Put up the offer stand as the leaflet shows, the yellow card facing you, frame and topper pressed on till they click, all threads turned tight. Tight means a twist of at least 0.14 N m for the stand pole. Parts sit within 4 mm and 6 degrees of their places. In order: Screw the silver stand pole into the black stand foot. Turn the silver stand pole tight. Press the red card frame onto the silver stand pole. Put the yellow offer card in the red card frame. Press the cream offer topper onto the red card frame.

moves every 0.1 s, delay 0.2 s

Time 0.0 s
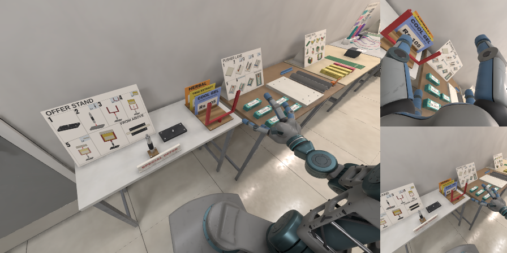C547 R584600367474507596592472527160t500407658i593500658m500593658r407500658e586549268

hold
R500497500
R500490500e499491500
R500482500e500482500
R500476500e499477499
R500474500e496477497
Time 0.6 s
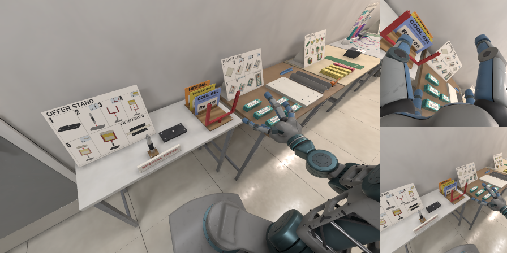C547 R584600367474507596592472527160t500407658i593500658m500593658r407500658e585549268

R500477500e498478498
R500481500e502479501
R500487500e506482505
hold
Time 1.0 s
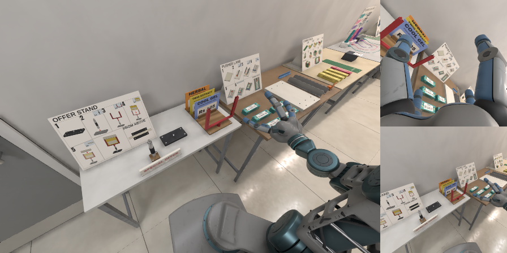C547 R584599367474507596592472527160t500407658i593500658m500593658r407500658e584549267

hold
hold
hold
hold
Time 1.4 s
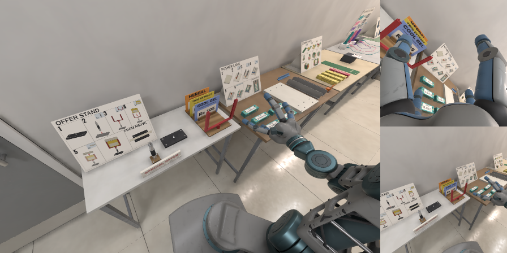C547 R584600367474507596592472527160t500407658i593500658m500593658r407500658e586548269

hold
B507500500
B522500500
B537500501
B546500501
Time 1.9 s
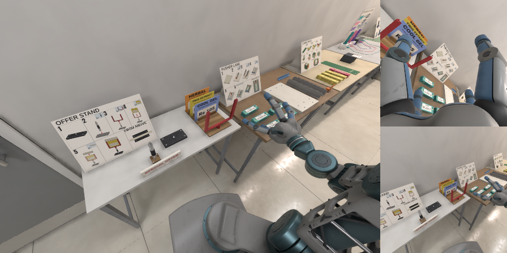C547 R584600367474507596592472527160t500407658i593500658m500593658r407500658e585548269

B547500501
B540500501
B527500501
hold
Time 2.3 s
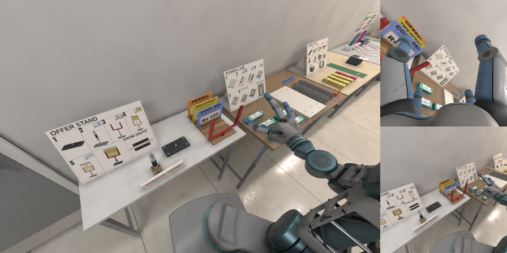C547 R584600367474507596592472527160t500407658i593500658m500593658r407500658e586549268

hold
hold
hold
Rt500502500i498500500m500498500r502500500
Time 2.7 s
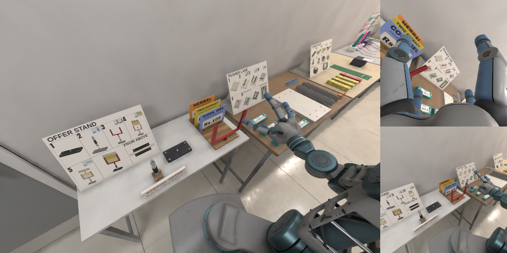C547 R584600367474507596592472527160t500407658i593500658m500593658r407500658e585548269

Rt500512500i488500500m500488500r512500500
hold
Rt500511500i489500500m500489500r511500500
Rt500511499i490500499m500490499r510500499
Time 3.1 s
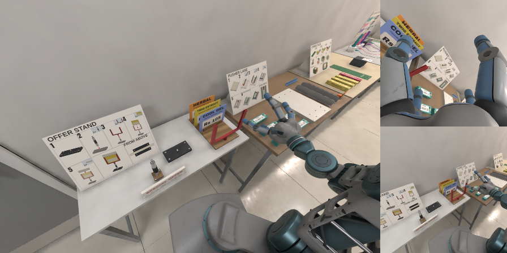C547 R584600367474507596592472527160t500410658i590500658m500590658r410500658e586548268

Rt500511500i489500500m500489500r511500500
Rt500511500i489500500m500489500r511500500
Rt500512500i489500500m500489500r511500500
Rt500512500i489500500m500489500r511500500
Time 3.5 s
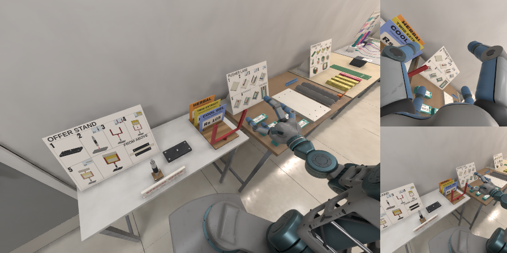C547 R584600367474507596592472527130t500426657i576500658m500576658r424500658e586548268

Rt500511500i489500500m500489500r511500500
Rt500512500i489500500m500489500r511500500
Rt500512500i489500500m500489500r511500500
Rt500512500i488500500m500488500r512500500
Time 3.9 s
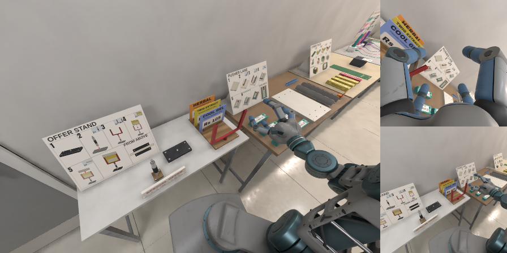C547 R584600367474507596592472527104t500440658i563500658m500563658r437500658e586548268

Rt500512500i488500500m500488500r512500500
Rt500512500i488500500m500488500r512500500
Rt500513500i487500500m500487500r513500500
Rt500511500i487500500m500487500r513500500
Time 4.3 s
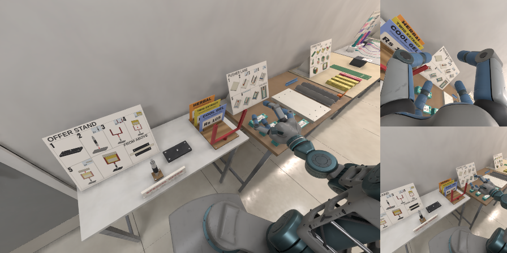C547 R584600367474507596592472527076t500455658i550500658m500550658r450500658e586548268

Rt500506500i488500500m500488500r512500500
Rt500503500i494500500m500494500r506500500
Rt500502499i497500499m500497499r503500499
Rt500501500i498500500m500498500r502500500
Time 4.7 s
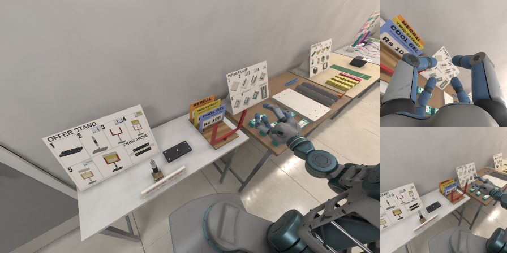C547 R584600367474507596592472527048t500468658i535500658m500535658r465500658e586548268

hold
Ri498500500m500498500r502500500
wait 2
R498500500500499499500
R486502502500495492500
R461505504500485479500
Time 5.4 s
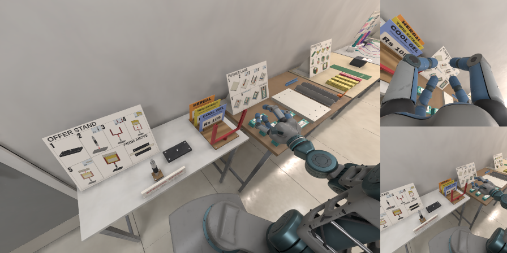C547 R584600367474507596592472527042t500470658i531500658m500531658r469500658e586548268

R433509503501473462500
R416513497505463448500
R413514487511457440500
R423512479515456441500
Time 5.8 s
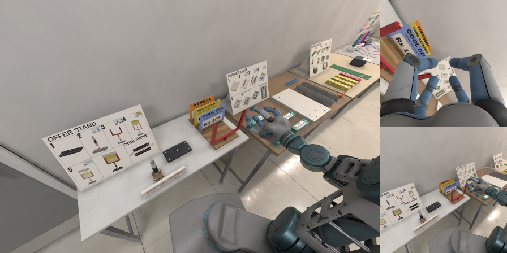C547 R568603368458516589572447544042t500470658i531500658m500531658r469500658e581547268

R440507475517459448500
R459502477515466459500
R476499484511477473500
R489498492506489487500
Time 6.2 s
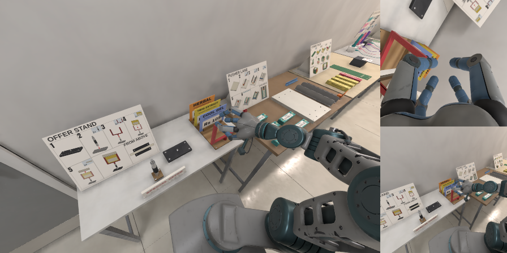C547 R536608359437546562480413544042t500470658i531500658m500531658r469500658e573547260

hold
hold
hold
hold
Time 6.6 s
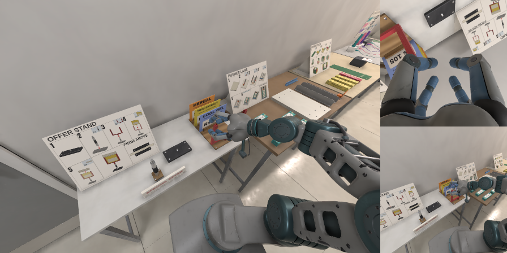C547 R530608355438556555450418527042t500470658i531500658m500531658r469500658e573548256

R499501501500499499500
R496503501501496497500
R492505502502493495500
R488507502503490492500
R484509503504487488500
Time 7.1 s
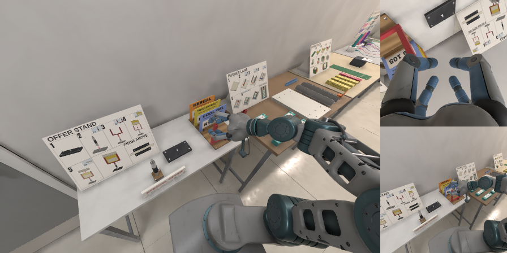C547 R529609355437557553448418526042t500470658i531500658m500531658r469500658e573548257

R481510503506484486500
R477511503507480484500
R474512502509477482500
R471513501510475481500
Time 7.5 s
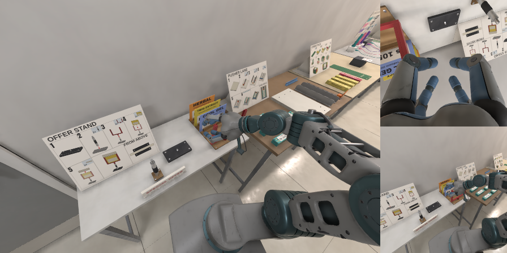C547 R523613356437563545433427510042t500470658i531500658m500531658r469500658e575548263

R468512500511473481500
R466511498512470480500
R465509496513468480500
R463508493513467481500
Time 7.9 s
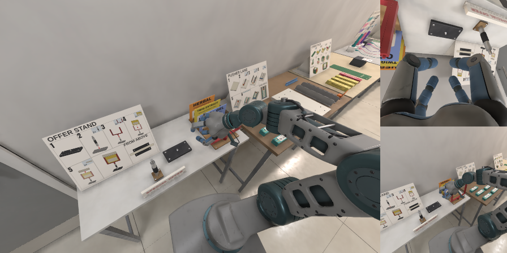C547 R511618356441574533419448473042t500470658i531500658m500531658r469500658e577548274

R462506491513467482500
R462505489514466483500
R462504486513466484500e488505532
R463502483513466485500
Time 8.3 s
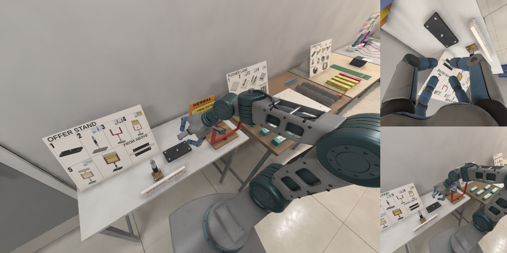C547 R496622353450584522433479429042t500470658i531500658m500531658r469500658e574547288

R464501481512467486500
R468499478511469488500
R471498477510471490500
R473499478509473490500
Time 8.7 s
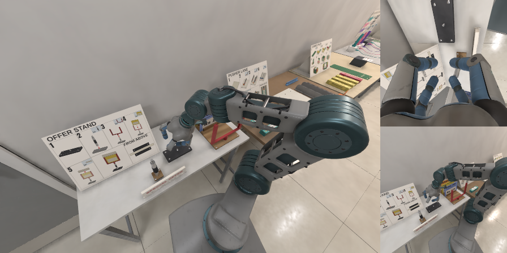C547 R481623345460590516474506404042t500470658i531500658m500531658r469500658e568548300

R477499478507476491500e482505518
R480498479506479493500
R483498481505482495500
R489498483504485496500
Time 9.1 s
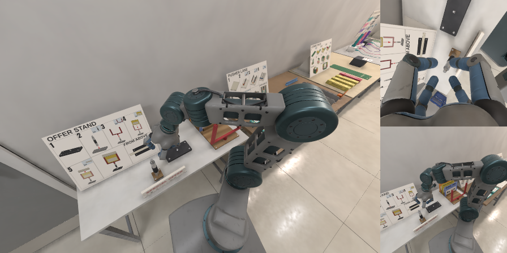C547 R470622336468594514515519403042t500470658i531500658m500531658r469500658e559548309

R492498487503489497500
R494500493502493497500
R497500496
R500499499500499500500
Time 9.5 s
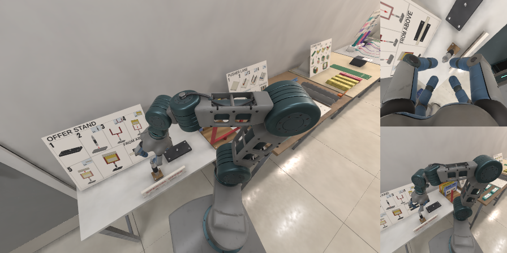C547 R465621329471595512538523410042t500470658i531500658m500531658r469500658e554548312

R500500500
hold
R500500500
R500500500
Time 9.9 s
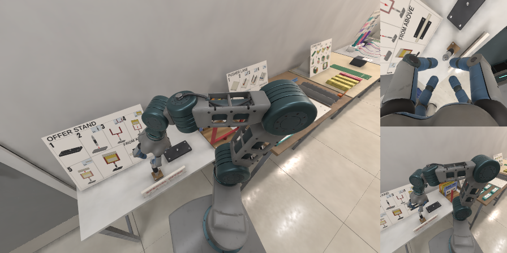C547 R464621328472595512541524412042t500470658i531500658m500531658r469500658e553548313

R498507502498500496500
R495517503496500491500
R491526504495500487500
R490531505494500485500
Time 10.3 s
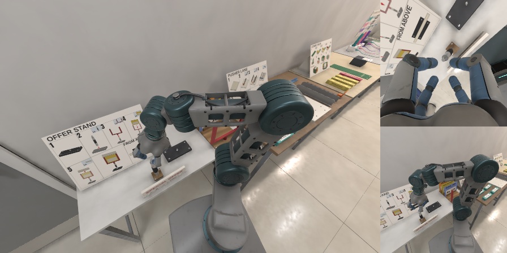C547 R463623329475596511542520411042t500470658i531500658m500531658r469500658e551548313

R491533505494500486500
R492535504494500489500
R495533502496500493500
R498530501
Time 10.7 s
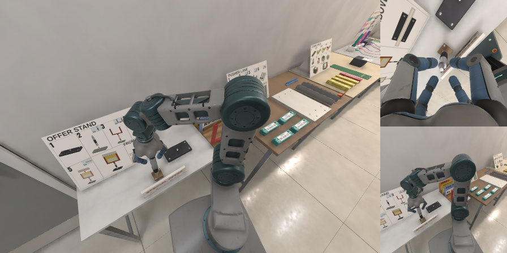C547 R460636330496600502544504410042t500470658i531500658m500531658r469500658e532547315

R500528500
R501528500
R500527500
R500524500
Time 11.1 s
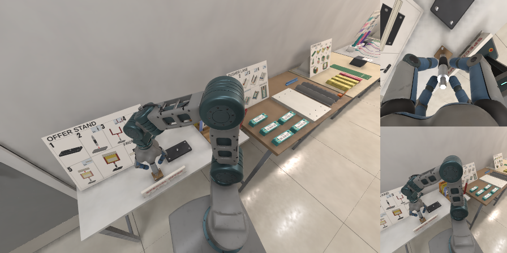C547 R459649331500600500544500410042t500470658i531500658m500531658r469500658e521548317

R501514500
R501505500
hold
hold
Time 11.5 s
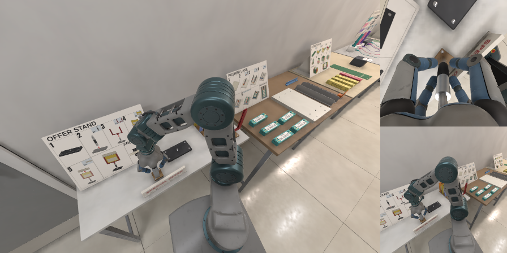C547 R460658331500600500544500410042t500470658i531500658m500531658r469500658e516550318

hold
Rt500506500i495500500m500495500r505500500
hold
Rt500506500i495500500m500495500r505500500
Rt500506500i495500500m500495500r505500500
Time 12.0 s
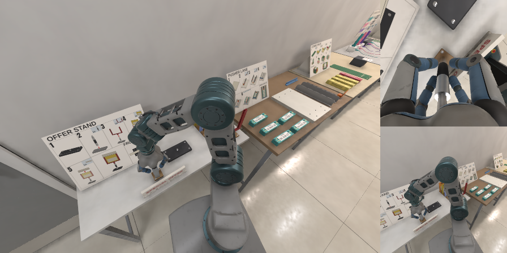C547 R460658331500600500544500410037t500472658i529500658m500529658r471500658e517550318

Rt500506500i495500500m500495500r505500500
Rt500506500i495500500m500495500r505500500
Rt500506500i495500500m500495500r505500500
Rt500501500i495500500m500499500r506500500
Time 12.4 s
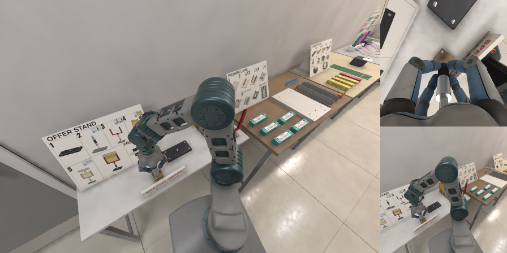C547 R460658331500600500544500410024t500480658i523500658m500523658r477500658e517550318

Rt500500499i495500500r500500499
Rt500506497i495500497m500493497r506500497
Rt500514493i485500491m500482491r517500491
Rt500520490i476500485m500472485r528500485
Rt500516492i480500489m500477488r523500488
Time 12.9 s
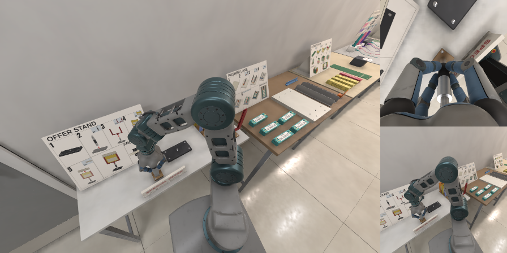C547 R460657331500600500544500410022t500481658i519500658m500522658r478500658e517550318

Rm500477488
R500494500t500515493
R500483500
R502473503
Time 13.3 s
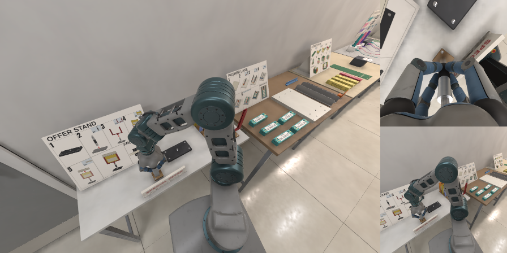C547 R460658330500600500544500410019t500483657i518500657m500521658r480500657e517550318

R507470510
R514475521t500516492i479500488m500476487r523500487
R521485533t500518490i476500486m500473484r526500485
R527494541t500520489i474500484m500470482r529500483
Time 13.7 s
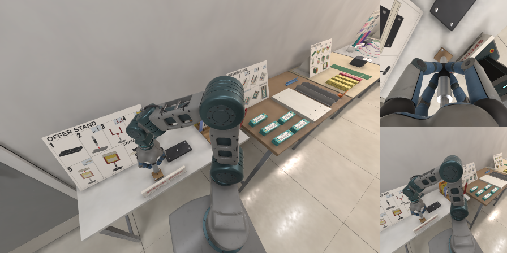C547 R461648332500600500544500410019t500483658i518500657m500521658r480500657e522548317

R529498544i473500483m500469481r530500481
R529499544r530500482
R529499543
R527502540
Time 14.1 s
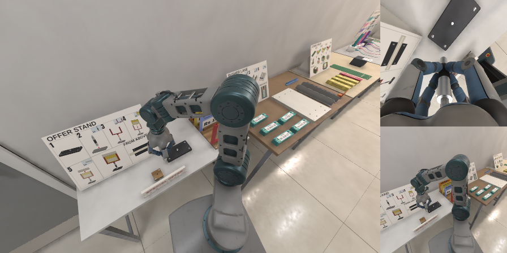C547 R471644348499600500544500410018t500483657i518500657m500521658r480500657e529548319

R522508532
R515514522
R507517510
R502514503
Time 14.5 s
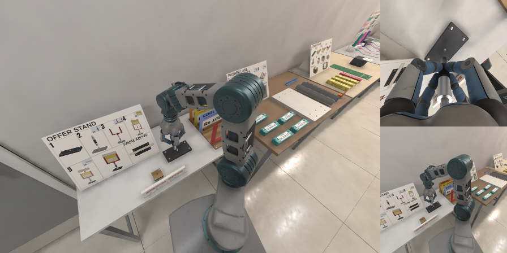C547 R482646364500600499544499410018t500483657i518500657m500521658r480500657e532549323

R500507500
hold
hold
R499502501498500500500
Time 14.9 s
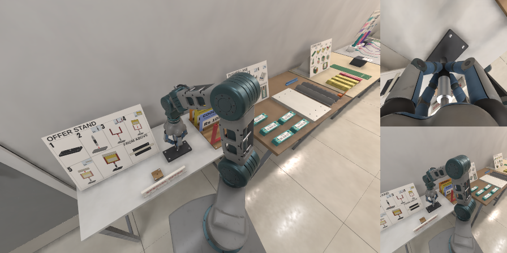C547 R484651367500600500544500410018t500483657i518500657m500521658r480500657e530550326

R499504503497500500500
R500503503497500500500
R500501501
R500504499
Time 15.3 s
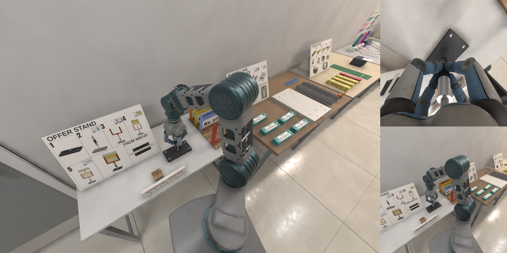C547 R483652368500600497544498410018t500483657i518500657m500521658r480500657e529550327

R500509499
hold
R500502500
hold
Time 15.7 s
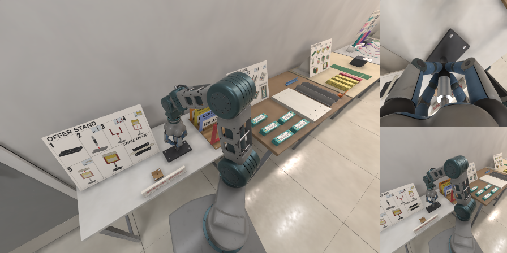C547 R483654368500600496544497410018t500483657i518500657m500521658r480500657e528551329

hold
R500500499502506500500
R500500498504514500500
R500500498503526499500
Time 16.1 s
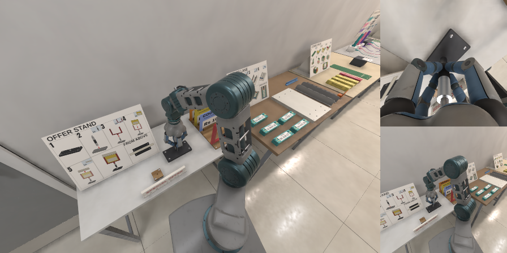C547 R483655368500600496544497410018t500483657i518500657m500521658r480500657e528551329

R500500499501537499500
R500500499500547500500
R500500499500554500500
R499500499500557500500
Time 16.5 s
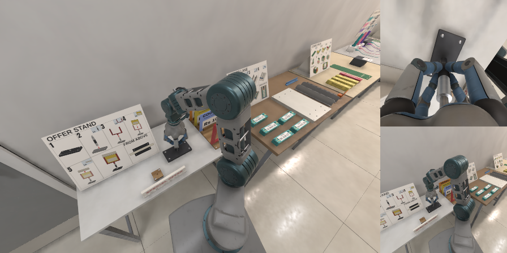C547 R483655367500600500502500400018t500483657i518500657m500520657r481500657e528550327

R499500500500558499500e499500500
R499500500500557499500
R499500500500557500500m499470482
R499500500500558500500m499470482
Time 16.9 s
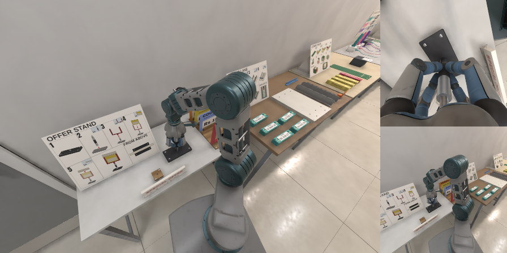C547 R484655367500600500428500430018t500483657i518500657m500520657r481500657e528550327

R499500501500558500500m499470482
R499500501500557500500m499470482
R499500501500557500500m499470482
R499500502500557500500m499470482
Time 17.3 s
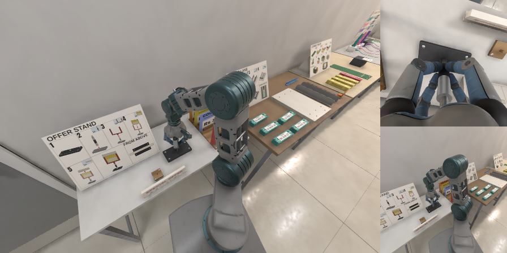C547 R484655367500600500400500506018t500483657i518500657m500520657r481500657e527549326

R499500502500558500500m499470482
R499500502500558500500m499470481r530501481
R500500502500558500500m499470482
R500500503499558500500m499470482
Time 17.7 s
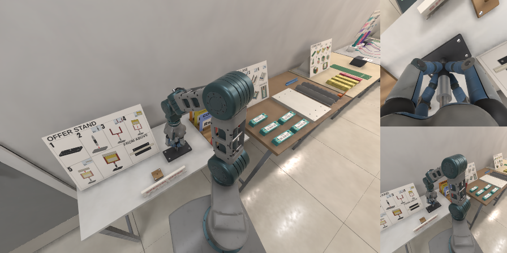C547 R483655367500600500437500578018t500483657i518500657m500520657r481500657e525548325

R500500503500558500500m499470482
R501500502500557500500m499470482e497500499
R501500502500557500500m499470482
R501500502500558501500m499470482
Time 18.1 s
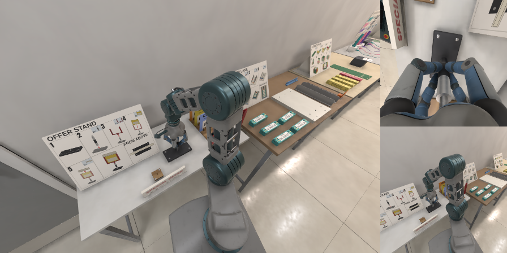C547 R483655367500600500515500599018t500483657i518500657m500520657r481500657e523548324

R502500502500558500500m499470482
R502500501500558500500m499470482
R502500501500558500500m498470482
R502500501500558500500m498470482
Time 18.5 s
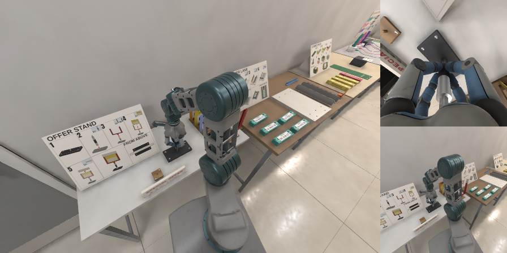C547 R483655367500600500583500555018t500483658i518500657m500520657r481500657e521548323

R502500501500558500500m498470482e495499497
R502500500500557500500m498470482
R502500500500553500500m498470482
R501500500500535499500m498470482
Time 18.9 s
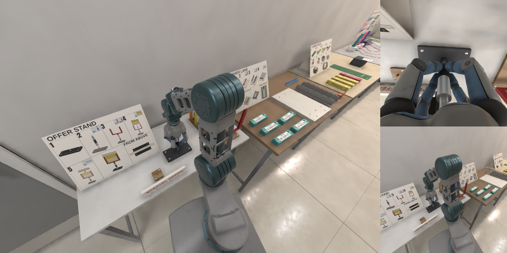C547 R483655367500600500597500475018t500483657i518500657m500520657r481500657e518547321

R501500499m498470482
R501500499501502500500m498470482
Rm498470482
Rm498470482
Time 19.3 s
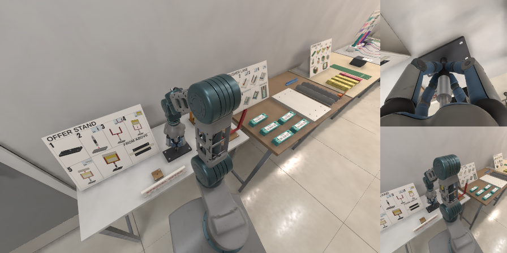C547 R483655367500600500579500438018t500483657i518500657m500520657r481500657e516547320

Rt500510495i486500493m499484492r516500492
Rt500501500i499500500m500501500r499500500
R501500499500487500500t500498500i502500500m500502500r498500500
R501501499500465500500t500496500i504500500m500504500r496500500
R501501499500448500500t500491499i508500499m500507499r493500499
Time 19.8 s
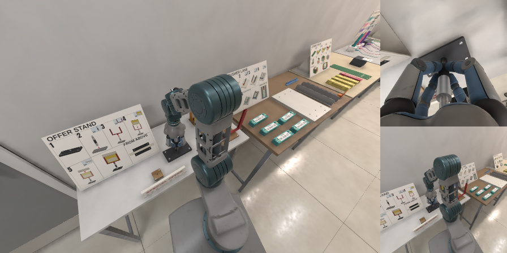C547 R483655367500600500580500440021t500482658i519500657m500522658r479500658e516547319

R501500500500442500500t500491499i508500500m500506500
R500500501500442500500t500494499i505500500m500502500r497500500
R500500501500443500500t500499500i501500500
R500500500500443500500
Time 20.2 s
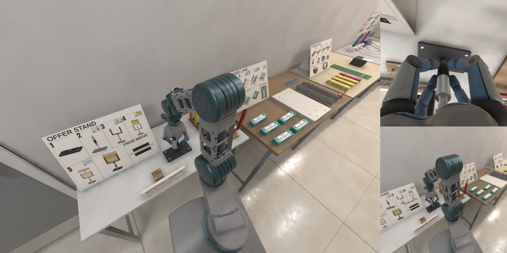C547 R483656367500600500600500508036t500473657i527500657m500528657r473500657e519547321

R500499500500443500500i499500500e509502506
R500500500500443500500
R500500500500443500500
R500500500500443500500
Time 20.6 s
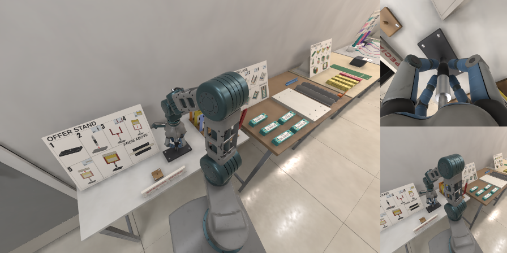C547 R483655367500600500561500579035t500473657i527500657m500527657r473500657e521548323

R500500500500443500500
R500500500500443500500
R500500500500443500500
R500500500500443500500
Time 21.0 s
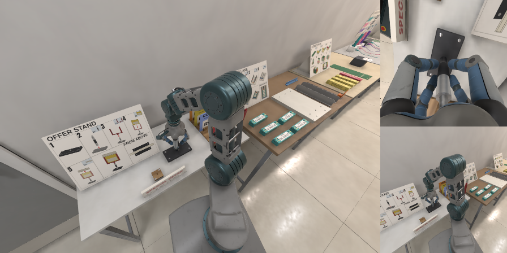C547 R483656367500600500483500599034t500473657i526500657m500527657r473500657e524548325

R500500500500443500500
R500500500500443500500
R500499500500442500500
R500500500500442500500
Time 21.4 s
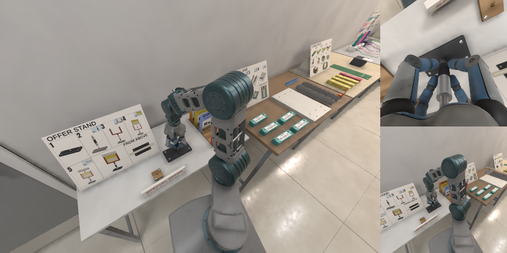C547 R483656367500600500416500554034t500473657i526500657m500527657r473500657e525549326

R500500500500443499500
R500500500500443499500
R500500500500443500500
R500500500500443500500
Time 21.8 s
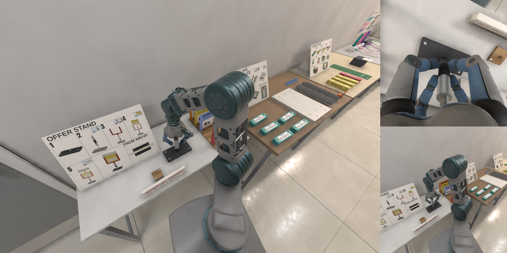C547 R483655367500600500404500474034t500473657i526500657m500527657r473500657e526549326

R500500500500443500500
R500500500500443500500
R500500500500443501500
R500500500500443500500
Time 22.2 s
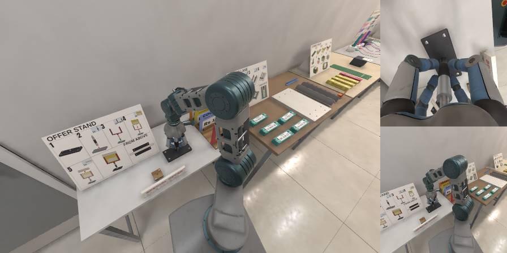C547 R483656367500600500455500411034t500473657i526500657m500527657r473500657e527550327

R500500500500443500500
R500500500500455500500
R500499500500477501500
hold
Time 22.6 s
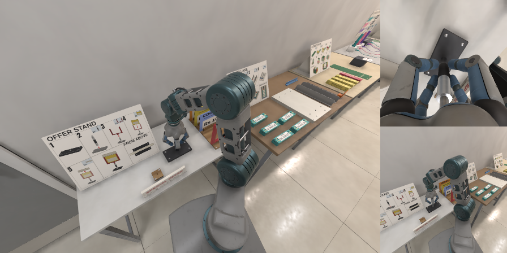C547 R483656367500600499533499406034t500473657i526500657m500527657r473500657e528551328

R500500500501500500500
hold
hold
Rt500505500i496500500m500495500r505500500
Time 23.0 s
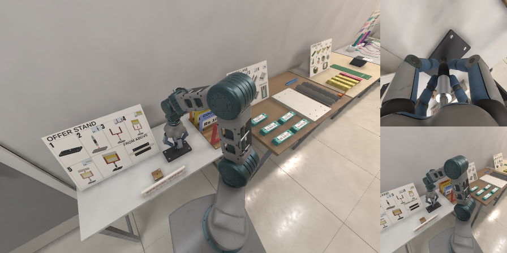C547 R483655367500600500544500410034t500473657i526500657m500527657r473500657e528551327

R500499500
R500499500500501500500t500505500i496500500r505500500
R500500500500505500500t500505500i496500500m500495500r505500500
R500500500500524500500t500505500i496500500m500495500r505500500
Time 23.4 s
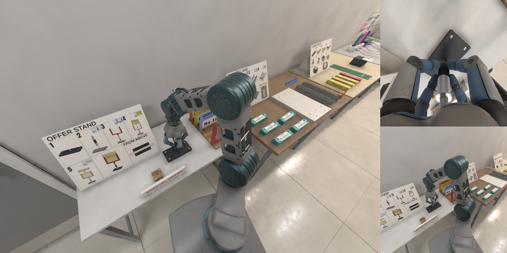C547 R483655367500600500544500410027t500477657i523500657m500523657r477500657e528550327

R500500500500544500500t500505500i496500500m500501500r505500500
R500500500500555500500t500501499i500500501m500498499r501500499
R501501500499557500500t500507496i489500495m500487494r512500494
R501501500499557500500t500514492i478500488m500475487r522500487e501501501
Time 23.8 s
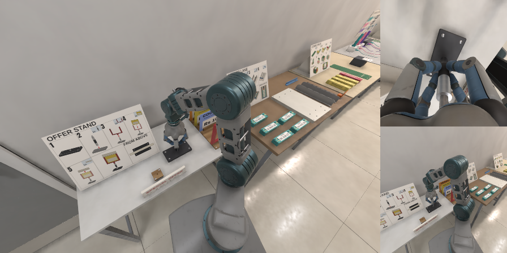C547 R483655367500600500503500400022t500481658i521500658m500522658r480500658e528550327

R500500500500557500500t500520489i471500482m500469482r529500482
R500499500500558500500
R500499500500558500500t500518490m500471482
R500499500500557500500
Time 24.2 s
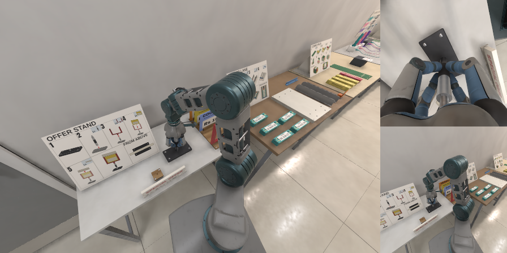C547 R483655367500600500428500431018t500482657i519500657m500519657r481500657e528550327

R500499500500557500500
R500499500500557500500
R500499500500557500500
R500499501500557500500
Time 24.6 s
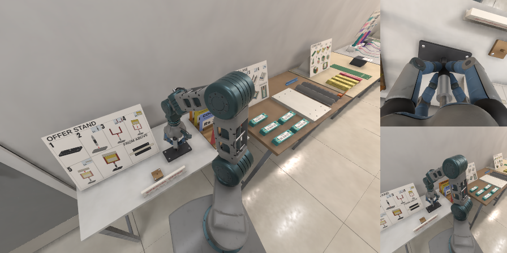C547 R483655367500600500400500507018t500482657i519500657m500519657r482500657e527549326

R500499501500557500500
R500499501500558500500
R500499501500558500500
R500499501500557500500
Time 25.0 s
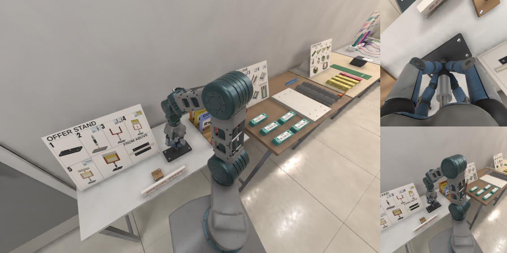C547 R483655367500600500437500578018t500482657i519500657m500519657r482500657e525549325

R500499501500557500500e498499500
R500499501500557500500
R500499501500557500500
R500499501500558500500
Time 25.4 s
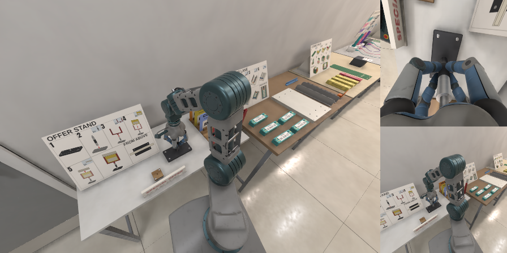C547 R483656367500600500516500599018t500482657i519500657m500519657r482500657e523548325

R500499501500558500500
R500499501501557500500
R501499501501557500500
R501499501500557500500
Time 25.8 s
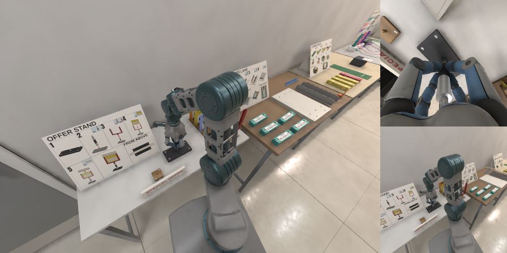C547 R483656367500600499584500555018t500482657i519500657m500519657r482500657e521548323

R501499501500558500500
R501499501500558500500e495500496
R501499501500554500500
R501499501500534500500
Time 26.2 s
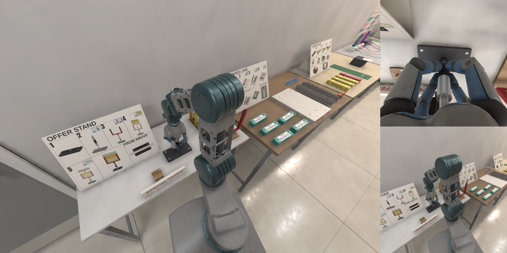C547 R483656367500600500597500475018t500482657i519500657m500519657r482500657e518547321

hold
hold
R501499501500500500500
hold
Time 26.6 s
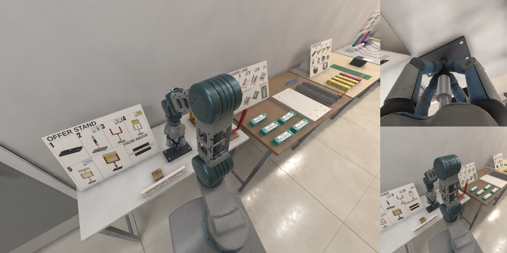C547 R483656367500600500579500439018t500482657i519500657m500519657r481500657e517547320

Ri472500482r527500483
Rt500509496i485500492m500485492r515500493
Rt500499500i501500500m500500499r501500500
R501499500501487500500t500498500i502500500m500502500r498500500
R501500500501464500500t500496500i504500500m500504500r496500500
R501500500500448500500t500494500i506500500m500505500r494500499
R500500500500443500500t500493500m500505500r494500499
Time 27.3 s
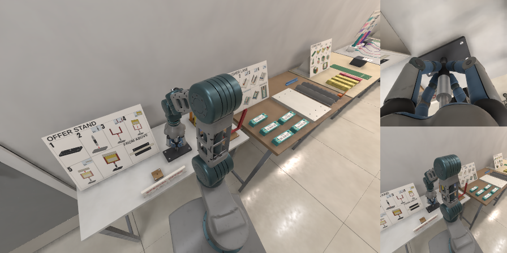C547 R483656367500600500582500443022t500480657i521500657m500522657r480500658e517547320

R500500500500443500500t500496500m500503500r496500500
R500500500500443500500
R500500500500442500500
R500500500500442500500
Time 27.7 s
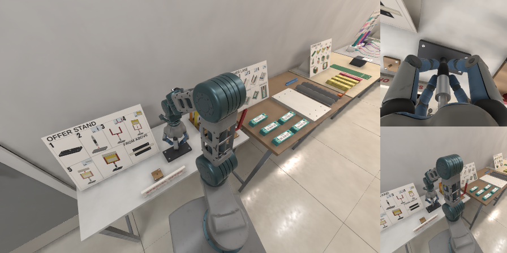C547 R483656367500600500598500518034t500473657i526500657m500526657r474500657e520547322

R500500500500443500500
R500500500500443500500
R501500500500443500500
R500500500500443500500
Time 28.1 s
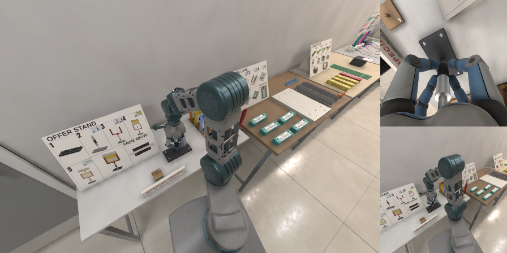C547 R483656367500600500552500585034t500473657i527500657m500526657r473500657e522548324

R500500500500443500500
R500500500500443500500
R500499500500443500500
R500499500500443500500
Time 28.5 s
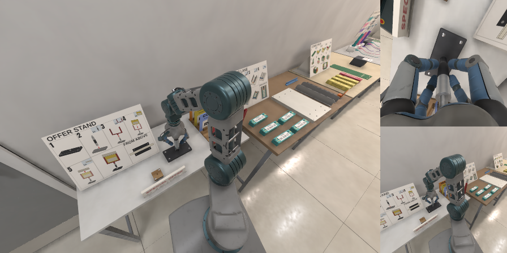C547 R483656367500600500472500596034t500473657i527500657m500526657r473500657e524548325

R500500500500443500500
R500500500500443500500
R500500500500443500500
R500500500500443500500
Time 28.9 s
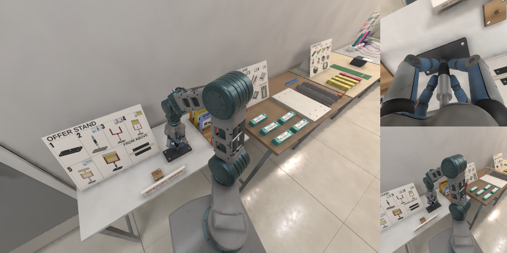C547 R483656367500600500410500545034t500473657i527500657m500526657r473500657e525549326

R500500500501442500500
R500500500501442500500
R500500500500443500500
R500500500500443500500
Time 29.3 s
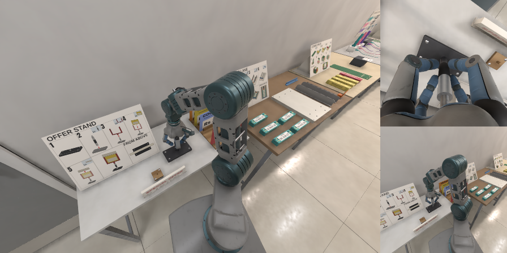C547 R483656367500600500407500463034t500473657i527500657m500526657r473500657e527549327

R500500500500443500500
R500500499500443500500
R500500500500443500500
R500500500501443500500
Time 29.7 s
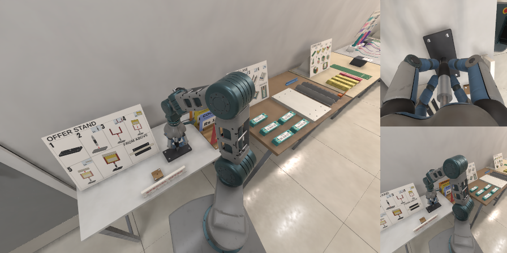C547 R483656367500600500464500407034t500473657i527500657m500526657r473500657e527550327

R500500500501455500500
R500500500500477500500
hold
hold
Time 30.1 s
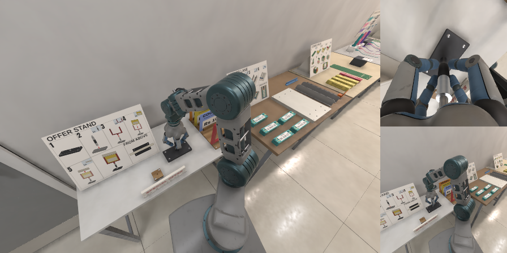C547 R483656367500600500539500408034t500473657i527500657m500526657r473500657e528550327

hold
R500499500t500504500i496500500m500495500r505500500
R500499500500501500500
Ri496500500r505500500
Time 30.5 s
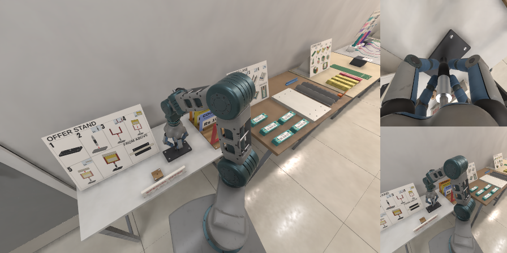C547 R483656367500600500544500410034t500473657i527500657m500526657r473500657e528551327

R500500500500505500500t500504500i495500500m500495500r505500500
R500500500500524500500t500504500m500495500r505500500
R500500500500544500500i496500500m500499500r505500500e502501500
R500500500500555500500i498500500m500501499r500500499
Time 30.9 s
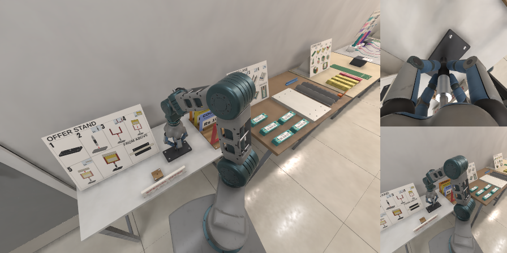C547 R483656367500600500538500408024t500478657i521500657m500521658r479500658e528550327

R501500500500557500500t500506497i489500495m500488494r511500495
R500500500500557500500t500513493i478500488m500476487r522500487
R500500500500557500500t500518490i471500482m500468482r530500482
R500500500500557500500m500470482
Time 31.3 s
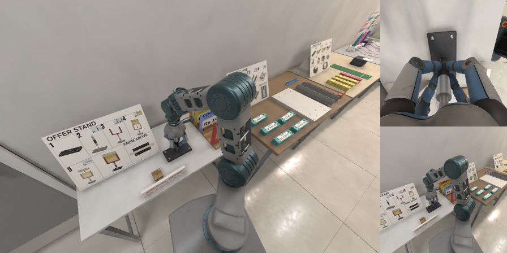C547 R483655367500600500462500407021t500481657i520500657m500521657r480500657e528550327

R500500500500558500500
R500499501500558500500
R500499501500557500500
R500500501500557500500
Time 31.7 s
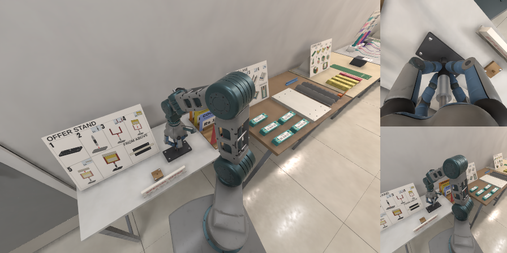C547 R483656367500600500406500466019t500482656i519500657m500519657r481500657e527550327

R500499501500557500500
R500499501500557500500
R500500501500557500500
R500500501500558500500
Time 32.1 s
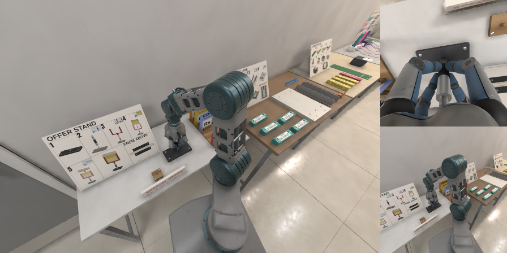C547 R483656367500600500411500546019t500482656i519500657m500519657r481500657e526549326

R500499501500558500500e498499500
R500499501500557500500
R500500501500557500500
R500500501500558500500
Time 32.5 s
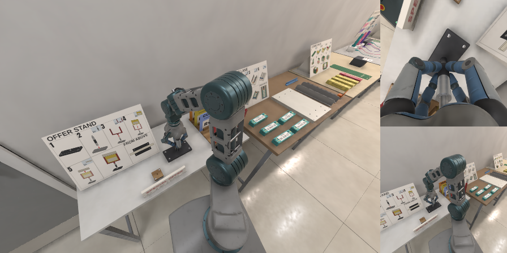C547 R483656367500600500474500597019t500482656i519500657m500519657r481500657e524549325

R500499501500558500500
R501499501500557500500
R501500501500557500500
R501500501500557500500
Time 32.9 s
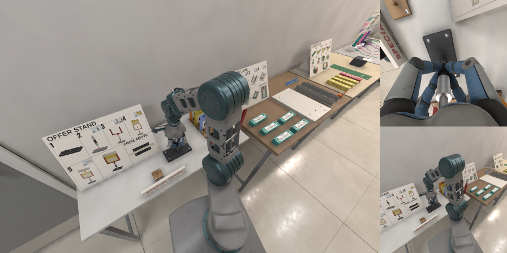C547 R483656367500600500554500584019t500482656i519500657m500519657r481500657e522548324

R501500501500557500500
R501500501500558500500e496500496
R501500501501558500500
R501500501500557500500
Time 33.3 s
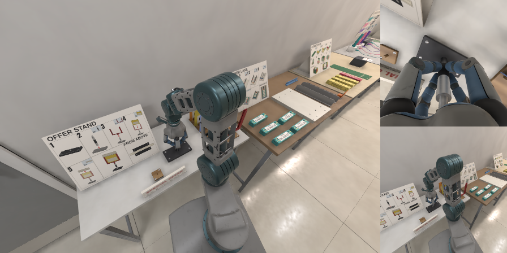C547 R483656367500600500599500517019t500482656i519500657m500519657r481500657e520548323

R501500501500553500500
R501500500500534500500
R500499500500514500500
hold
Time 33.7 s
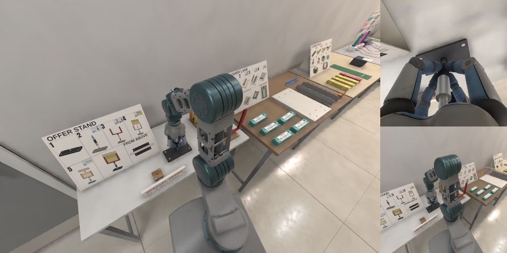C547 R483656367500600500582500443019t500482656i519500657m500519657r481500657e517547321

hold
R501500500501499500500t500512494i479501488m500478488r522501488
R501500500501495500500t500504498i492500497m500492497r508500497
R500499500500476500500t500499500i501500500m500501500r499500500
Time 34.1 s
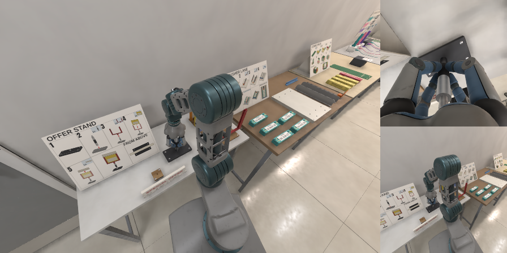C547 R483656367500600500579500439019t500482656i519500657m500519657r481500657e516547320

R500500501500456499500t500497500i503500500m500503500r497500500
R501500501500445500500t500495500i505500500m500505500r495500500
R500500500500443500500r497500499e511501507
R500500500500442500500t500498500i503500500
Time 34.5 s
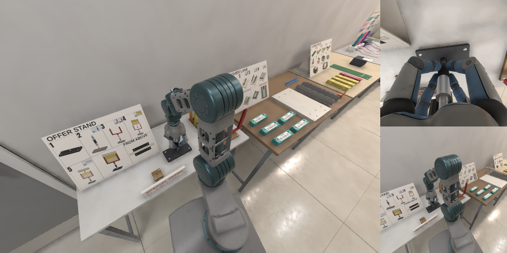C547 R483656367500600500597500477024t500479656i521500657m500522657r478500658e517547321

R501500500500442500500t500499501i502500500m500502500r498500500
R500500500500443500500t500499501i502500500r498500500
R500500499500443500500t500498501m500501500
R500500500499443500500m500501500
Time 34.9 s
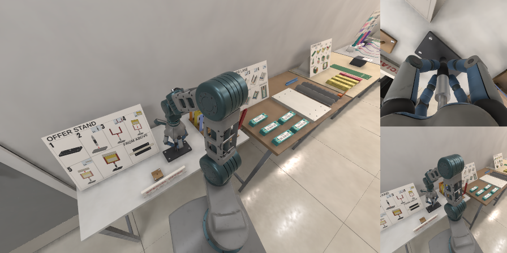C547 R483656367500600500582500557031t500476657i525500657m500525657r475500657e521548323

R500500500499443500500i501500500
R500500500500443500500t500499500
R500500500500443500500
R500499500500443500500
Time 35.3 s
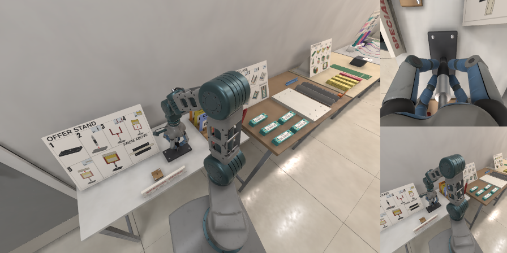C547 R483656367500600500514500599033t500474658i526500657m500526657r474500657e523548325

R500500500500443500500
R500500500500443500500
R500500500500443500500
R500500500500443500500
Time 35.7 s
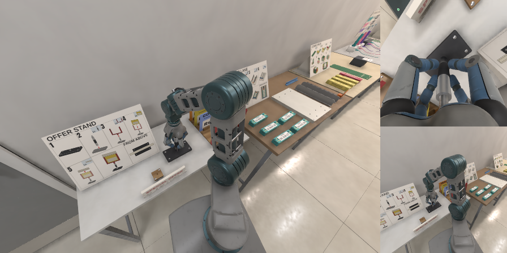C547 R483656367500600500436500577034t500473657i526500657m500526657r474500657e525549326

R500500500500443500500
R500500500500442500500
R500500500500442500500
R500500500500443500500
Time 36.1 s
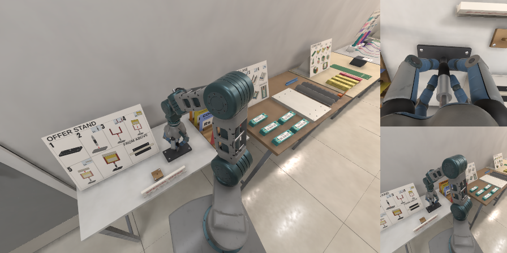C547 R483656367500600500400500504034t500473657i526500657m500526657r474500657e526549326

R500500500500443500500
R500500500500443500500
R500499500500443500500
R500499500501443500500
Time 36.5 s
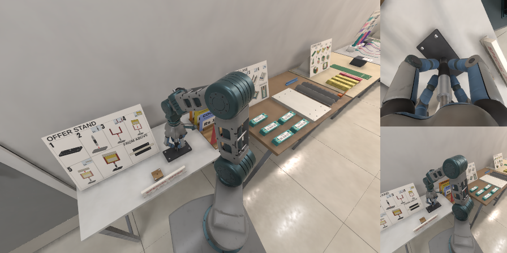C547 R483656367500600500430500429034t500473657i526500657m500526657r474500657e527550327

R500500500501443500500
R500500500500443500500
R501500500500447500500
R500500500500466500500
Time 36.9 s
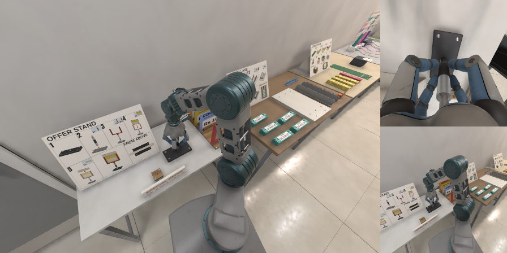C547 R483656367500600500505500400034t500473657i526500657m500526657r474500657e528550327

R500500500500487500500
hold
hold
Rt500505500i495500500m500495500r504500500
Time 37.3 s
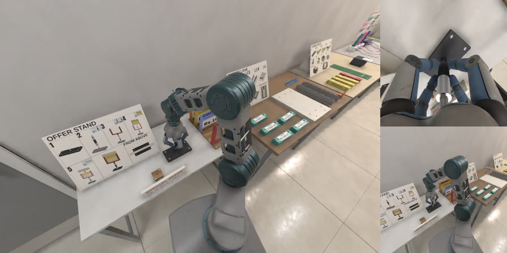C547 R483656367500600500545500411034t500473657i526500657m500526657r474500657e528551328

R500499500
Rt500505500m500495500r504500500
R500500500500505500500t500505500i495500500m500495500r504500500
R500500500500524500500t500505500i495500500m500495500r504500500
R500500500500544500500t500503500i495500500m500499500r504500500
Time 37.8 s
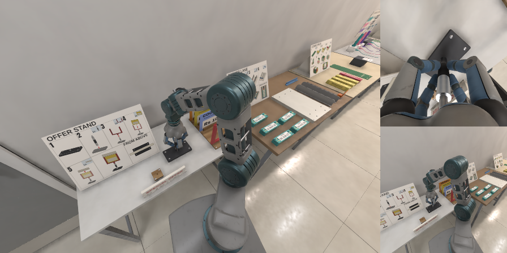C547 R483656367500600500544500410025t500478658i522500657m500522658r477500657e528551327

R500500500500555500500t500504498i495500498m500494497r505500498
R500500500500557500500t500511494i484500492m500482491r516500492e500500500
R500500500500557500500t500518490i474500484m500472484r526500485
R500500500500557500500t500519489i471500481m500469481r528500482
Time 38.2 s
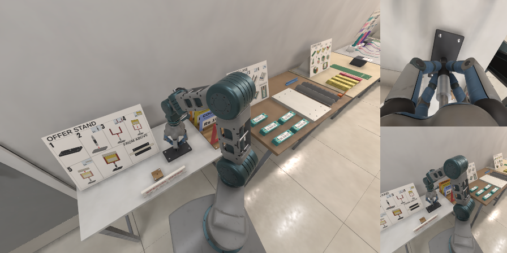C547 R483656367500600500493500400022t500481658i520500658m500521658r479500658e528550327

R499500500500558500500i472500482r527500483
R499499500500557500500
R500499501500557500500m500471482
R499499501500557500500
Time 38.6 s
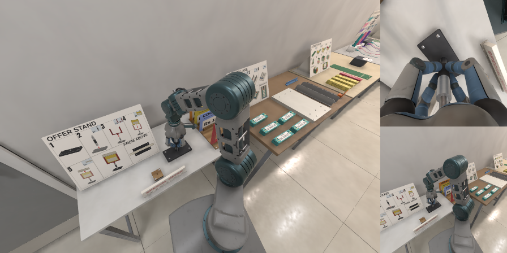C547 R483656367500600500421500438018t500482657i518500657m500519657r481500657e527550327

R499499501500558500500
R500499501500558500500
R500499501500557500500
R500499501500557500500e499500500
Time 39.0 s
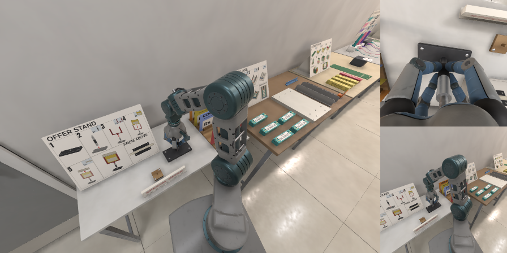C547 R483656367500600500401500517018t500482657i518500657m500519657r481500657e526549326

R500499502500557500500
R500499502500557500500
R500499502500558500500
R500499501500558500500
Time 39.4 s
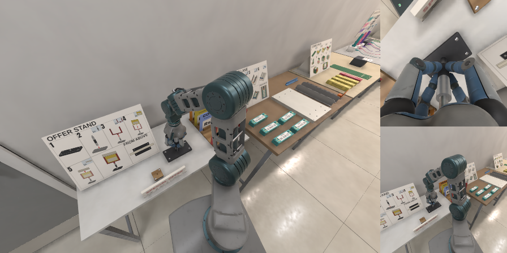C547 R483656367500600500445500584018t500482657i518500657m500519657r481500657e525549326

R501499501500558500500
R501499501500557500500
R501499501500557500500
R501499501500557500500
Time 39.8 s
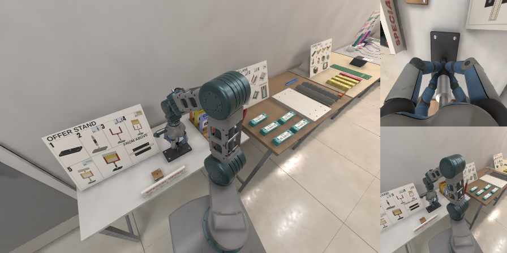C547 R483656367500600500526500597018t500482657i518500657m500519657r481500657e523548325

R501499501500558500500
R501499501500558500500e496499497
R501499501500557500500
R501499501500557500500
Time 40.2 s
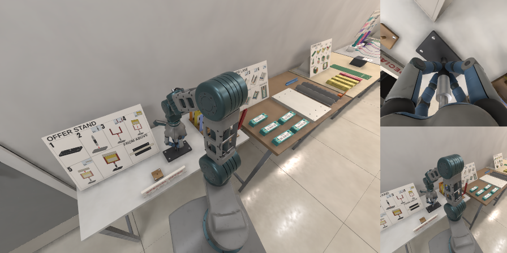C547 R483656367500600500589500546018t500482657i518500657m500519657r481500657e521548323

R501499500500557499500
R501499500500554499500
R501499500500534500500
R501499500500513500500
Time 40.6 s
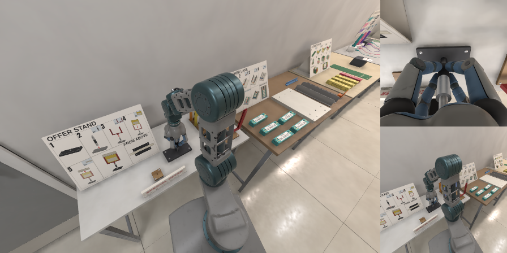C547 R483656367500600500594500466018t500482657i518500657m500519657r481500657e518547321

hold
hold
Rt500513493i479501487m500477487r521501488
R501499500501495500500t500505498i492500497m500492497r507500497
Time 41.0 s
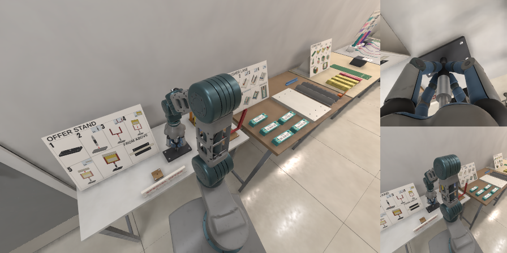C547 R483656367500600500579500439018t500482657i518500657m500519657r481500657e516547320

R501499500500476500500t500499500i501500500m500501500r499500500
R501499500500456500500t500497500i503500500m500503500r497500500e509501506
R500500500500445500500t500495500i505500500m500505500r495500500
R500500500500442500500t500494500i507500500m500506500r494500500
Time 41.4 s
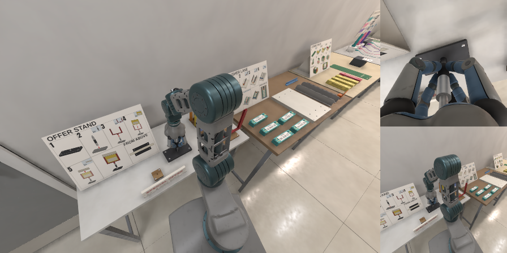C547 R483656367500600500591500458022t500480657i520500658m500521658r479500657e517547321

R500500499500442500500t500494500r494500500
R500500500500443500500t500497500i503500500m500502500r498500500
R500500500500443500500i501500500
R500500500499443500500
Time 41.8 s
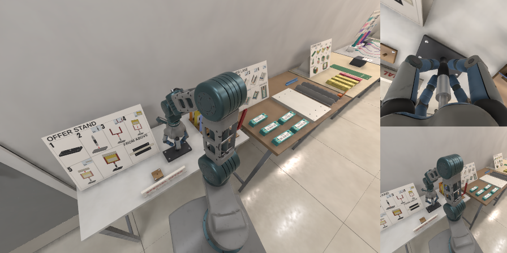C547 R484656367500600500592499539034t500474657i526500658m500527658r473500657e520548323

R500500500499443500500
R500500500500443500500
R500500500500443500500
R500500500500443500500
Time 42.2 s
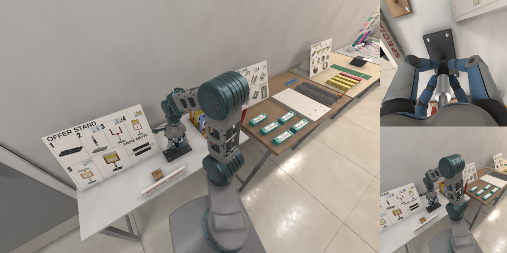C547 R483656367500600500534500594034t500473657i526500658m500527658r473500657e522548324

R500500500500443500500
R500500500500443500500
R500500500500443500500
R500500500499443500500
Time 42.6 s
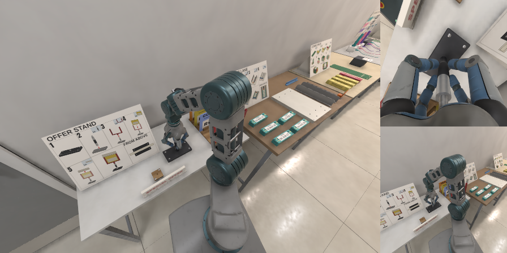C547 R483656367500600501453500588034t500473657i526500658m500527658r473500657e524549325

R500499500500443500500
R500500500500442500500
R500500500500442500500
R500500500500443500500
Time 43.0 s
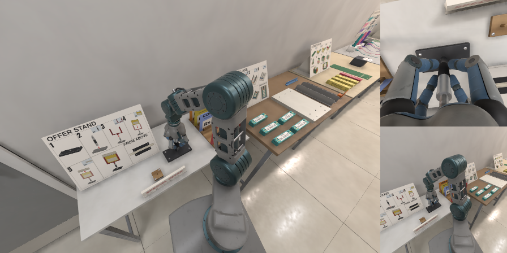C547 R483656367500600500403500525034t500473657i526500658m500527658r473500657e526549326

R500500500500443500500
R501500500500443500500
R500500500500443500500
R500500500501443500500
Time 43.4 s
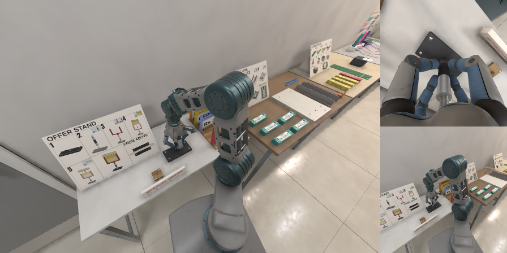C547 R483656367500600500417500445034t500473657i526500658m500527658r473500657e527550327

R500500500501443500500
R500499500500443500500
R500499500500443500500
R500500500500447500500
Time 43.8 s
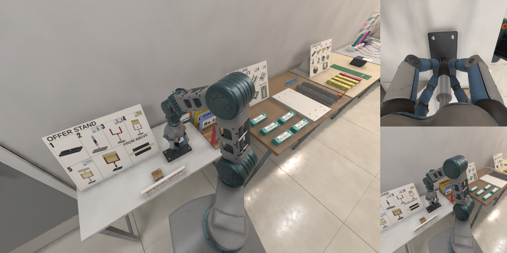C547 R483656367500600500485500401034t500473657i526500658m500527658r473500657e528550327

R500500500500466500500
R500500500500487500500
hold
hold
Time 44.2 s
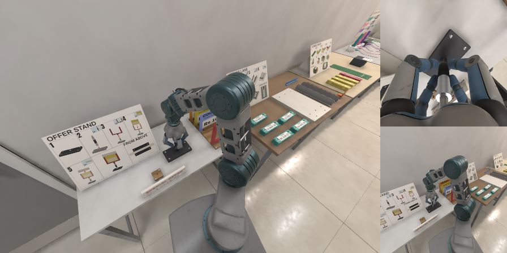C547 R483656367500600500544500410034t500473657i526500658m500527658r473500657e528551328

hold
Rt500504500i495500500m500494500r504500500
hold
Rt500504500i495500500m500494500r504500500
R500499500500504500500t500504500i495500500m500494500r504500500
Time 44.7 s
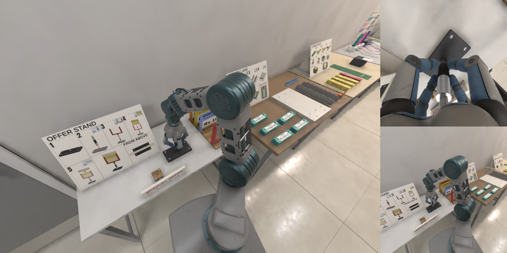C547 R483656367500600500544500410030t500475657i525500658m500524658r475500657e528551328

R500499500500524500500t500504500i495500500m500497499r504500500
R500500500500544500500t500504500i495500500m500499499r504500500e502501500
R500500500500554500500t500502499i495500498m500493497r504500498
R500500500500557500500t500509495i484500491m500480491r515500492
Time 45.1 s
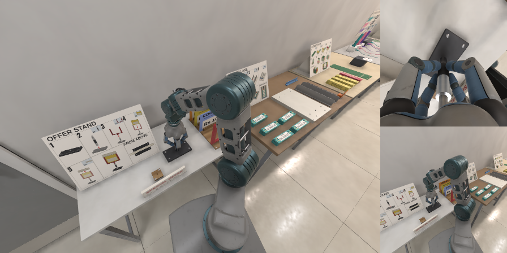C547 R483656367500600500523500403022t500479657i520500658m500521658r478500658e528551328

R499500500500557500500t500516491i474500484m500470484r525500485
R499500501500557500500t500518490i471500482m500469481r528500483
R500499501500557500500i472500482
R500499501500557500500
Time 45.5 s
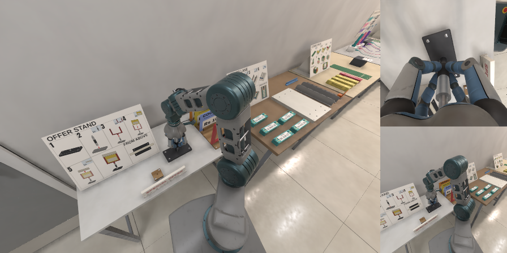C547 R483656367500600500445500416019t500481656i518500657m500519658r480500656e528550327

R500499501500557500500
R500499501500557500500
R500499501500557500500
R500499501500557500500
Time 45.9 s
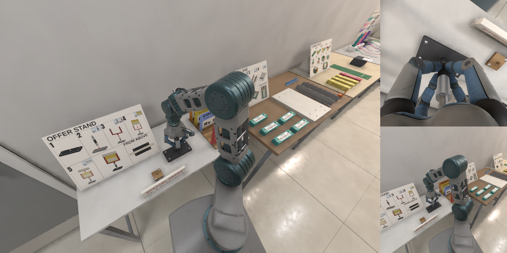C547 R483656367500600500401500484018t500481656i518500657m500519658r480500656e527550327

R500499501500557499500
R500499501500557499500
R500499501500557500500
R501499501500556500500e500499499
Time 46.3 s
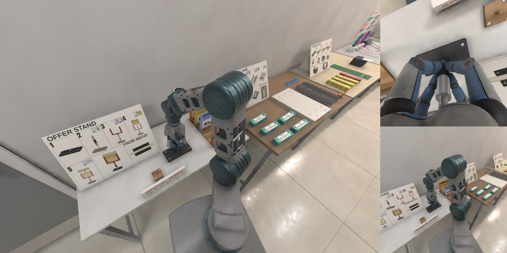C547 R483656367500600500421500561018t500481656i518500657m500519658r480500656e525549326

R501499501500557500500
R501499501500554500500
R501499501500535500500
hold
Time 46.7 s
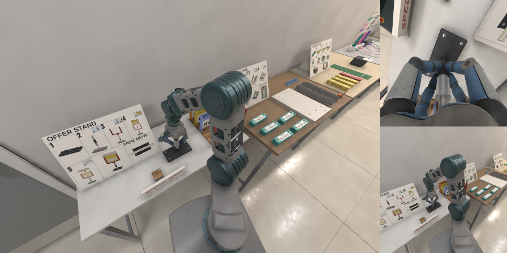C547 R483656367500600500490500600018t500481656i518500657m500518657r481500656e524549326

Rm500472483
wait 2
R501499499500502500500t500509496i485500493m500485493r514500493
Rt500501500i499500500m500501500r499500500
Rt500498500i502500500m500502500r498500500
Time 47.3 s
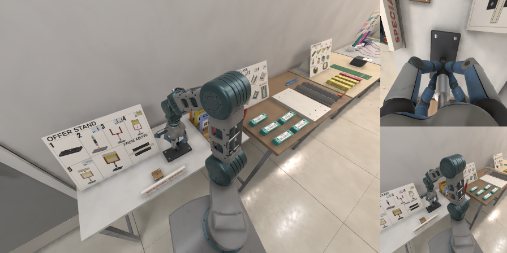C547 R483656367500600500510500600018t500480657i518500657m500517657r480500656e524548325

R501500500500502499500t500496500i504500500m500504500r496500500
Rt500489500i512500499m500512499r490500500
R500498500500500500500t500485500i516500499m500516499r488500500
R500486500500494500500t500490500m500512499
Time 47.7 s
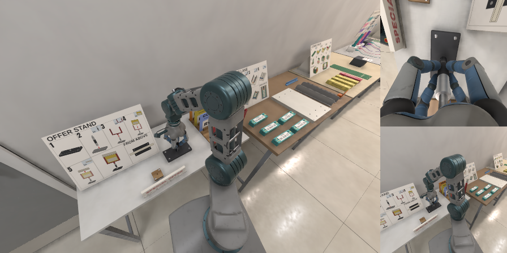C547 R483656367500600500512500599024t500478657i521500658m500520658r478500657e524548325

R500472500500488500500t500496500i506500500m500506500
R500460500500484500500
R500455500500482500500r499500501
R501453500500481500500
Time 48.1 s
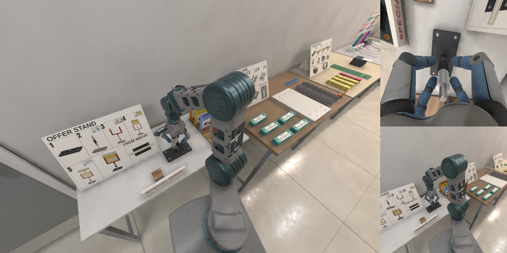C547 R483650367500600500504500600050t500465657i535500657m500534657r467500657e526548323

R503454500500481499500
R509460501502481498500
R515467502504481498500
R522474502505481497500
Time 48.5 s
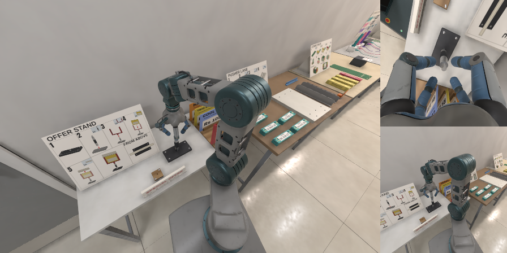C547 R484631367500600501478499597050t500465657i535500657m500534657r466500658e532547317

R526479502506482497500
R529483503507483497500
R531485503508483496500
R531486503508483496500
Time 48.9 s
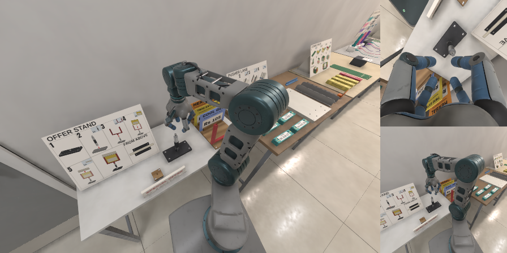C547 R492619369501600508452493588050t500465657i535500657m500535657r466500658e540547311

R531486504508483496500
R532486504508483496500
R532487504508482496500
R534489505508482496500
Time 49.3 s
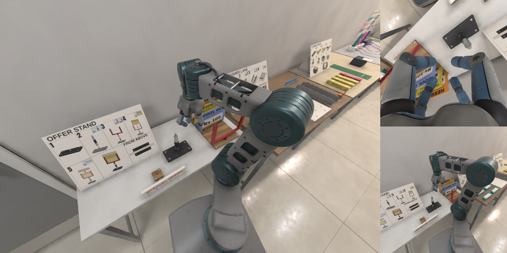C547 R505613370502598520432486572050t500465657i535500657m500534657r466500658e551548305

R537492507507483495500
R542498508506483495500e523503480
R545505510504483495500
R547514512502485495500
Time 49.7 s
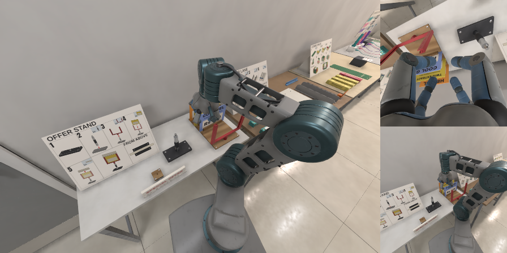C547 R519608373500595531415484550050t500465657i535500657m500535657r466500658e561550297

R546523514499488494500
R542531515497491494500
R539536515495494494500
R537539515494496495500
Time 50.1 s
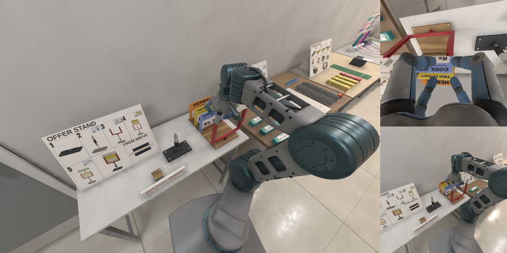C547 R538613378500594534405490529050t500465657i535500657m500534657r466500658e565550290

R535538515494497495500
R530532513496498495500
R522523509497498496500
R511512505
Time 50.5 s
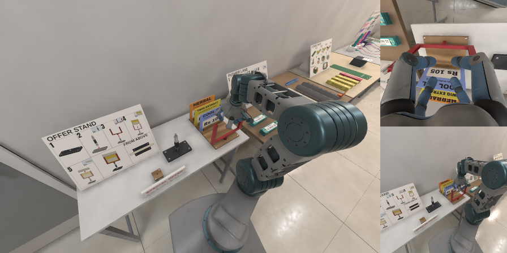C547 R554629384505596526403499522050t500465657i535500657m500534657r466500658e562547299

R504504502
hold
hold
hold
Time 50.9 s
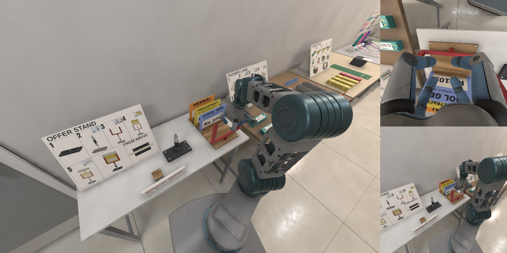C547 R561635386508597523402503520050t500465657i535500657m500534657r466500658e561547304

hold
R498513504495500502500
R496527507490500504500
R495540511486500505500
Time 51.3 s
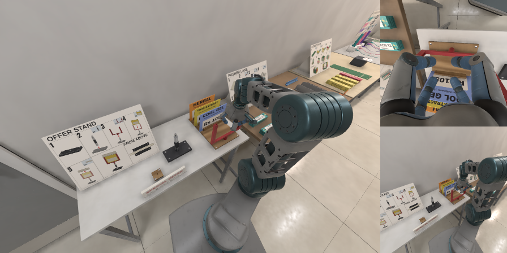C547 R560636387508597523402503520050t500465657i535500657m500534657r466500658e561547304

R495544510486500505500
R496544507489500504500
R498539504494500502500
R499533501498500501500
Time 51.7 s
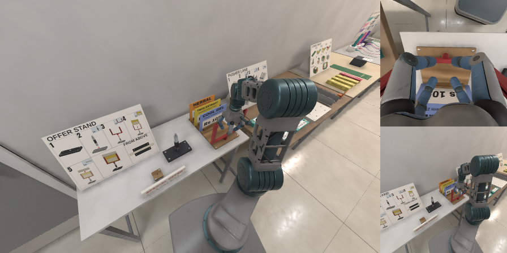C547 R558652390501600503402501520050t500465657i535500657m500534657r466500658e559549323

R500526500
R500515500
hold
hold
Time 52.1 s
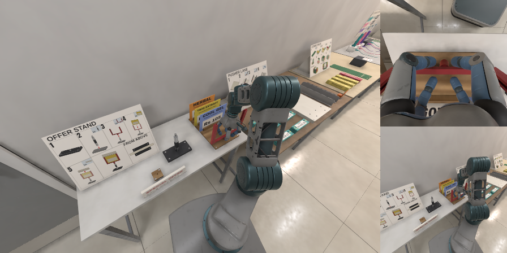C547 R558665391500600499402500520050t500465657i535500657m500534657r466500658e559554335

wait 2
Rt500504500i496500500m500495500r506500499
hold
Rt500504500i496500500r505500500
Rt500504500i496500500m500495500r504500500
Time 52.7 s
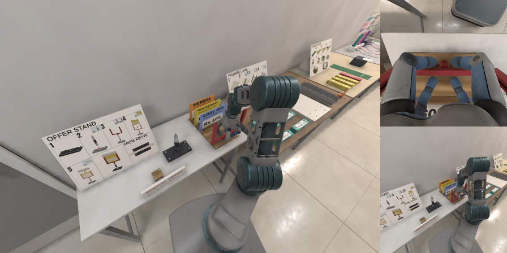C547 R558666391500600500402500520049t500466657i534500657m500534657r467500658e559554335

Rt500504500i496500500m500495500r504500500
Rt500504500i496500500r505500500
Rt500504500i496500500m500495500r505500500
Rt500504500i496500500m500495500r504500500
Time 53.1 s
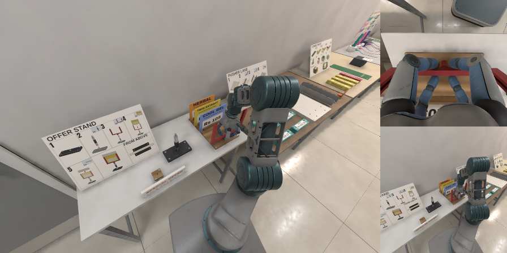C547 R558666391500600500402500520037t500471657i529500657m500528657r473500657e559554335

Rt500504500i496500500m500495500r505500500
Rt500504500i496500500m500495500r505500500
Rt500504500i496500500m500495500
Rt500499500i498500500m500495500r499500500
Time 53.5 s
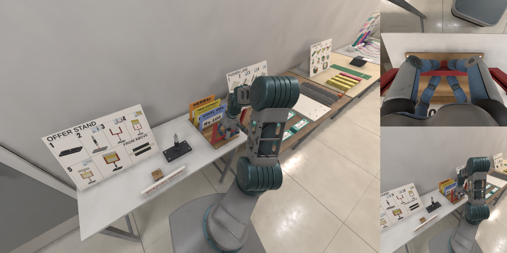C547 R558666391500600500402500520027t500476657i525500657m500522657r478500657e559554335

Rt500505498i492500497m500492496r509500496
Rt500516491i476500486m500476485r525500485
Rt500526484i463500474m500464473r538500473
Rt500527483i461500472m500462471r538500472
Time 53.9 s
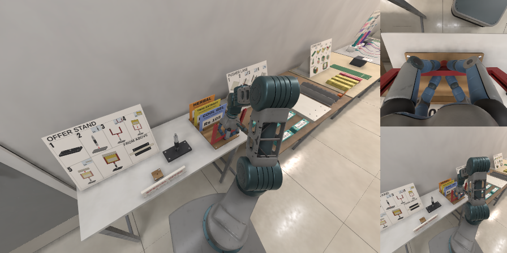C547 R558666391500600500402500520022t500478657i522500657m500519658r481500657e559554335

hold
Rt500525485
R500492500
R500477500
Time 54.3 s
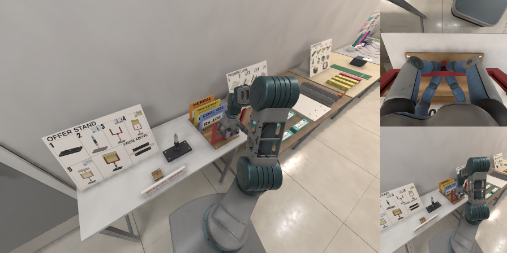C547 R558666391500600500402500520018t500480655i520500656m500517656r483500656e559554335

R497461499
R492451497
R482452493
R470459487
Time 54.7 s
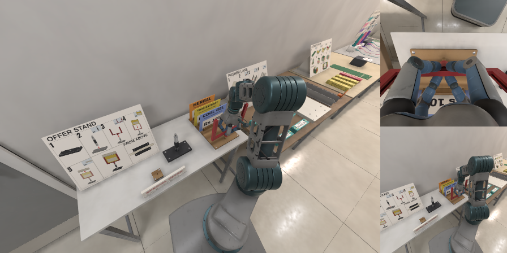C547 R557654390500600500402500520018t500480655i520500656m500517656r483500656e559552330

R460467483e492494477
R454473481
R453477480
R451478480
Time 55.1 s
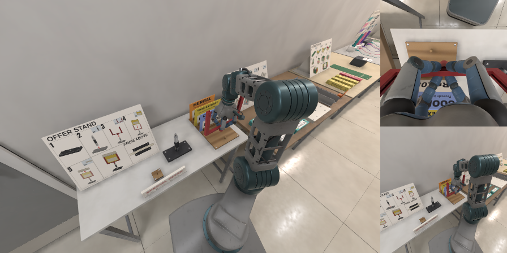C547 R544638385500600501402500520017t500480655i520500656m500517656r483500656e556548319

R451478480
R452478480499499501500
R451481481
R451484484
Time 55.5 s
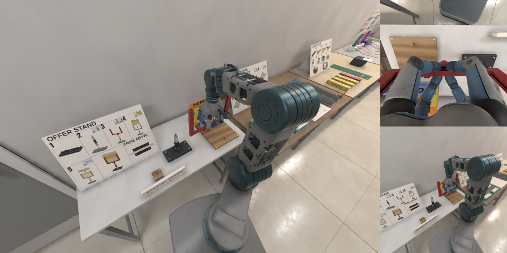C547 R524629376500600501402500520017t500480655i520500656m500517656r483500656e552547312

R451488487
R452492490
R453495493
R454498495
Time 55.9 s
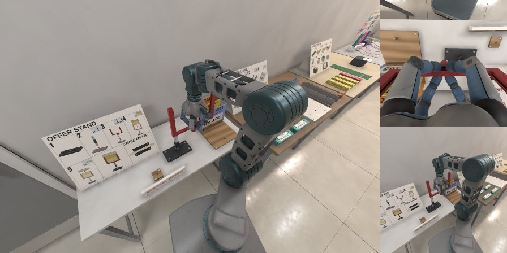C547 R504622370500600500402500520017t500480655i520500656m500517656r483500656e547547311

R460504496
R472511497
R485512499
R494506499
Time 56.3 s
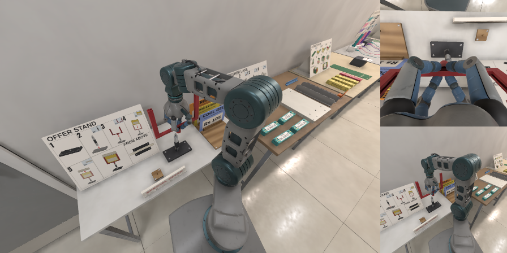C547 R486623367500600500402500520017t500480655i520500656m500517656r483500656e538547316

R499502500
hold
hold
R501501500501501501500
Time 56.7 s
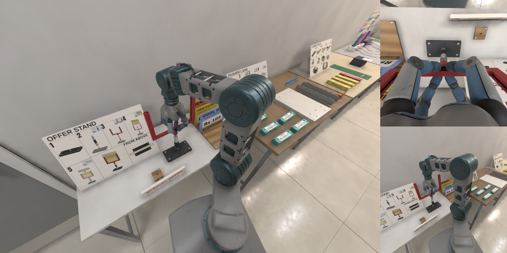C547 R483625367500600500402500520017t500480655i520500656m500517656r483500656e535547318

R501503501501502502500
R501507501
R501510501i463499473m500463471r536499473
R500512500
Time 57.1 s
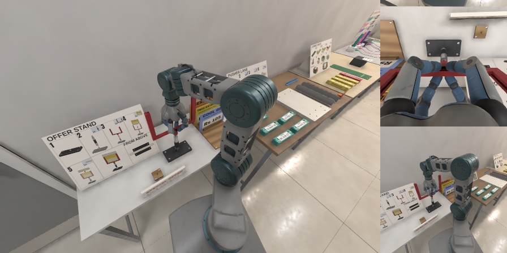C547 R484626368498600501402498521017t500480655i520500656m500517656r483500656e535547318

R500512499
R501507500
R501502500i463499473r536499473
Ri463499473r536499473
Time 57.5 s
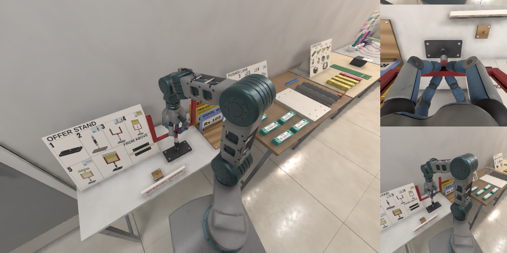C547 R484631367498600501402498521017t500480655i520500656m500517656r483500656e535547318

Rt500524486i463499473r536499474
Ri463499473r536499474
R500501500i463499473r536499474
R500503500i463499473r536499474
R500505500i463499473r536499474
R501507500i463499473r536499474
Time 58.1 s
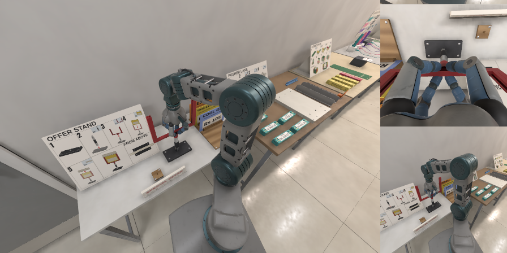C547 R484632368498600501402498521017t500480655i520500656m500517656r483500656e535547318

R501508500i463499473r536499474
R501507500500500500500i463499473r536499474
Ri463499473r536499474
Ri463498474r536498474
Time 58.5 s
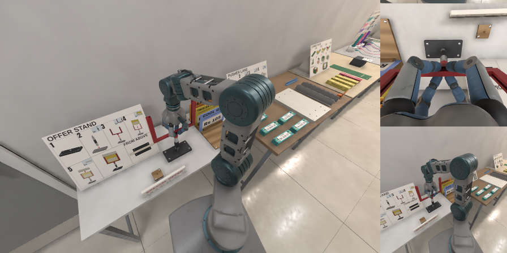C547 R483632368497600501402497521017t500480655i520500656m500517656r483500656e535547319

Ri463498474r536498474
R501506500i463498474r536498474
R501504500i463498473r536498474
R501501500i463498473r536498474
R501499500i463498473r536498474
R501498500i463498473r536498474
Ri463498473r536498474
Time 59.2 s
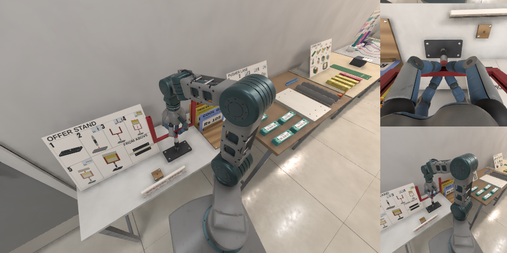C547 R484632368498600501402497521017t500480655i520500656m500517656r483500656e535547318

Ri463498473r536498474
Ri463498473r536498474
Ri463498473r536498474
Ri463498473r536498474
Rt500513494i479499489m500479488r520499489
Rt500499500i501500500m500499500r501500500
R501498500500501500500t500498500i502500500m500502500r498500500
Rt500496500i504500500m500504500r496500500
Rt500491500i509500500m500512500r488500500
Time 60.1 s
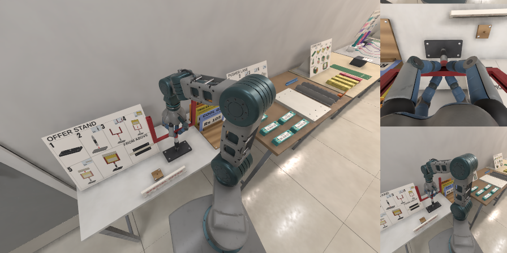C547 R484632367498600501402497521021t500479656i522500656m500518657r482500657e535547318

Rt500488501i511500500m500514500r486500500
R500492499t500492501i509500501m500512500r487500500
R500479498t500497501i504500501m500505500r494500501
R509471492503499502500i500500501r499500501
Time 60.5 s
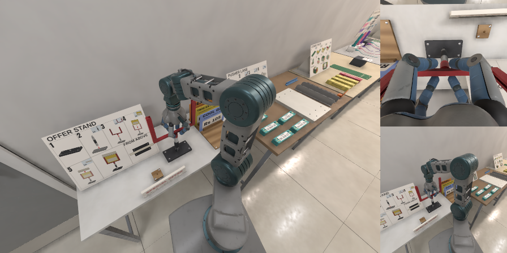C547 R484631367498600501402498522042t500468657i531500657m500530657r470500657e535547318

R525473483507499505500
R540479476510499508500e561505457
R549485475512499508500
R552490485512500506500
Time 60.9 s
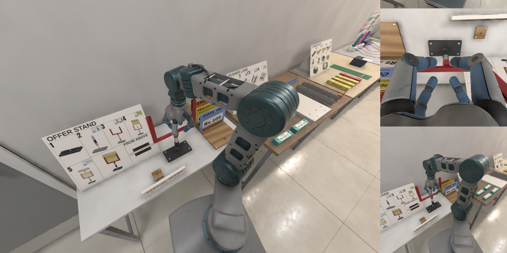C547 R490621363493599508403491521046t500467657i533500658m500533657r467500658e544547311

R552493500511500502500
R551495515509501498500
R548497527508501495500
R544499535507501493500
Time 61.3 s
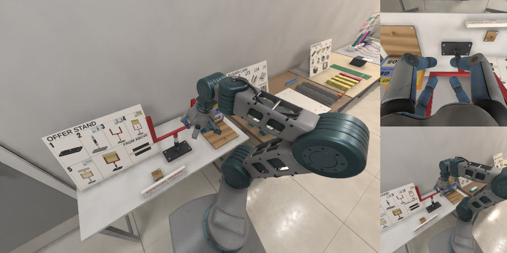C547 R511616360485596525404480518046t500467657i532500658m500533657r467500658e569553292

R541500540506502492500
R537502544504502493500
R531505549503501494500
R522508553501501495500
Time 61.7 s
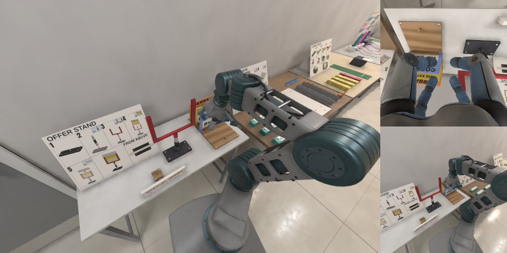C547 R530616374494594534402487518046t500467657i532500658m500533657r467500658e567551288

R513510556499501496500
R504512558496501498500
R497514558494501499500
R492516558494500500500
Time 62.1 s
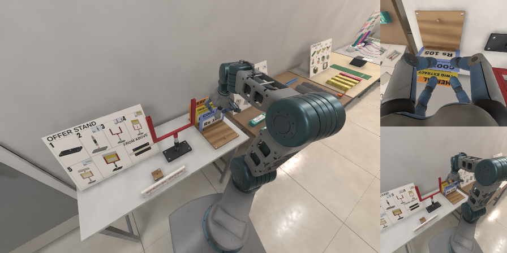C547 R538619396500595533402493519046t500467657i532500658m500533657r467500658e558547303

R490516557494500501500
R491515551494500501500
R492513541495500500500
R494509527497500500500
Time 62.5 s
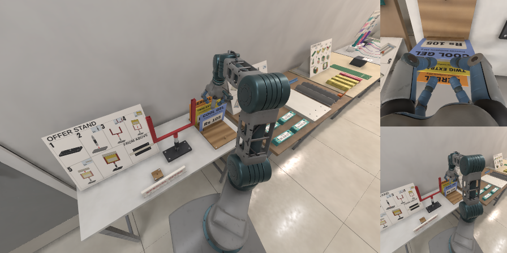C547 R535625419499597522402495520046t500467657i532500658m500533657r467500658e549550330

R497504513
hold
R500500500
hold
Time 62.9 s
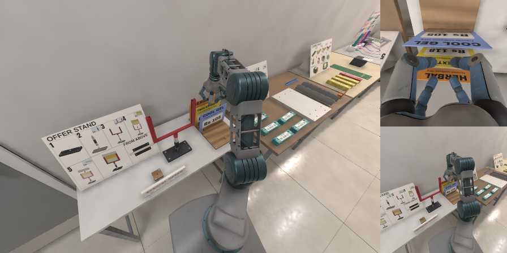C547 R533627428499598518402495520046t500467657i532500658m500533657r467500658e544556345

hold
hold
R498505503496500500500t500504501i495500500m500496501r505500500
R496512507491500499500t500504501
R494523512487500498500t500505500i495500500m500496500r505500500
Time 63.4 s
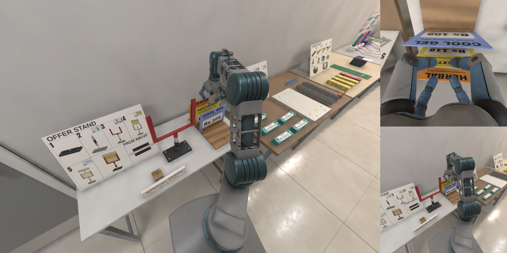C547 R533628428499598519402495520046t500467657i532500658m500533657r467500658e544556345

R493530512486500498500t500504499i495500499m500496499r505500499
R495533508490500499500t500509496i487500495m500487495r513500495
R498532504495500499500t500501500i499500500m500498500r501500500
R500530500i503500501
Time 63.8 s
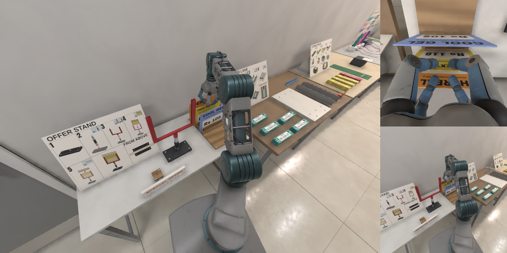C547 R531636431501600502402500520037t500473658i527500657m500529657r473500658e539566358

R500529499500500500500
R500527499
R501522500
R500513500
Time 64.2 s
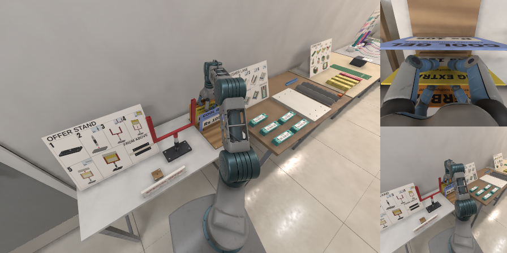C547 R530649432502600497402502520032t500474657i525500657m500525657r475500657e538571363

R500505500
hold
hold
hold
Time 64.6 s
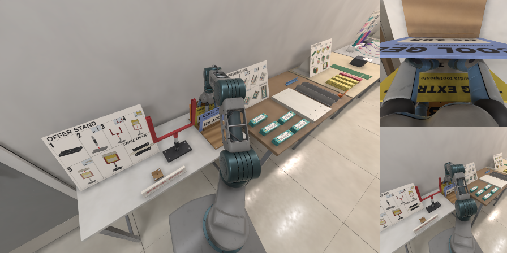C547 R530655432502600498402502520033t500474658i527500657m500526657r474500657e538572364

Rt500505500i495500500m500496500r505500500
hold
Rt500505500i495500500m500495500r505500500
Rt500505500i495500500m500495500r505500500
Rt500505500i495500500m500495500r505500500
Rt500505500i495500500m500495500r505500500
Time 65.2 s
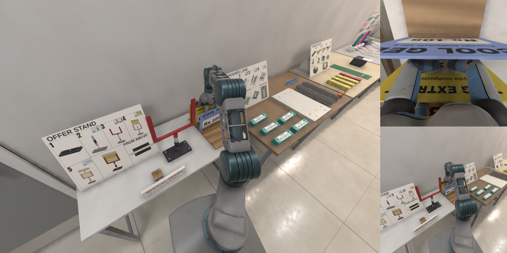C547 R531655432502600498402502520025t500478658i522500657m500523657r478500657e538572364

Rt500506500i495500500m500495500r505500500
Rt500505500i495500500m500495500r505500500
Rt500506500i495500500m500495500r505500500
Rt500500499i495500500m500495500r505500500
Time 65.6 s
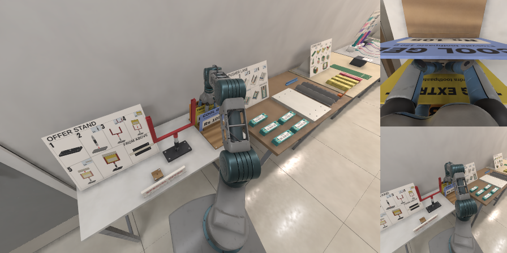C547 R531655432502600498402502520014t500484658i517500658m500517657r484500658e538572364

Ri497500500m500499500r501500500
Rt500515491i480500488m500480488r521500487
Rt500529482i463500471m500463471r538500470
R500500500t500536473i453500453m500453454r547500453
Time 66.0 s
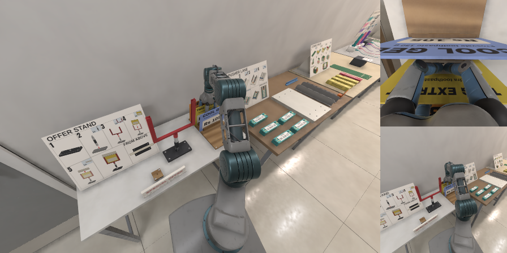C547 R531655432502600498402502520009t500486658i513500658m500514658r487500658e538572364

Rt500530479i459500463m500459464r542500463
Rt500524484i466500473m500466473r535500472
R500491500
R500476501
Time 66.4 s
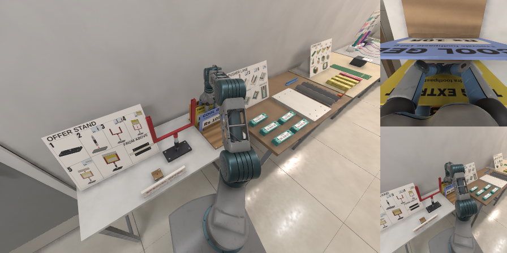C547 R531655432502600498402502520002t500490656i510500656m500511656r489500656e538572364

R501461499503500502500
R502451494507500505500e517476475
R506447490512500508500t500527482i462500468m500462468r539500467
R508447488515499510500t500530478i459500462m500459462r542500461
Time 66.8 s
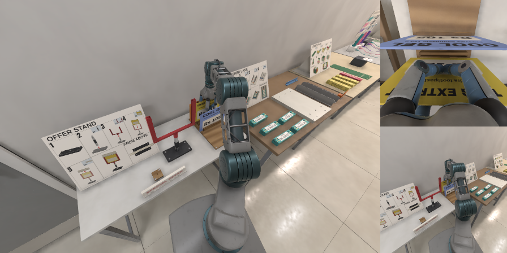C547 R531644432500600501402500520002t500490656i511500656m500511656r489500657e539569361

R506449487516499511500t500532475i456500456m500456456r545500455
R505449486515499511500m500456457
R501450481513500510500t500532476i456500457r545500456
R492453474509500507500
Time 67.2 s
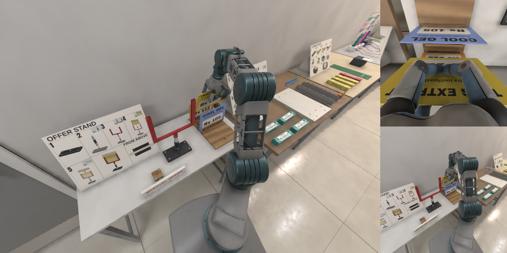C547 R533622428487597522403483517002t500490656i510500656m500511656r490500656e549556345

R483457469506500505500
R479459466504499503500
R479461465502499503500
R478461464502499503500
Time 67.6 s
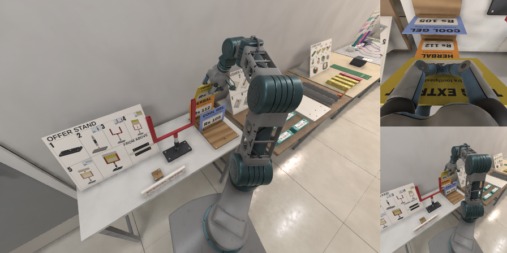C547 R529602417478591535405472515002t500490656i510500656m500511656r490500656e554549327

R478461465502500502500
R477461465502500502500
R476464465502500502500
R476468464501499502500
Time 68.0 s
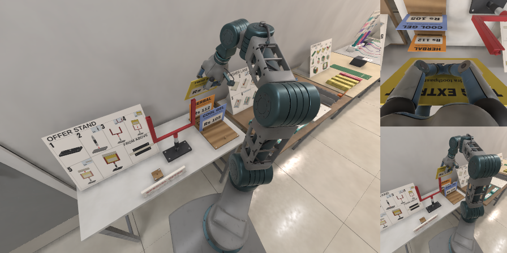C547 R520585402476589539406469513002t500490656i510500656m500511656r490500656e554547314

R476475466
R480485473e514502506
R480491478e512502500
R480494477497499500500e505501495
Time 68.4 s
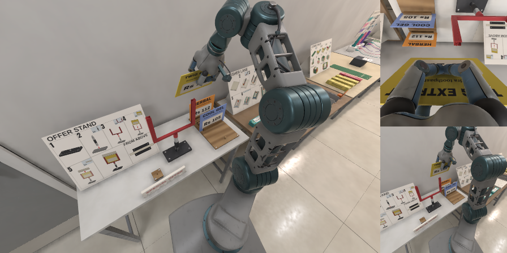C547 R511572388474588541406467512002t500490656i510500656m500511656r490500656e556547310

R475494472497499500500t500530479i458499460m500458461r543499459
R470495468496499499500t500525484i463499469m499463469r538499468
R468497467496499499500t500525483i462499467m499462468r539499466
R467500467495499498500t500529480i459499462m499459463r542499461
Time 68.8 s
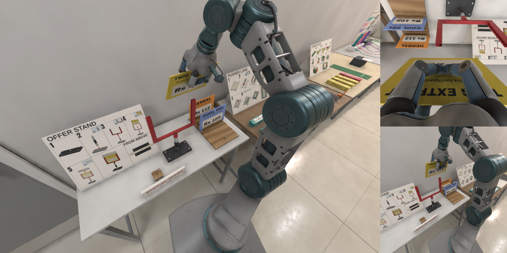C547 R502569378474589538406467513002t500490656i510500656m500511656r490500656e558547310

R470503471492500497500t500532476i456499456m499456457r545499455
R474505478490500495500
R483507488490499495500t500531477i456499456r545499455
R492507497491499496500t500527481i460499464m499460465r541499463
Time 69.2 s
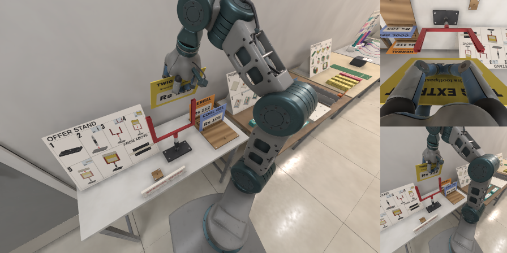C547 R489569365477593529405472515002t500490656i510500656m500511656r490500656e553547311

R499505501494500498500t500522486i466499472m499466473r535499471
R500502501498500499500m499466473r535499471
Ri466499472m499466473r535499471
hold
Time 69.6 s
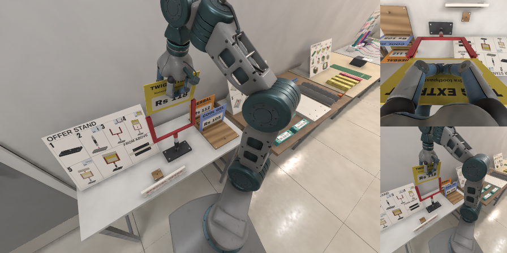C547 R486571362482597519404479517002t500490656i510500656m500511656r489500656e547547314

hold
R500499502500501500500
R500499503501502499500
hold
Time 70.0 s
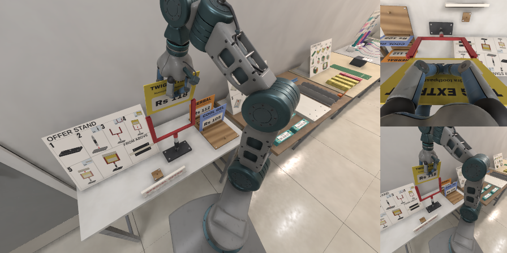C547 R486571363482597519404479517002t500490656i510500656m500511656r489500656e547547315

hold
hold
R500502500
R500505500
R500506499
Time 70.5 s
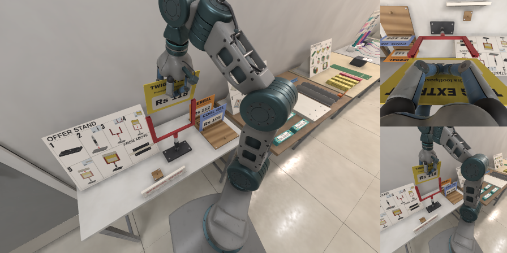C547 R486571363483597520404480518002t500490656i510500656m500511656r489500656e546547315

R500506500499500500500i466499472m499466473r536499471
R501504503498500499500
R501502505497500497500i466499472m499466473r536499471
R498502506495500495500t500522487i466499472m499466473r536499471
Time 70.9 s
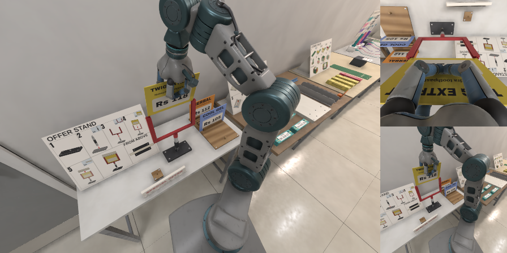C547 R486573363484597520404480518002t500490656i510500656m500511656r489500656e547547315

R495503506493500493500i466499472m499466473r536499471
R494506505494501492500t500524485i464499469m499464470r538499468
R494507503496501493500t500527482i460499464m499460465r541499463
R496504501498500496500i460499465m499461465r541499463
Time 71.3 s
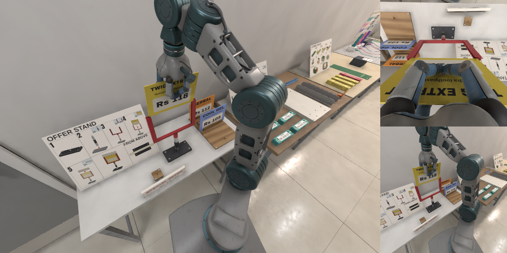C547 R486574365490599513403487519002t500489656i511500656m500511656r489500656e541548319

Rt500522486i466499472m499466473r536499471
Ri466499472m499466473r536499471
R501500500i466499472m499466473r536499471
Ri466498472m499466473r536499471
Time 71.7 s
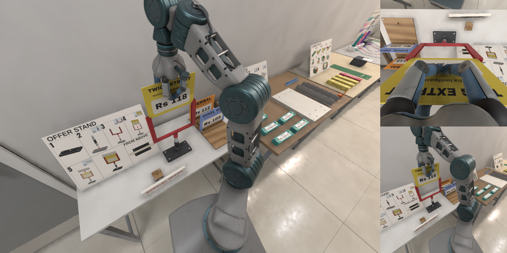C547 R484576366496600509402494520002t500490656i510500656m500511656r489500656e535549323

R499506501498500499500i466498472m499466473r536498471
R498515503494500497500i465498472m499466473r536498471
R497527505492500497500i466498472m499466473r536498471
R498537504495500498500i466498472m499466473r536498471
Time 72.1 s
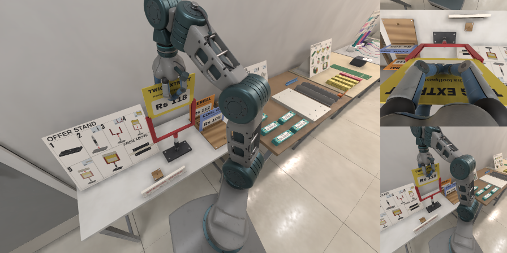C547 R484578366497600507402496520002t500490656i510500656m500511656r489500656e535549323

R500542501498500499500t500523485i464498469m499464470r538498468
R500544499t499527482i460499464m499460465r541499463
R499543500t499529479i457499458m499457459r544499457
R500539500t499531477i455499455m499456456r546499454
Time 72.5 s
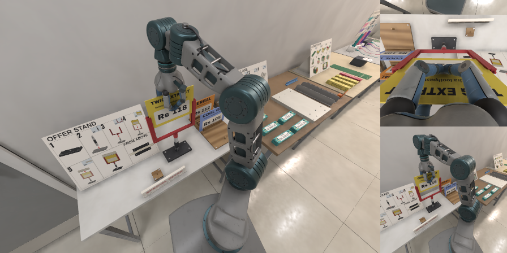C547 R483594367500600500402500520002t500490656i510500656m500511656r489500656e535550324

R501531499i455499455m499456456r546499454
R500522499i456499456m499456457r546499454
R500513500t499530478i456499456m499456457r545499454
Ri456499456m499456457r546499454
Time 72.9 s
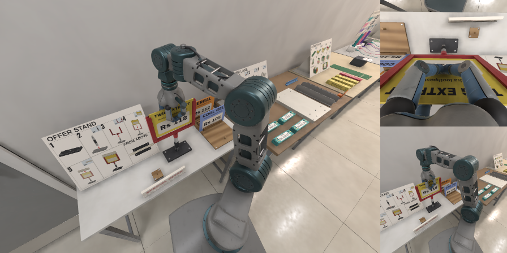C547 R483609367500600500402500520002t500490656i510500656m500511656r490500656e539550322

Rt499526482i460498463m499460464r541498462
Rt499521487i465498471m499466472r536498470
Ri466498472m499466473r536498471
Rt500516491i473498480m499473481r528498479
Rt500506497i490499494m500490494r511499494
Rt500499500i501500500m500501500r499500500
R500500500500501500500t500497500i503500500m500503500r497500500
Rt500495500i504500500m500504500r495500500
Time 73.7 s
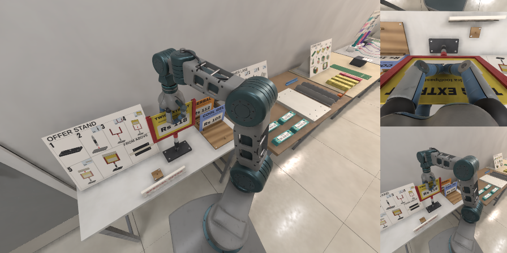C547 R483611367500600500402500520004t500489657i511500657m500512656r489500657e539550321

Rt500482500i517500500m500518500r483500500
R500498500t500478500i522500500m500522500r478500500
R500485500t500485500i517500500m500516500r484500500
R500469500500499500500t500495500i507500500m500506500r493500500
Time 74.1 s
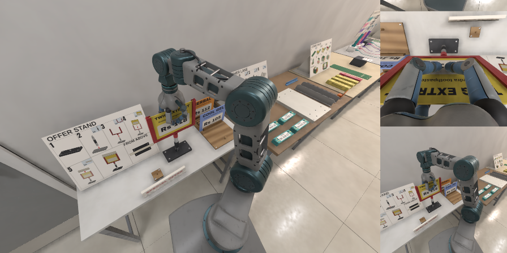C547 R483611367500600500402500521025t500477657i521500657m500522657r479500657e539550321

R500455500r500500501e492495501
R500450497t500502501m500499501
R500457483500500502500r501500500
R503469467501499505500
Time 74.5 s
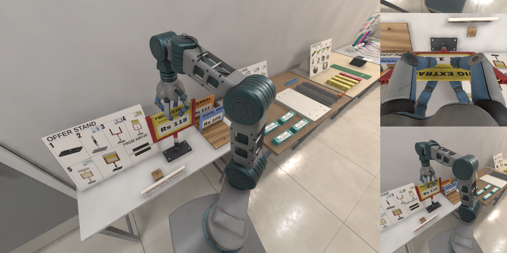C547 R483597367499600500402499520046t500468657i532500657m500532657r468500658e538549321

R507483453502499507500
R506494447503499507500
R505502444502499508500
R503507445502499508500
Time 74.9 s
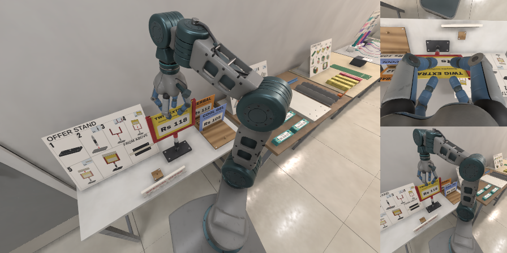C547 R485586352492600503402492519044t500469658i532500657m500532658r468500657e543547315

R498518451501499507500
R492529458500499505500
R486540467498499503500
R482545472
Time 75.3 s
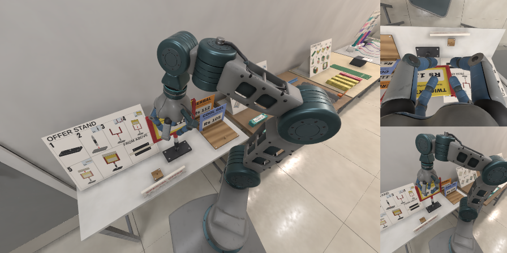C547 R485592332481598506403481517044t500469658i532500657m500532658r468500657e561548307

R479548476
R481550481498500500500
R486552486497500500500
R489554490497500498500
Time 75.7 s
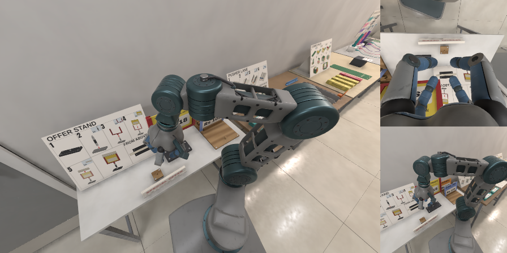C547 R478611321480598505404480517044t500469658i532500657m500532658r468500657e563549311

R494555495498500497500
R497554498499500496500
R500545500499500496500
R500533500499500497500
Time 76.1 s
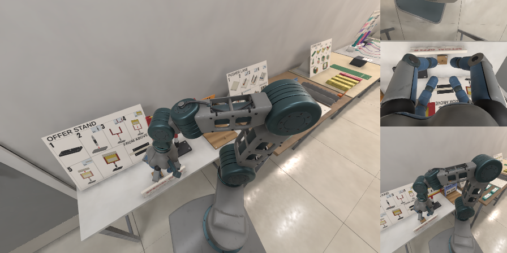C547 R474633317484599502403484518044t500469658i532500657m500532658r468500657e554547312

R501518500
R501507500
hold
hold
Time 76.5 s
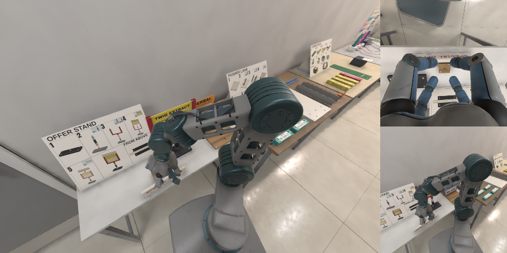C547 R474645317488599501402488518044t500469658i532500657m500532658r468500657e546547313

hold
R498512503500500497500
R495526506500500494500
R493535507499500492500
R495537506499500493500
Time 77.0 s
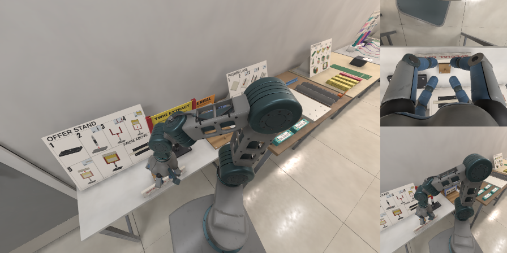C547 R473647318489599501402489518044t500469658i532500657m500532658r468500657e543547313

R498535504500500495500
R499530503500500497500
R499525501
R500520500e486506501
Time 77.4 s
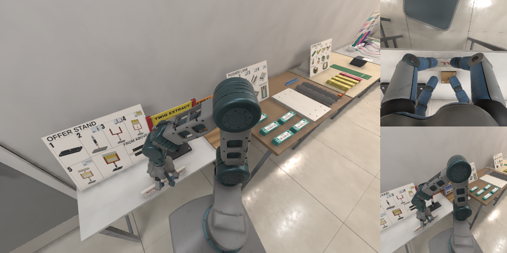C547 R472662320499600500402499518044t500469658i532500657m500532658r468500657e526548315

R500512500e495505500
hold
hold
hold
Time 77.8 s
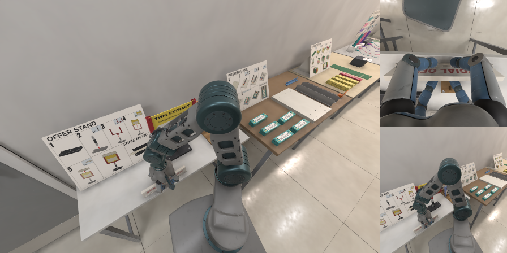C547 R472670320500600500402501518044t500469658i532500657m500532658r468500657e519551316

hold
Rt500506500i496500501m500494500r505500501
Rr505500501
Rt500506500i496500500r505500500
Rt500506500i494500500m500494500r506500500
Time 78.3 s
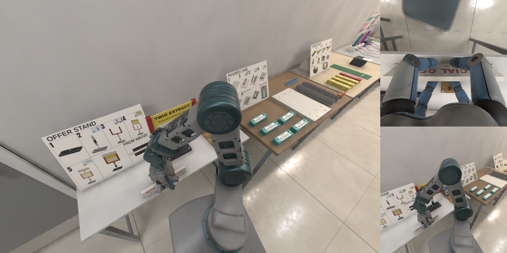C547 R472670320500600500402500518039t500472658i531500657m500530658r470500658e519551316

Rt500506500i494500500m500494500r507500500
Rt500506500m500494500r506500500
Rt500506500i494500500m500494500r506500500
Rt500501500i494500500m500494500r507500500
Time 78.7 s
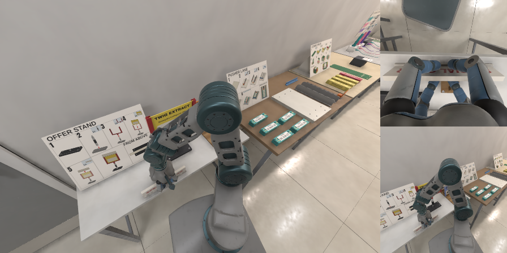C547 R472670320500600500402500518025t500479658i525500658m500523658r477500658e519551316

Rm500499499r501500499
Rt500500499i494500500
Rt500511495i489500494m500487493r514500493
Rt500524487i470500480m500466480r535500479
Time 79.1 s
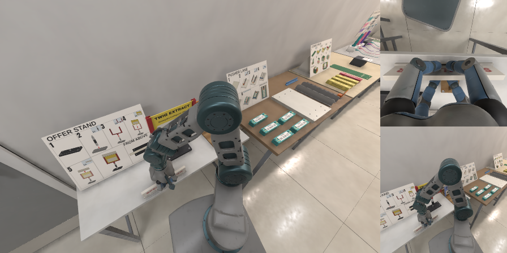C547 R472670320500600500402500518021t500480658i520500658m500520658r480500659e519551316

Rt500534477i456500462m500452462r549500461
Rt500535474i453500458m500451457r550500456
Ri454500459
Rt500534475i455500459
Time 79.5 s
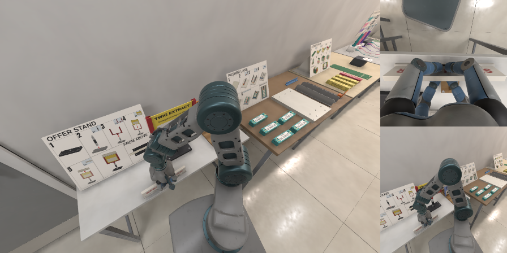C547 R472670320500600500402500518014t500484657i516500656m500517657r483500657e519551316

R501491500
R501476500
R504461503
R509453506
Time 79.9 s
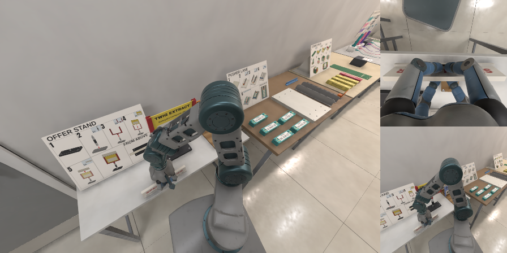C547 R472668320500600500402500518014t500484656i516500656m500517657r483500657e520550315

R515449510
R520449513
R522451515500501499500
R523451515
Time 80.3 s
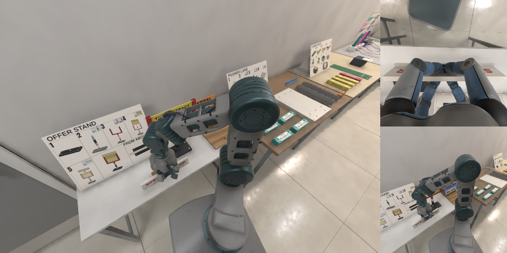C547 R476648323499600500402499518014t500484656i516500656m500517657r483500657e536547314

R522451516
R522451516
R519450518
R516450520
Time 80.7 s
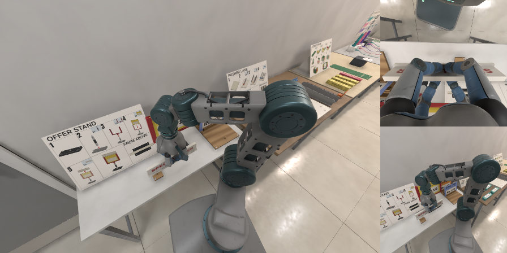C547 R486627330499600500402499519014t500484656i516500656m500517657r483500657e552547310

R512450522
R509450523
R505450524
R502450525
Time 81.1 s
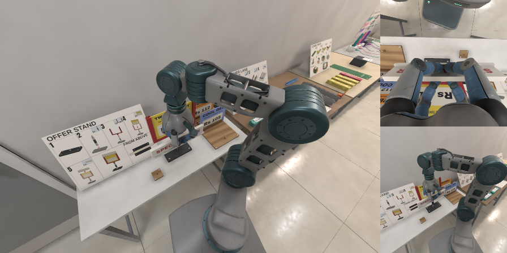C547 R492606338500600500402500519014t500484656i516500656m500517657r483500657e557547307

R499454528
R495462533
R488474536
R481487537
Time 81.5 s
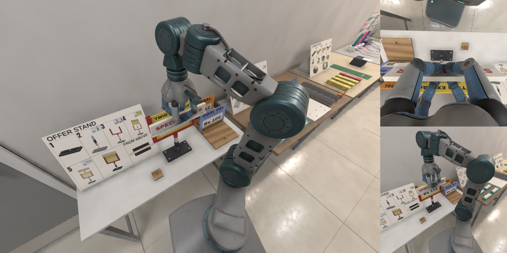C547 R493586349500600499402500519014t500484656i516500656m500517657r483500657e549547310

R479498534
R481506529
R488507520
R494504510500500500500t500533476m499452458r549500456
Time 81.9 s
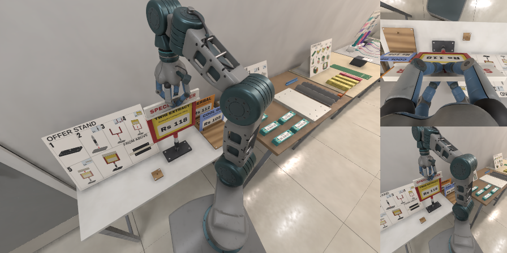C547 R486581363500600499402500519014t500484656i516500656m500517657r483500657e535547319

Rm499452458
Rm499452458
Rm499452457
R500500500501501500500m499452457
R501501500502502500500m498452457
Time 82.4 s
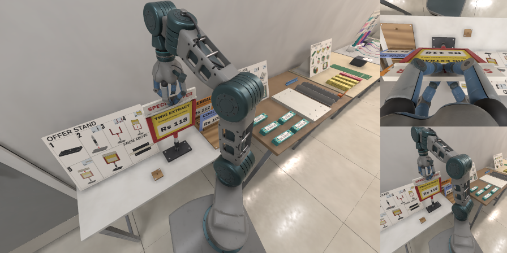C547 R483583367500600499402501519014t500484656i516500656m500517657r483500657e531548323

R501502499503502501500m498452457
R501501499t499533476m498452457
Rt499533476i455500458m498452457
R500504500t499533476m498452457
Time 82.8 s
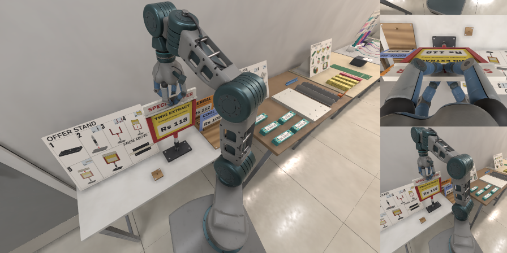C547 R484583367500600502402500521014t500484656i516500656m500517657r483500657e532548322

R500507500t499533476m498452457r549500455
R500505500m498452458
R500502500m498452458r549500456
Rm498452458
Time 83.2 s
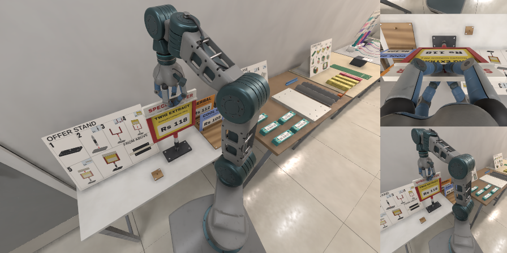C547 R484585367500600502402499521014t500484656i516500656m500517657r483500657e534548321

Rt499533477m498452458
Rt499533477m498452458
R500502500t499533477m498452458
R500505500t499533477m498452458
R500508500500500500500t499533477m498452458
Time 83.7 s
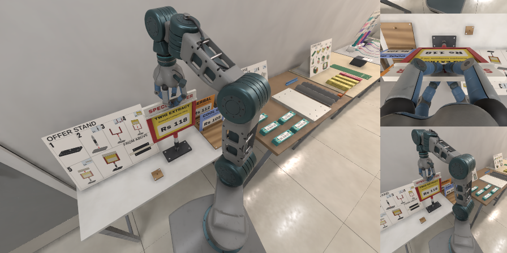C547 R484585367499600502402499521014t500484656i516500656m500517657r483500657e534548321

R500511500t499533477m498452458
R500512500t500534475i455500459m500452457
R500512501
hold
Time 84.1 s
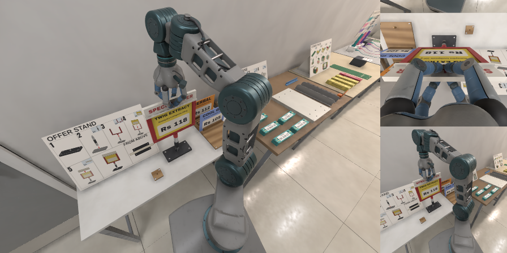C547 R483586367499600503402498521014t500484656i516500656m500517657r483500657e534548321

hold
R500506500
R500502500
R500500500499502499500
R500499500500504500500
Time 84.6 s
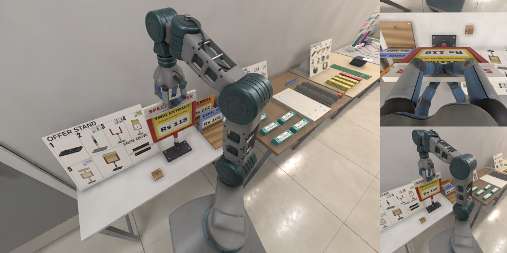C547 R483586367499600503402498521014t500484656i516500656m500517657r483500657e534548321

R500498500
hold
hold
Rt500518489i473500483m500472482r529500482
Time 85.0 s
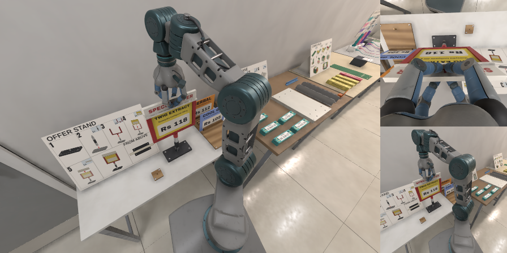C547 R483586367499600503403499523013t500484656i516500656m500517657r483500657e534548321

Rt500501500i501500500m500499500r499500500
Rt500498500i502500500m500502500r498500500
Rt500496500i504500500m500504500r496500500
Rt500490499i510500499m500510499r490500499
R500500500t500477500i523500500m500522499r478500499
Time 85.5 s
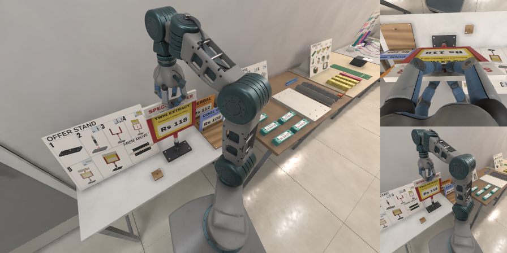C547 R484585367499600503403499524019t500482657i519500657m500520658r479500658e534548321

Ri523500500r478500499
Rt500488501i513500501m500512501r488500500
Ri503500500r497500500
Rr502500500
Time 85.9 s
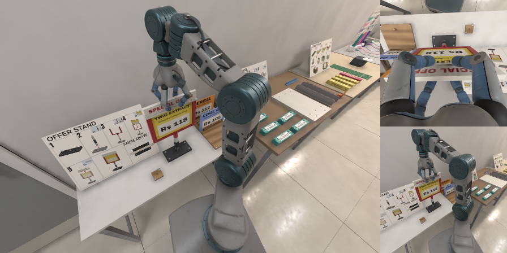C547 R483585367499600503403499524059t500461657i540500657m500538657r460500657e534548321

Rm500499500
Ri499500500
R500494500
R500482499
R503474496502499503500
R507472489506498507500e517498490
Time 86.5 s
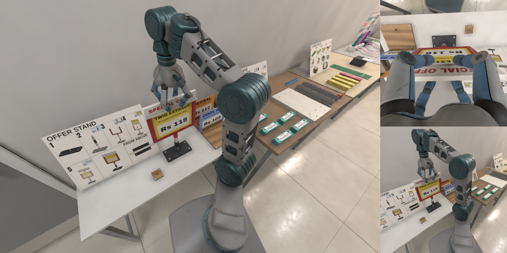C547 R483585367499600503403499524060t500460657i540500657m500540658r460500657e534548321

R515475481509497511500
R522481476510497513500
R527488471510498514500
R533494467510499513500
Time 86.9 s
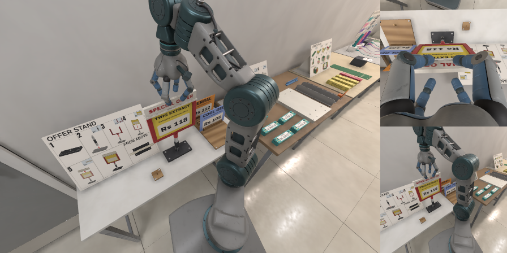C547 R486574363490599510403488521060t500460657i539500657m500539658r460500657e540547317

R534498468509499511500
R527499474506500509500
R516500484503500506500
R507500493
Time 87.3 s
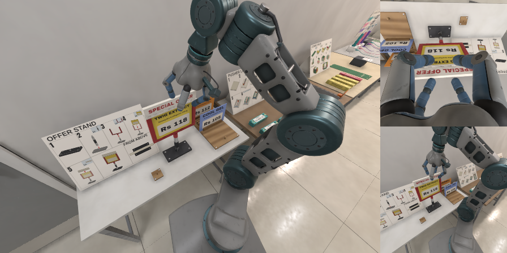C547 R498571351472593524407468516060t500460657i539500657m500539658r460500657e564549299

hold
hold
hold
hold
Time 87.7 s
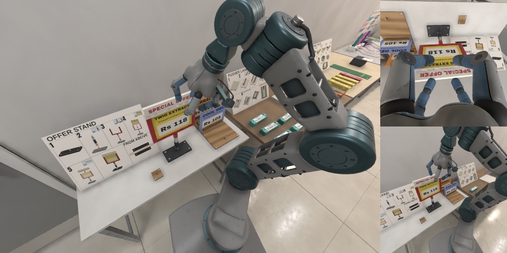C547 R503570347467591527409462515060t500460657i539500657m500539658r460500657e572552294

hold
hold
hold
hold
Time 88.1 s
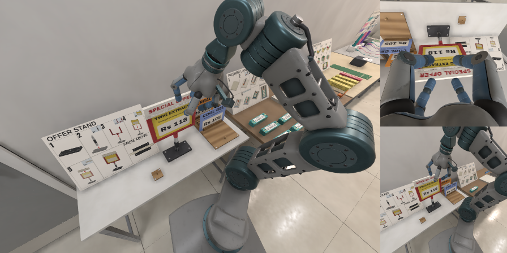C547 R503570347467591527408463515060t500460657i539500657m500539658r460500657e572552294

hold
hold
hold
hold
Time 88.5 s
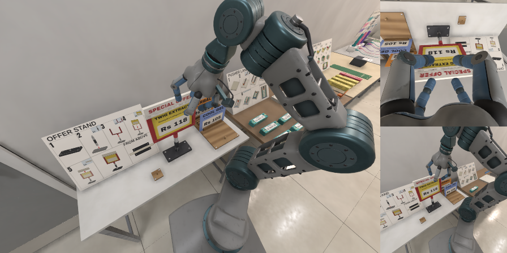C547 R503570347467591527408463515060t500460657i539500657m500539658r460500657e572552294

done
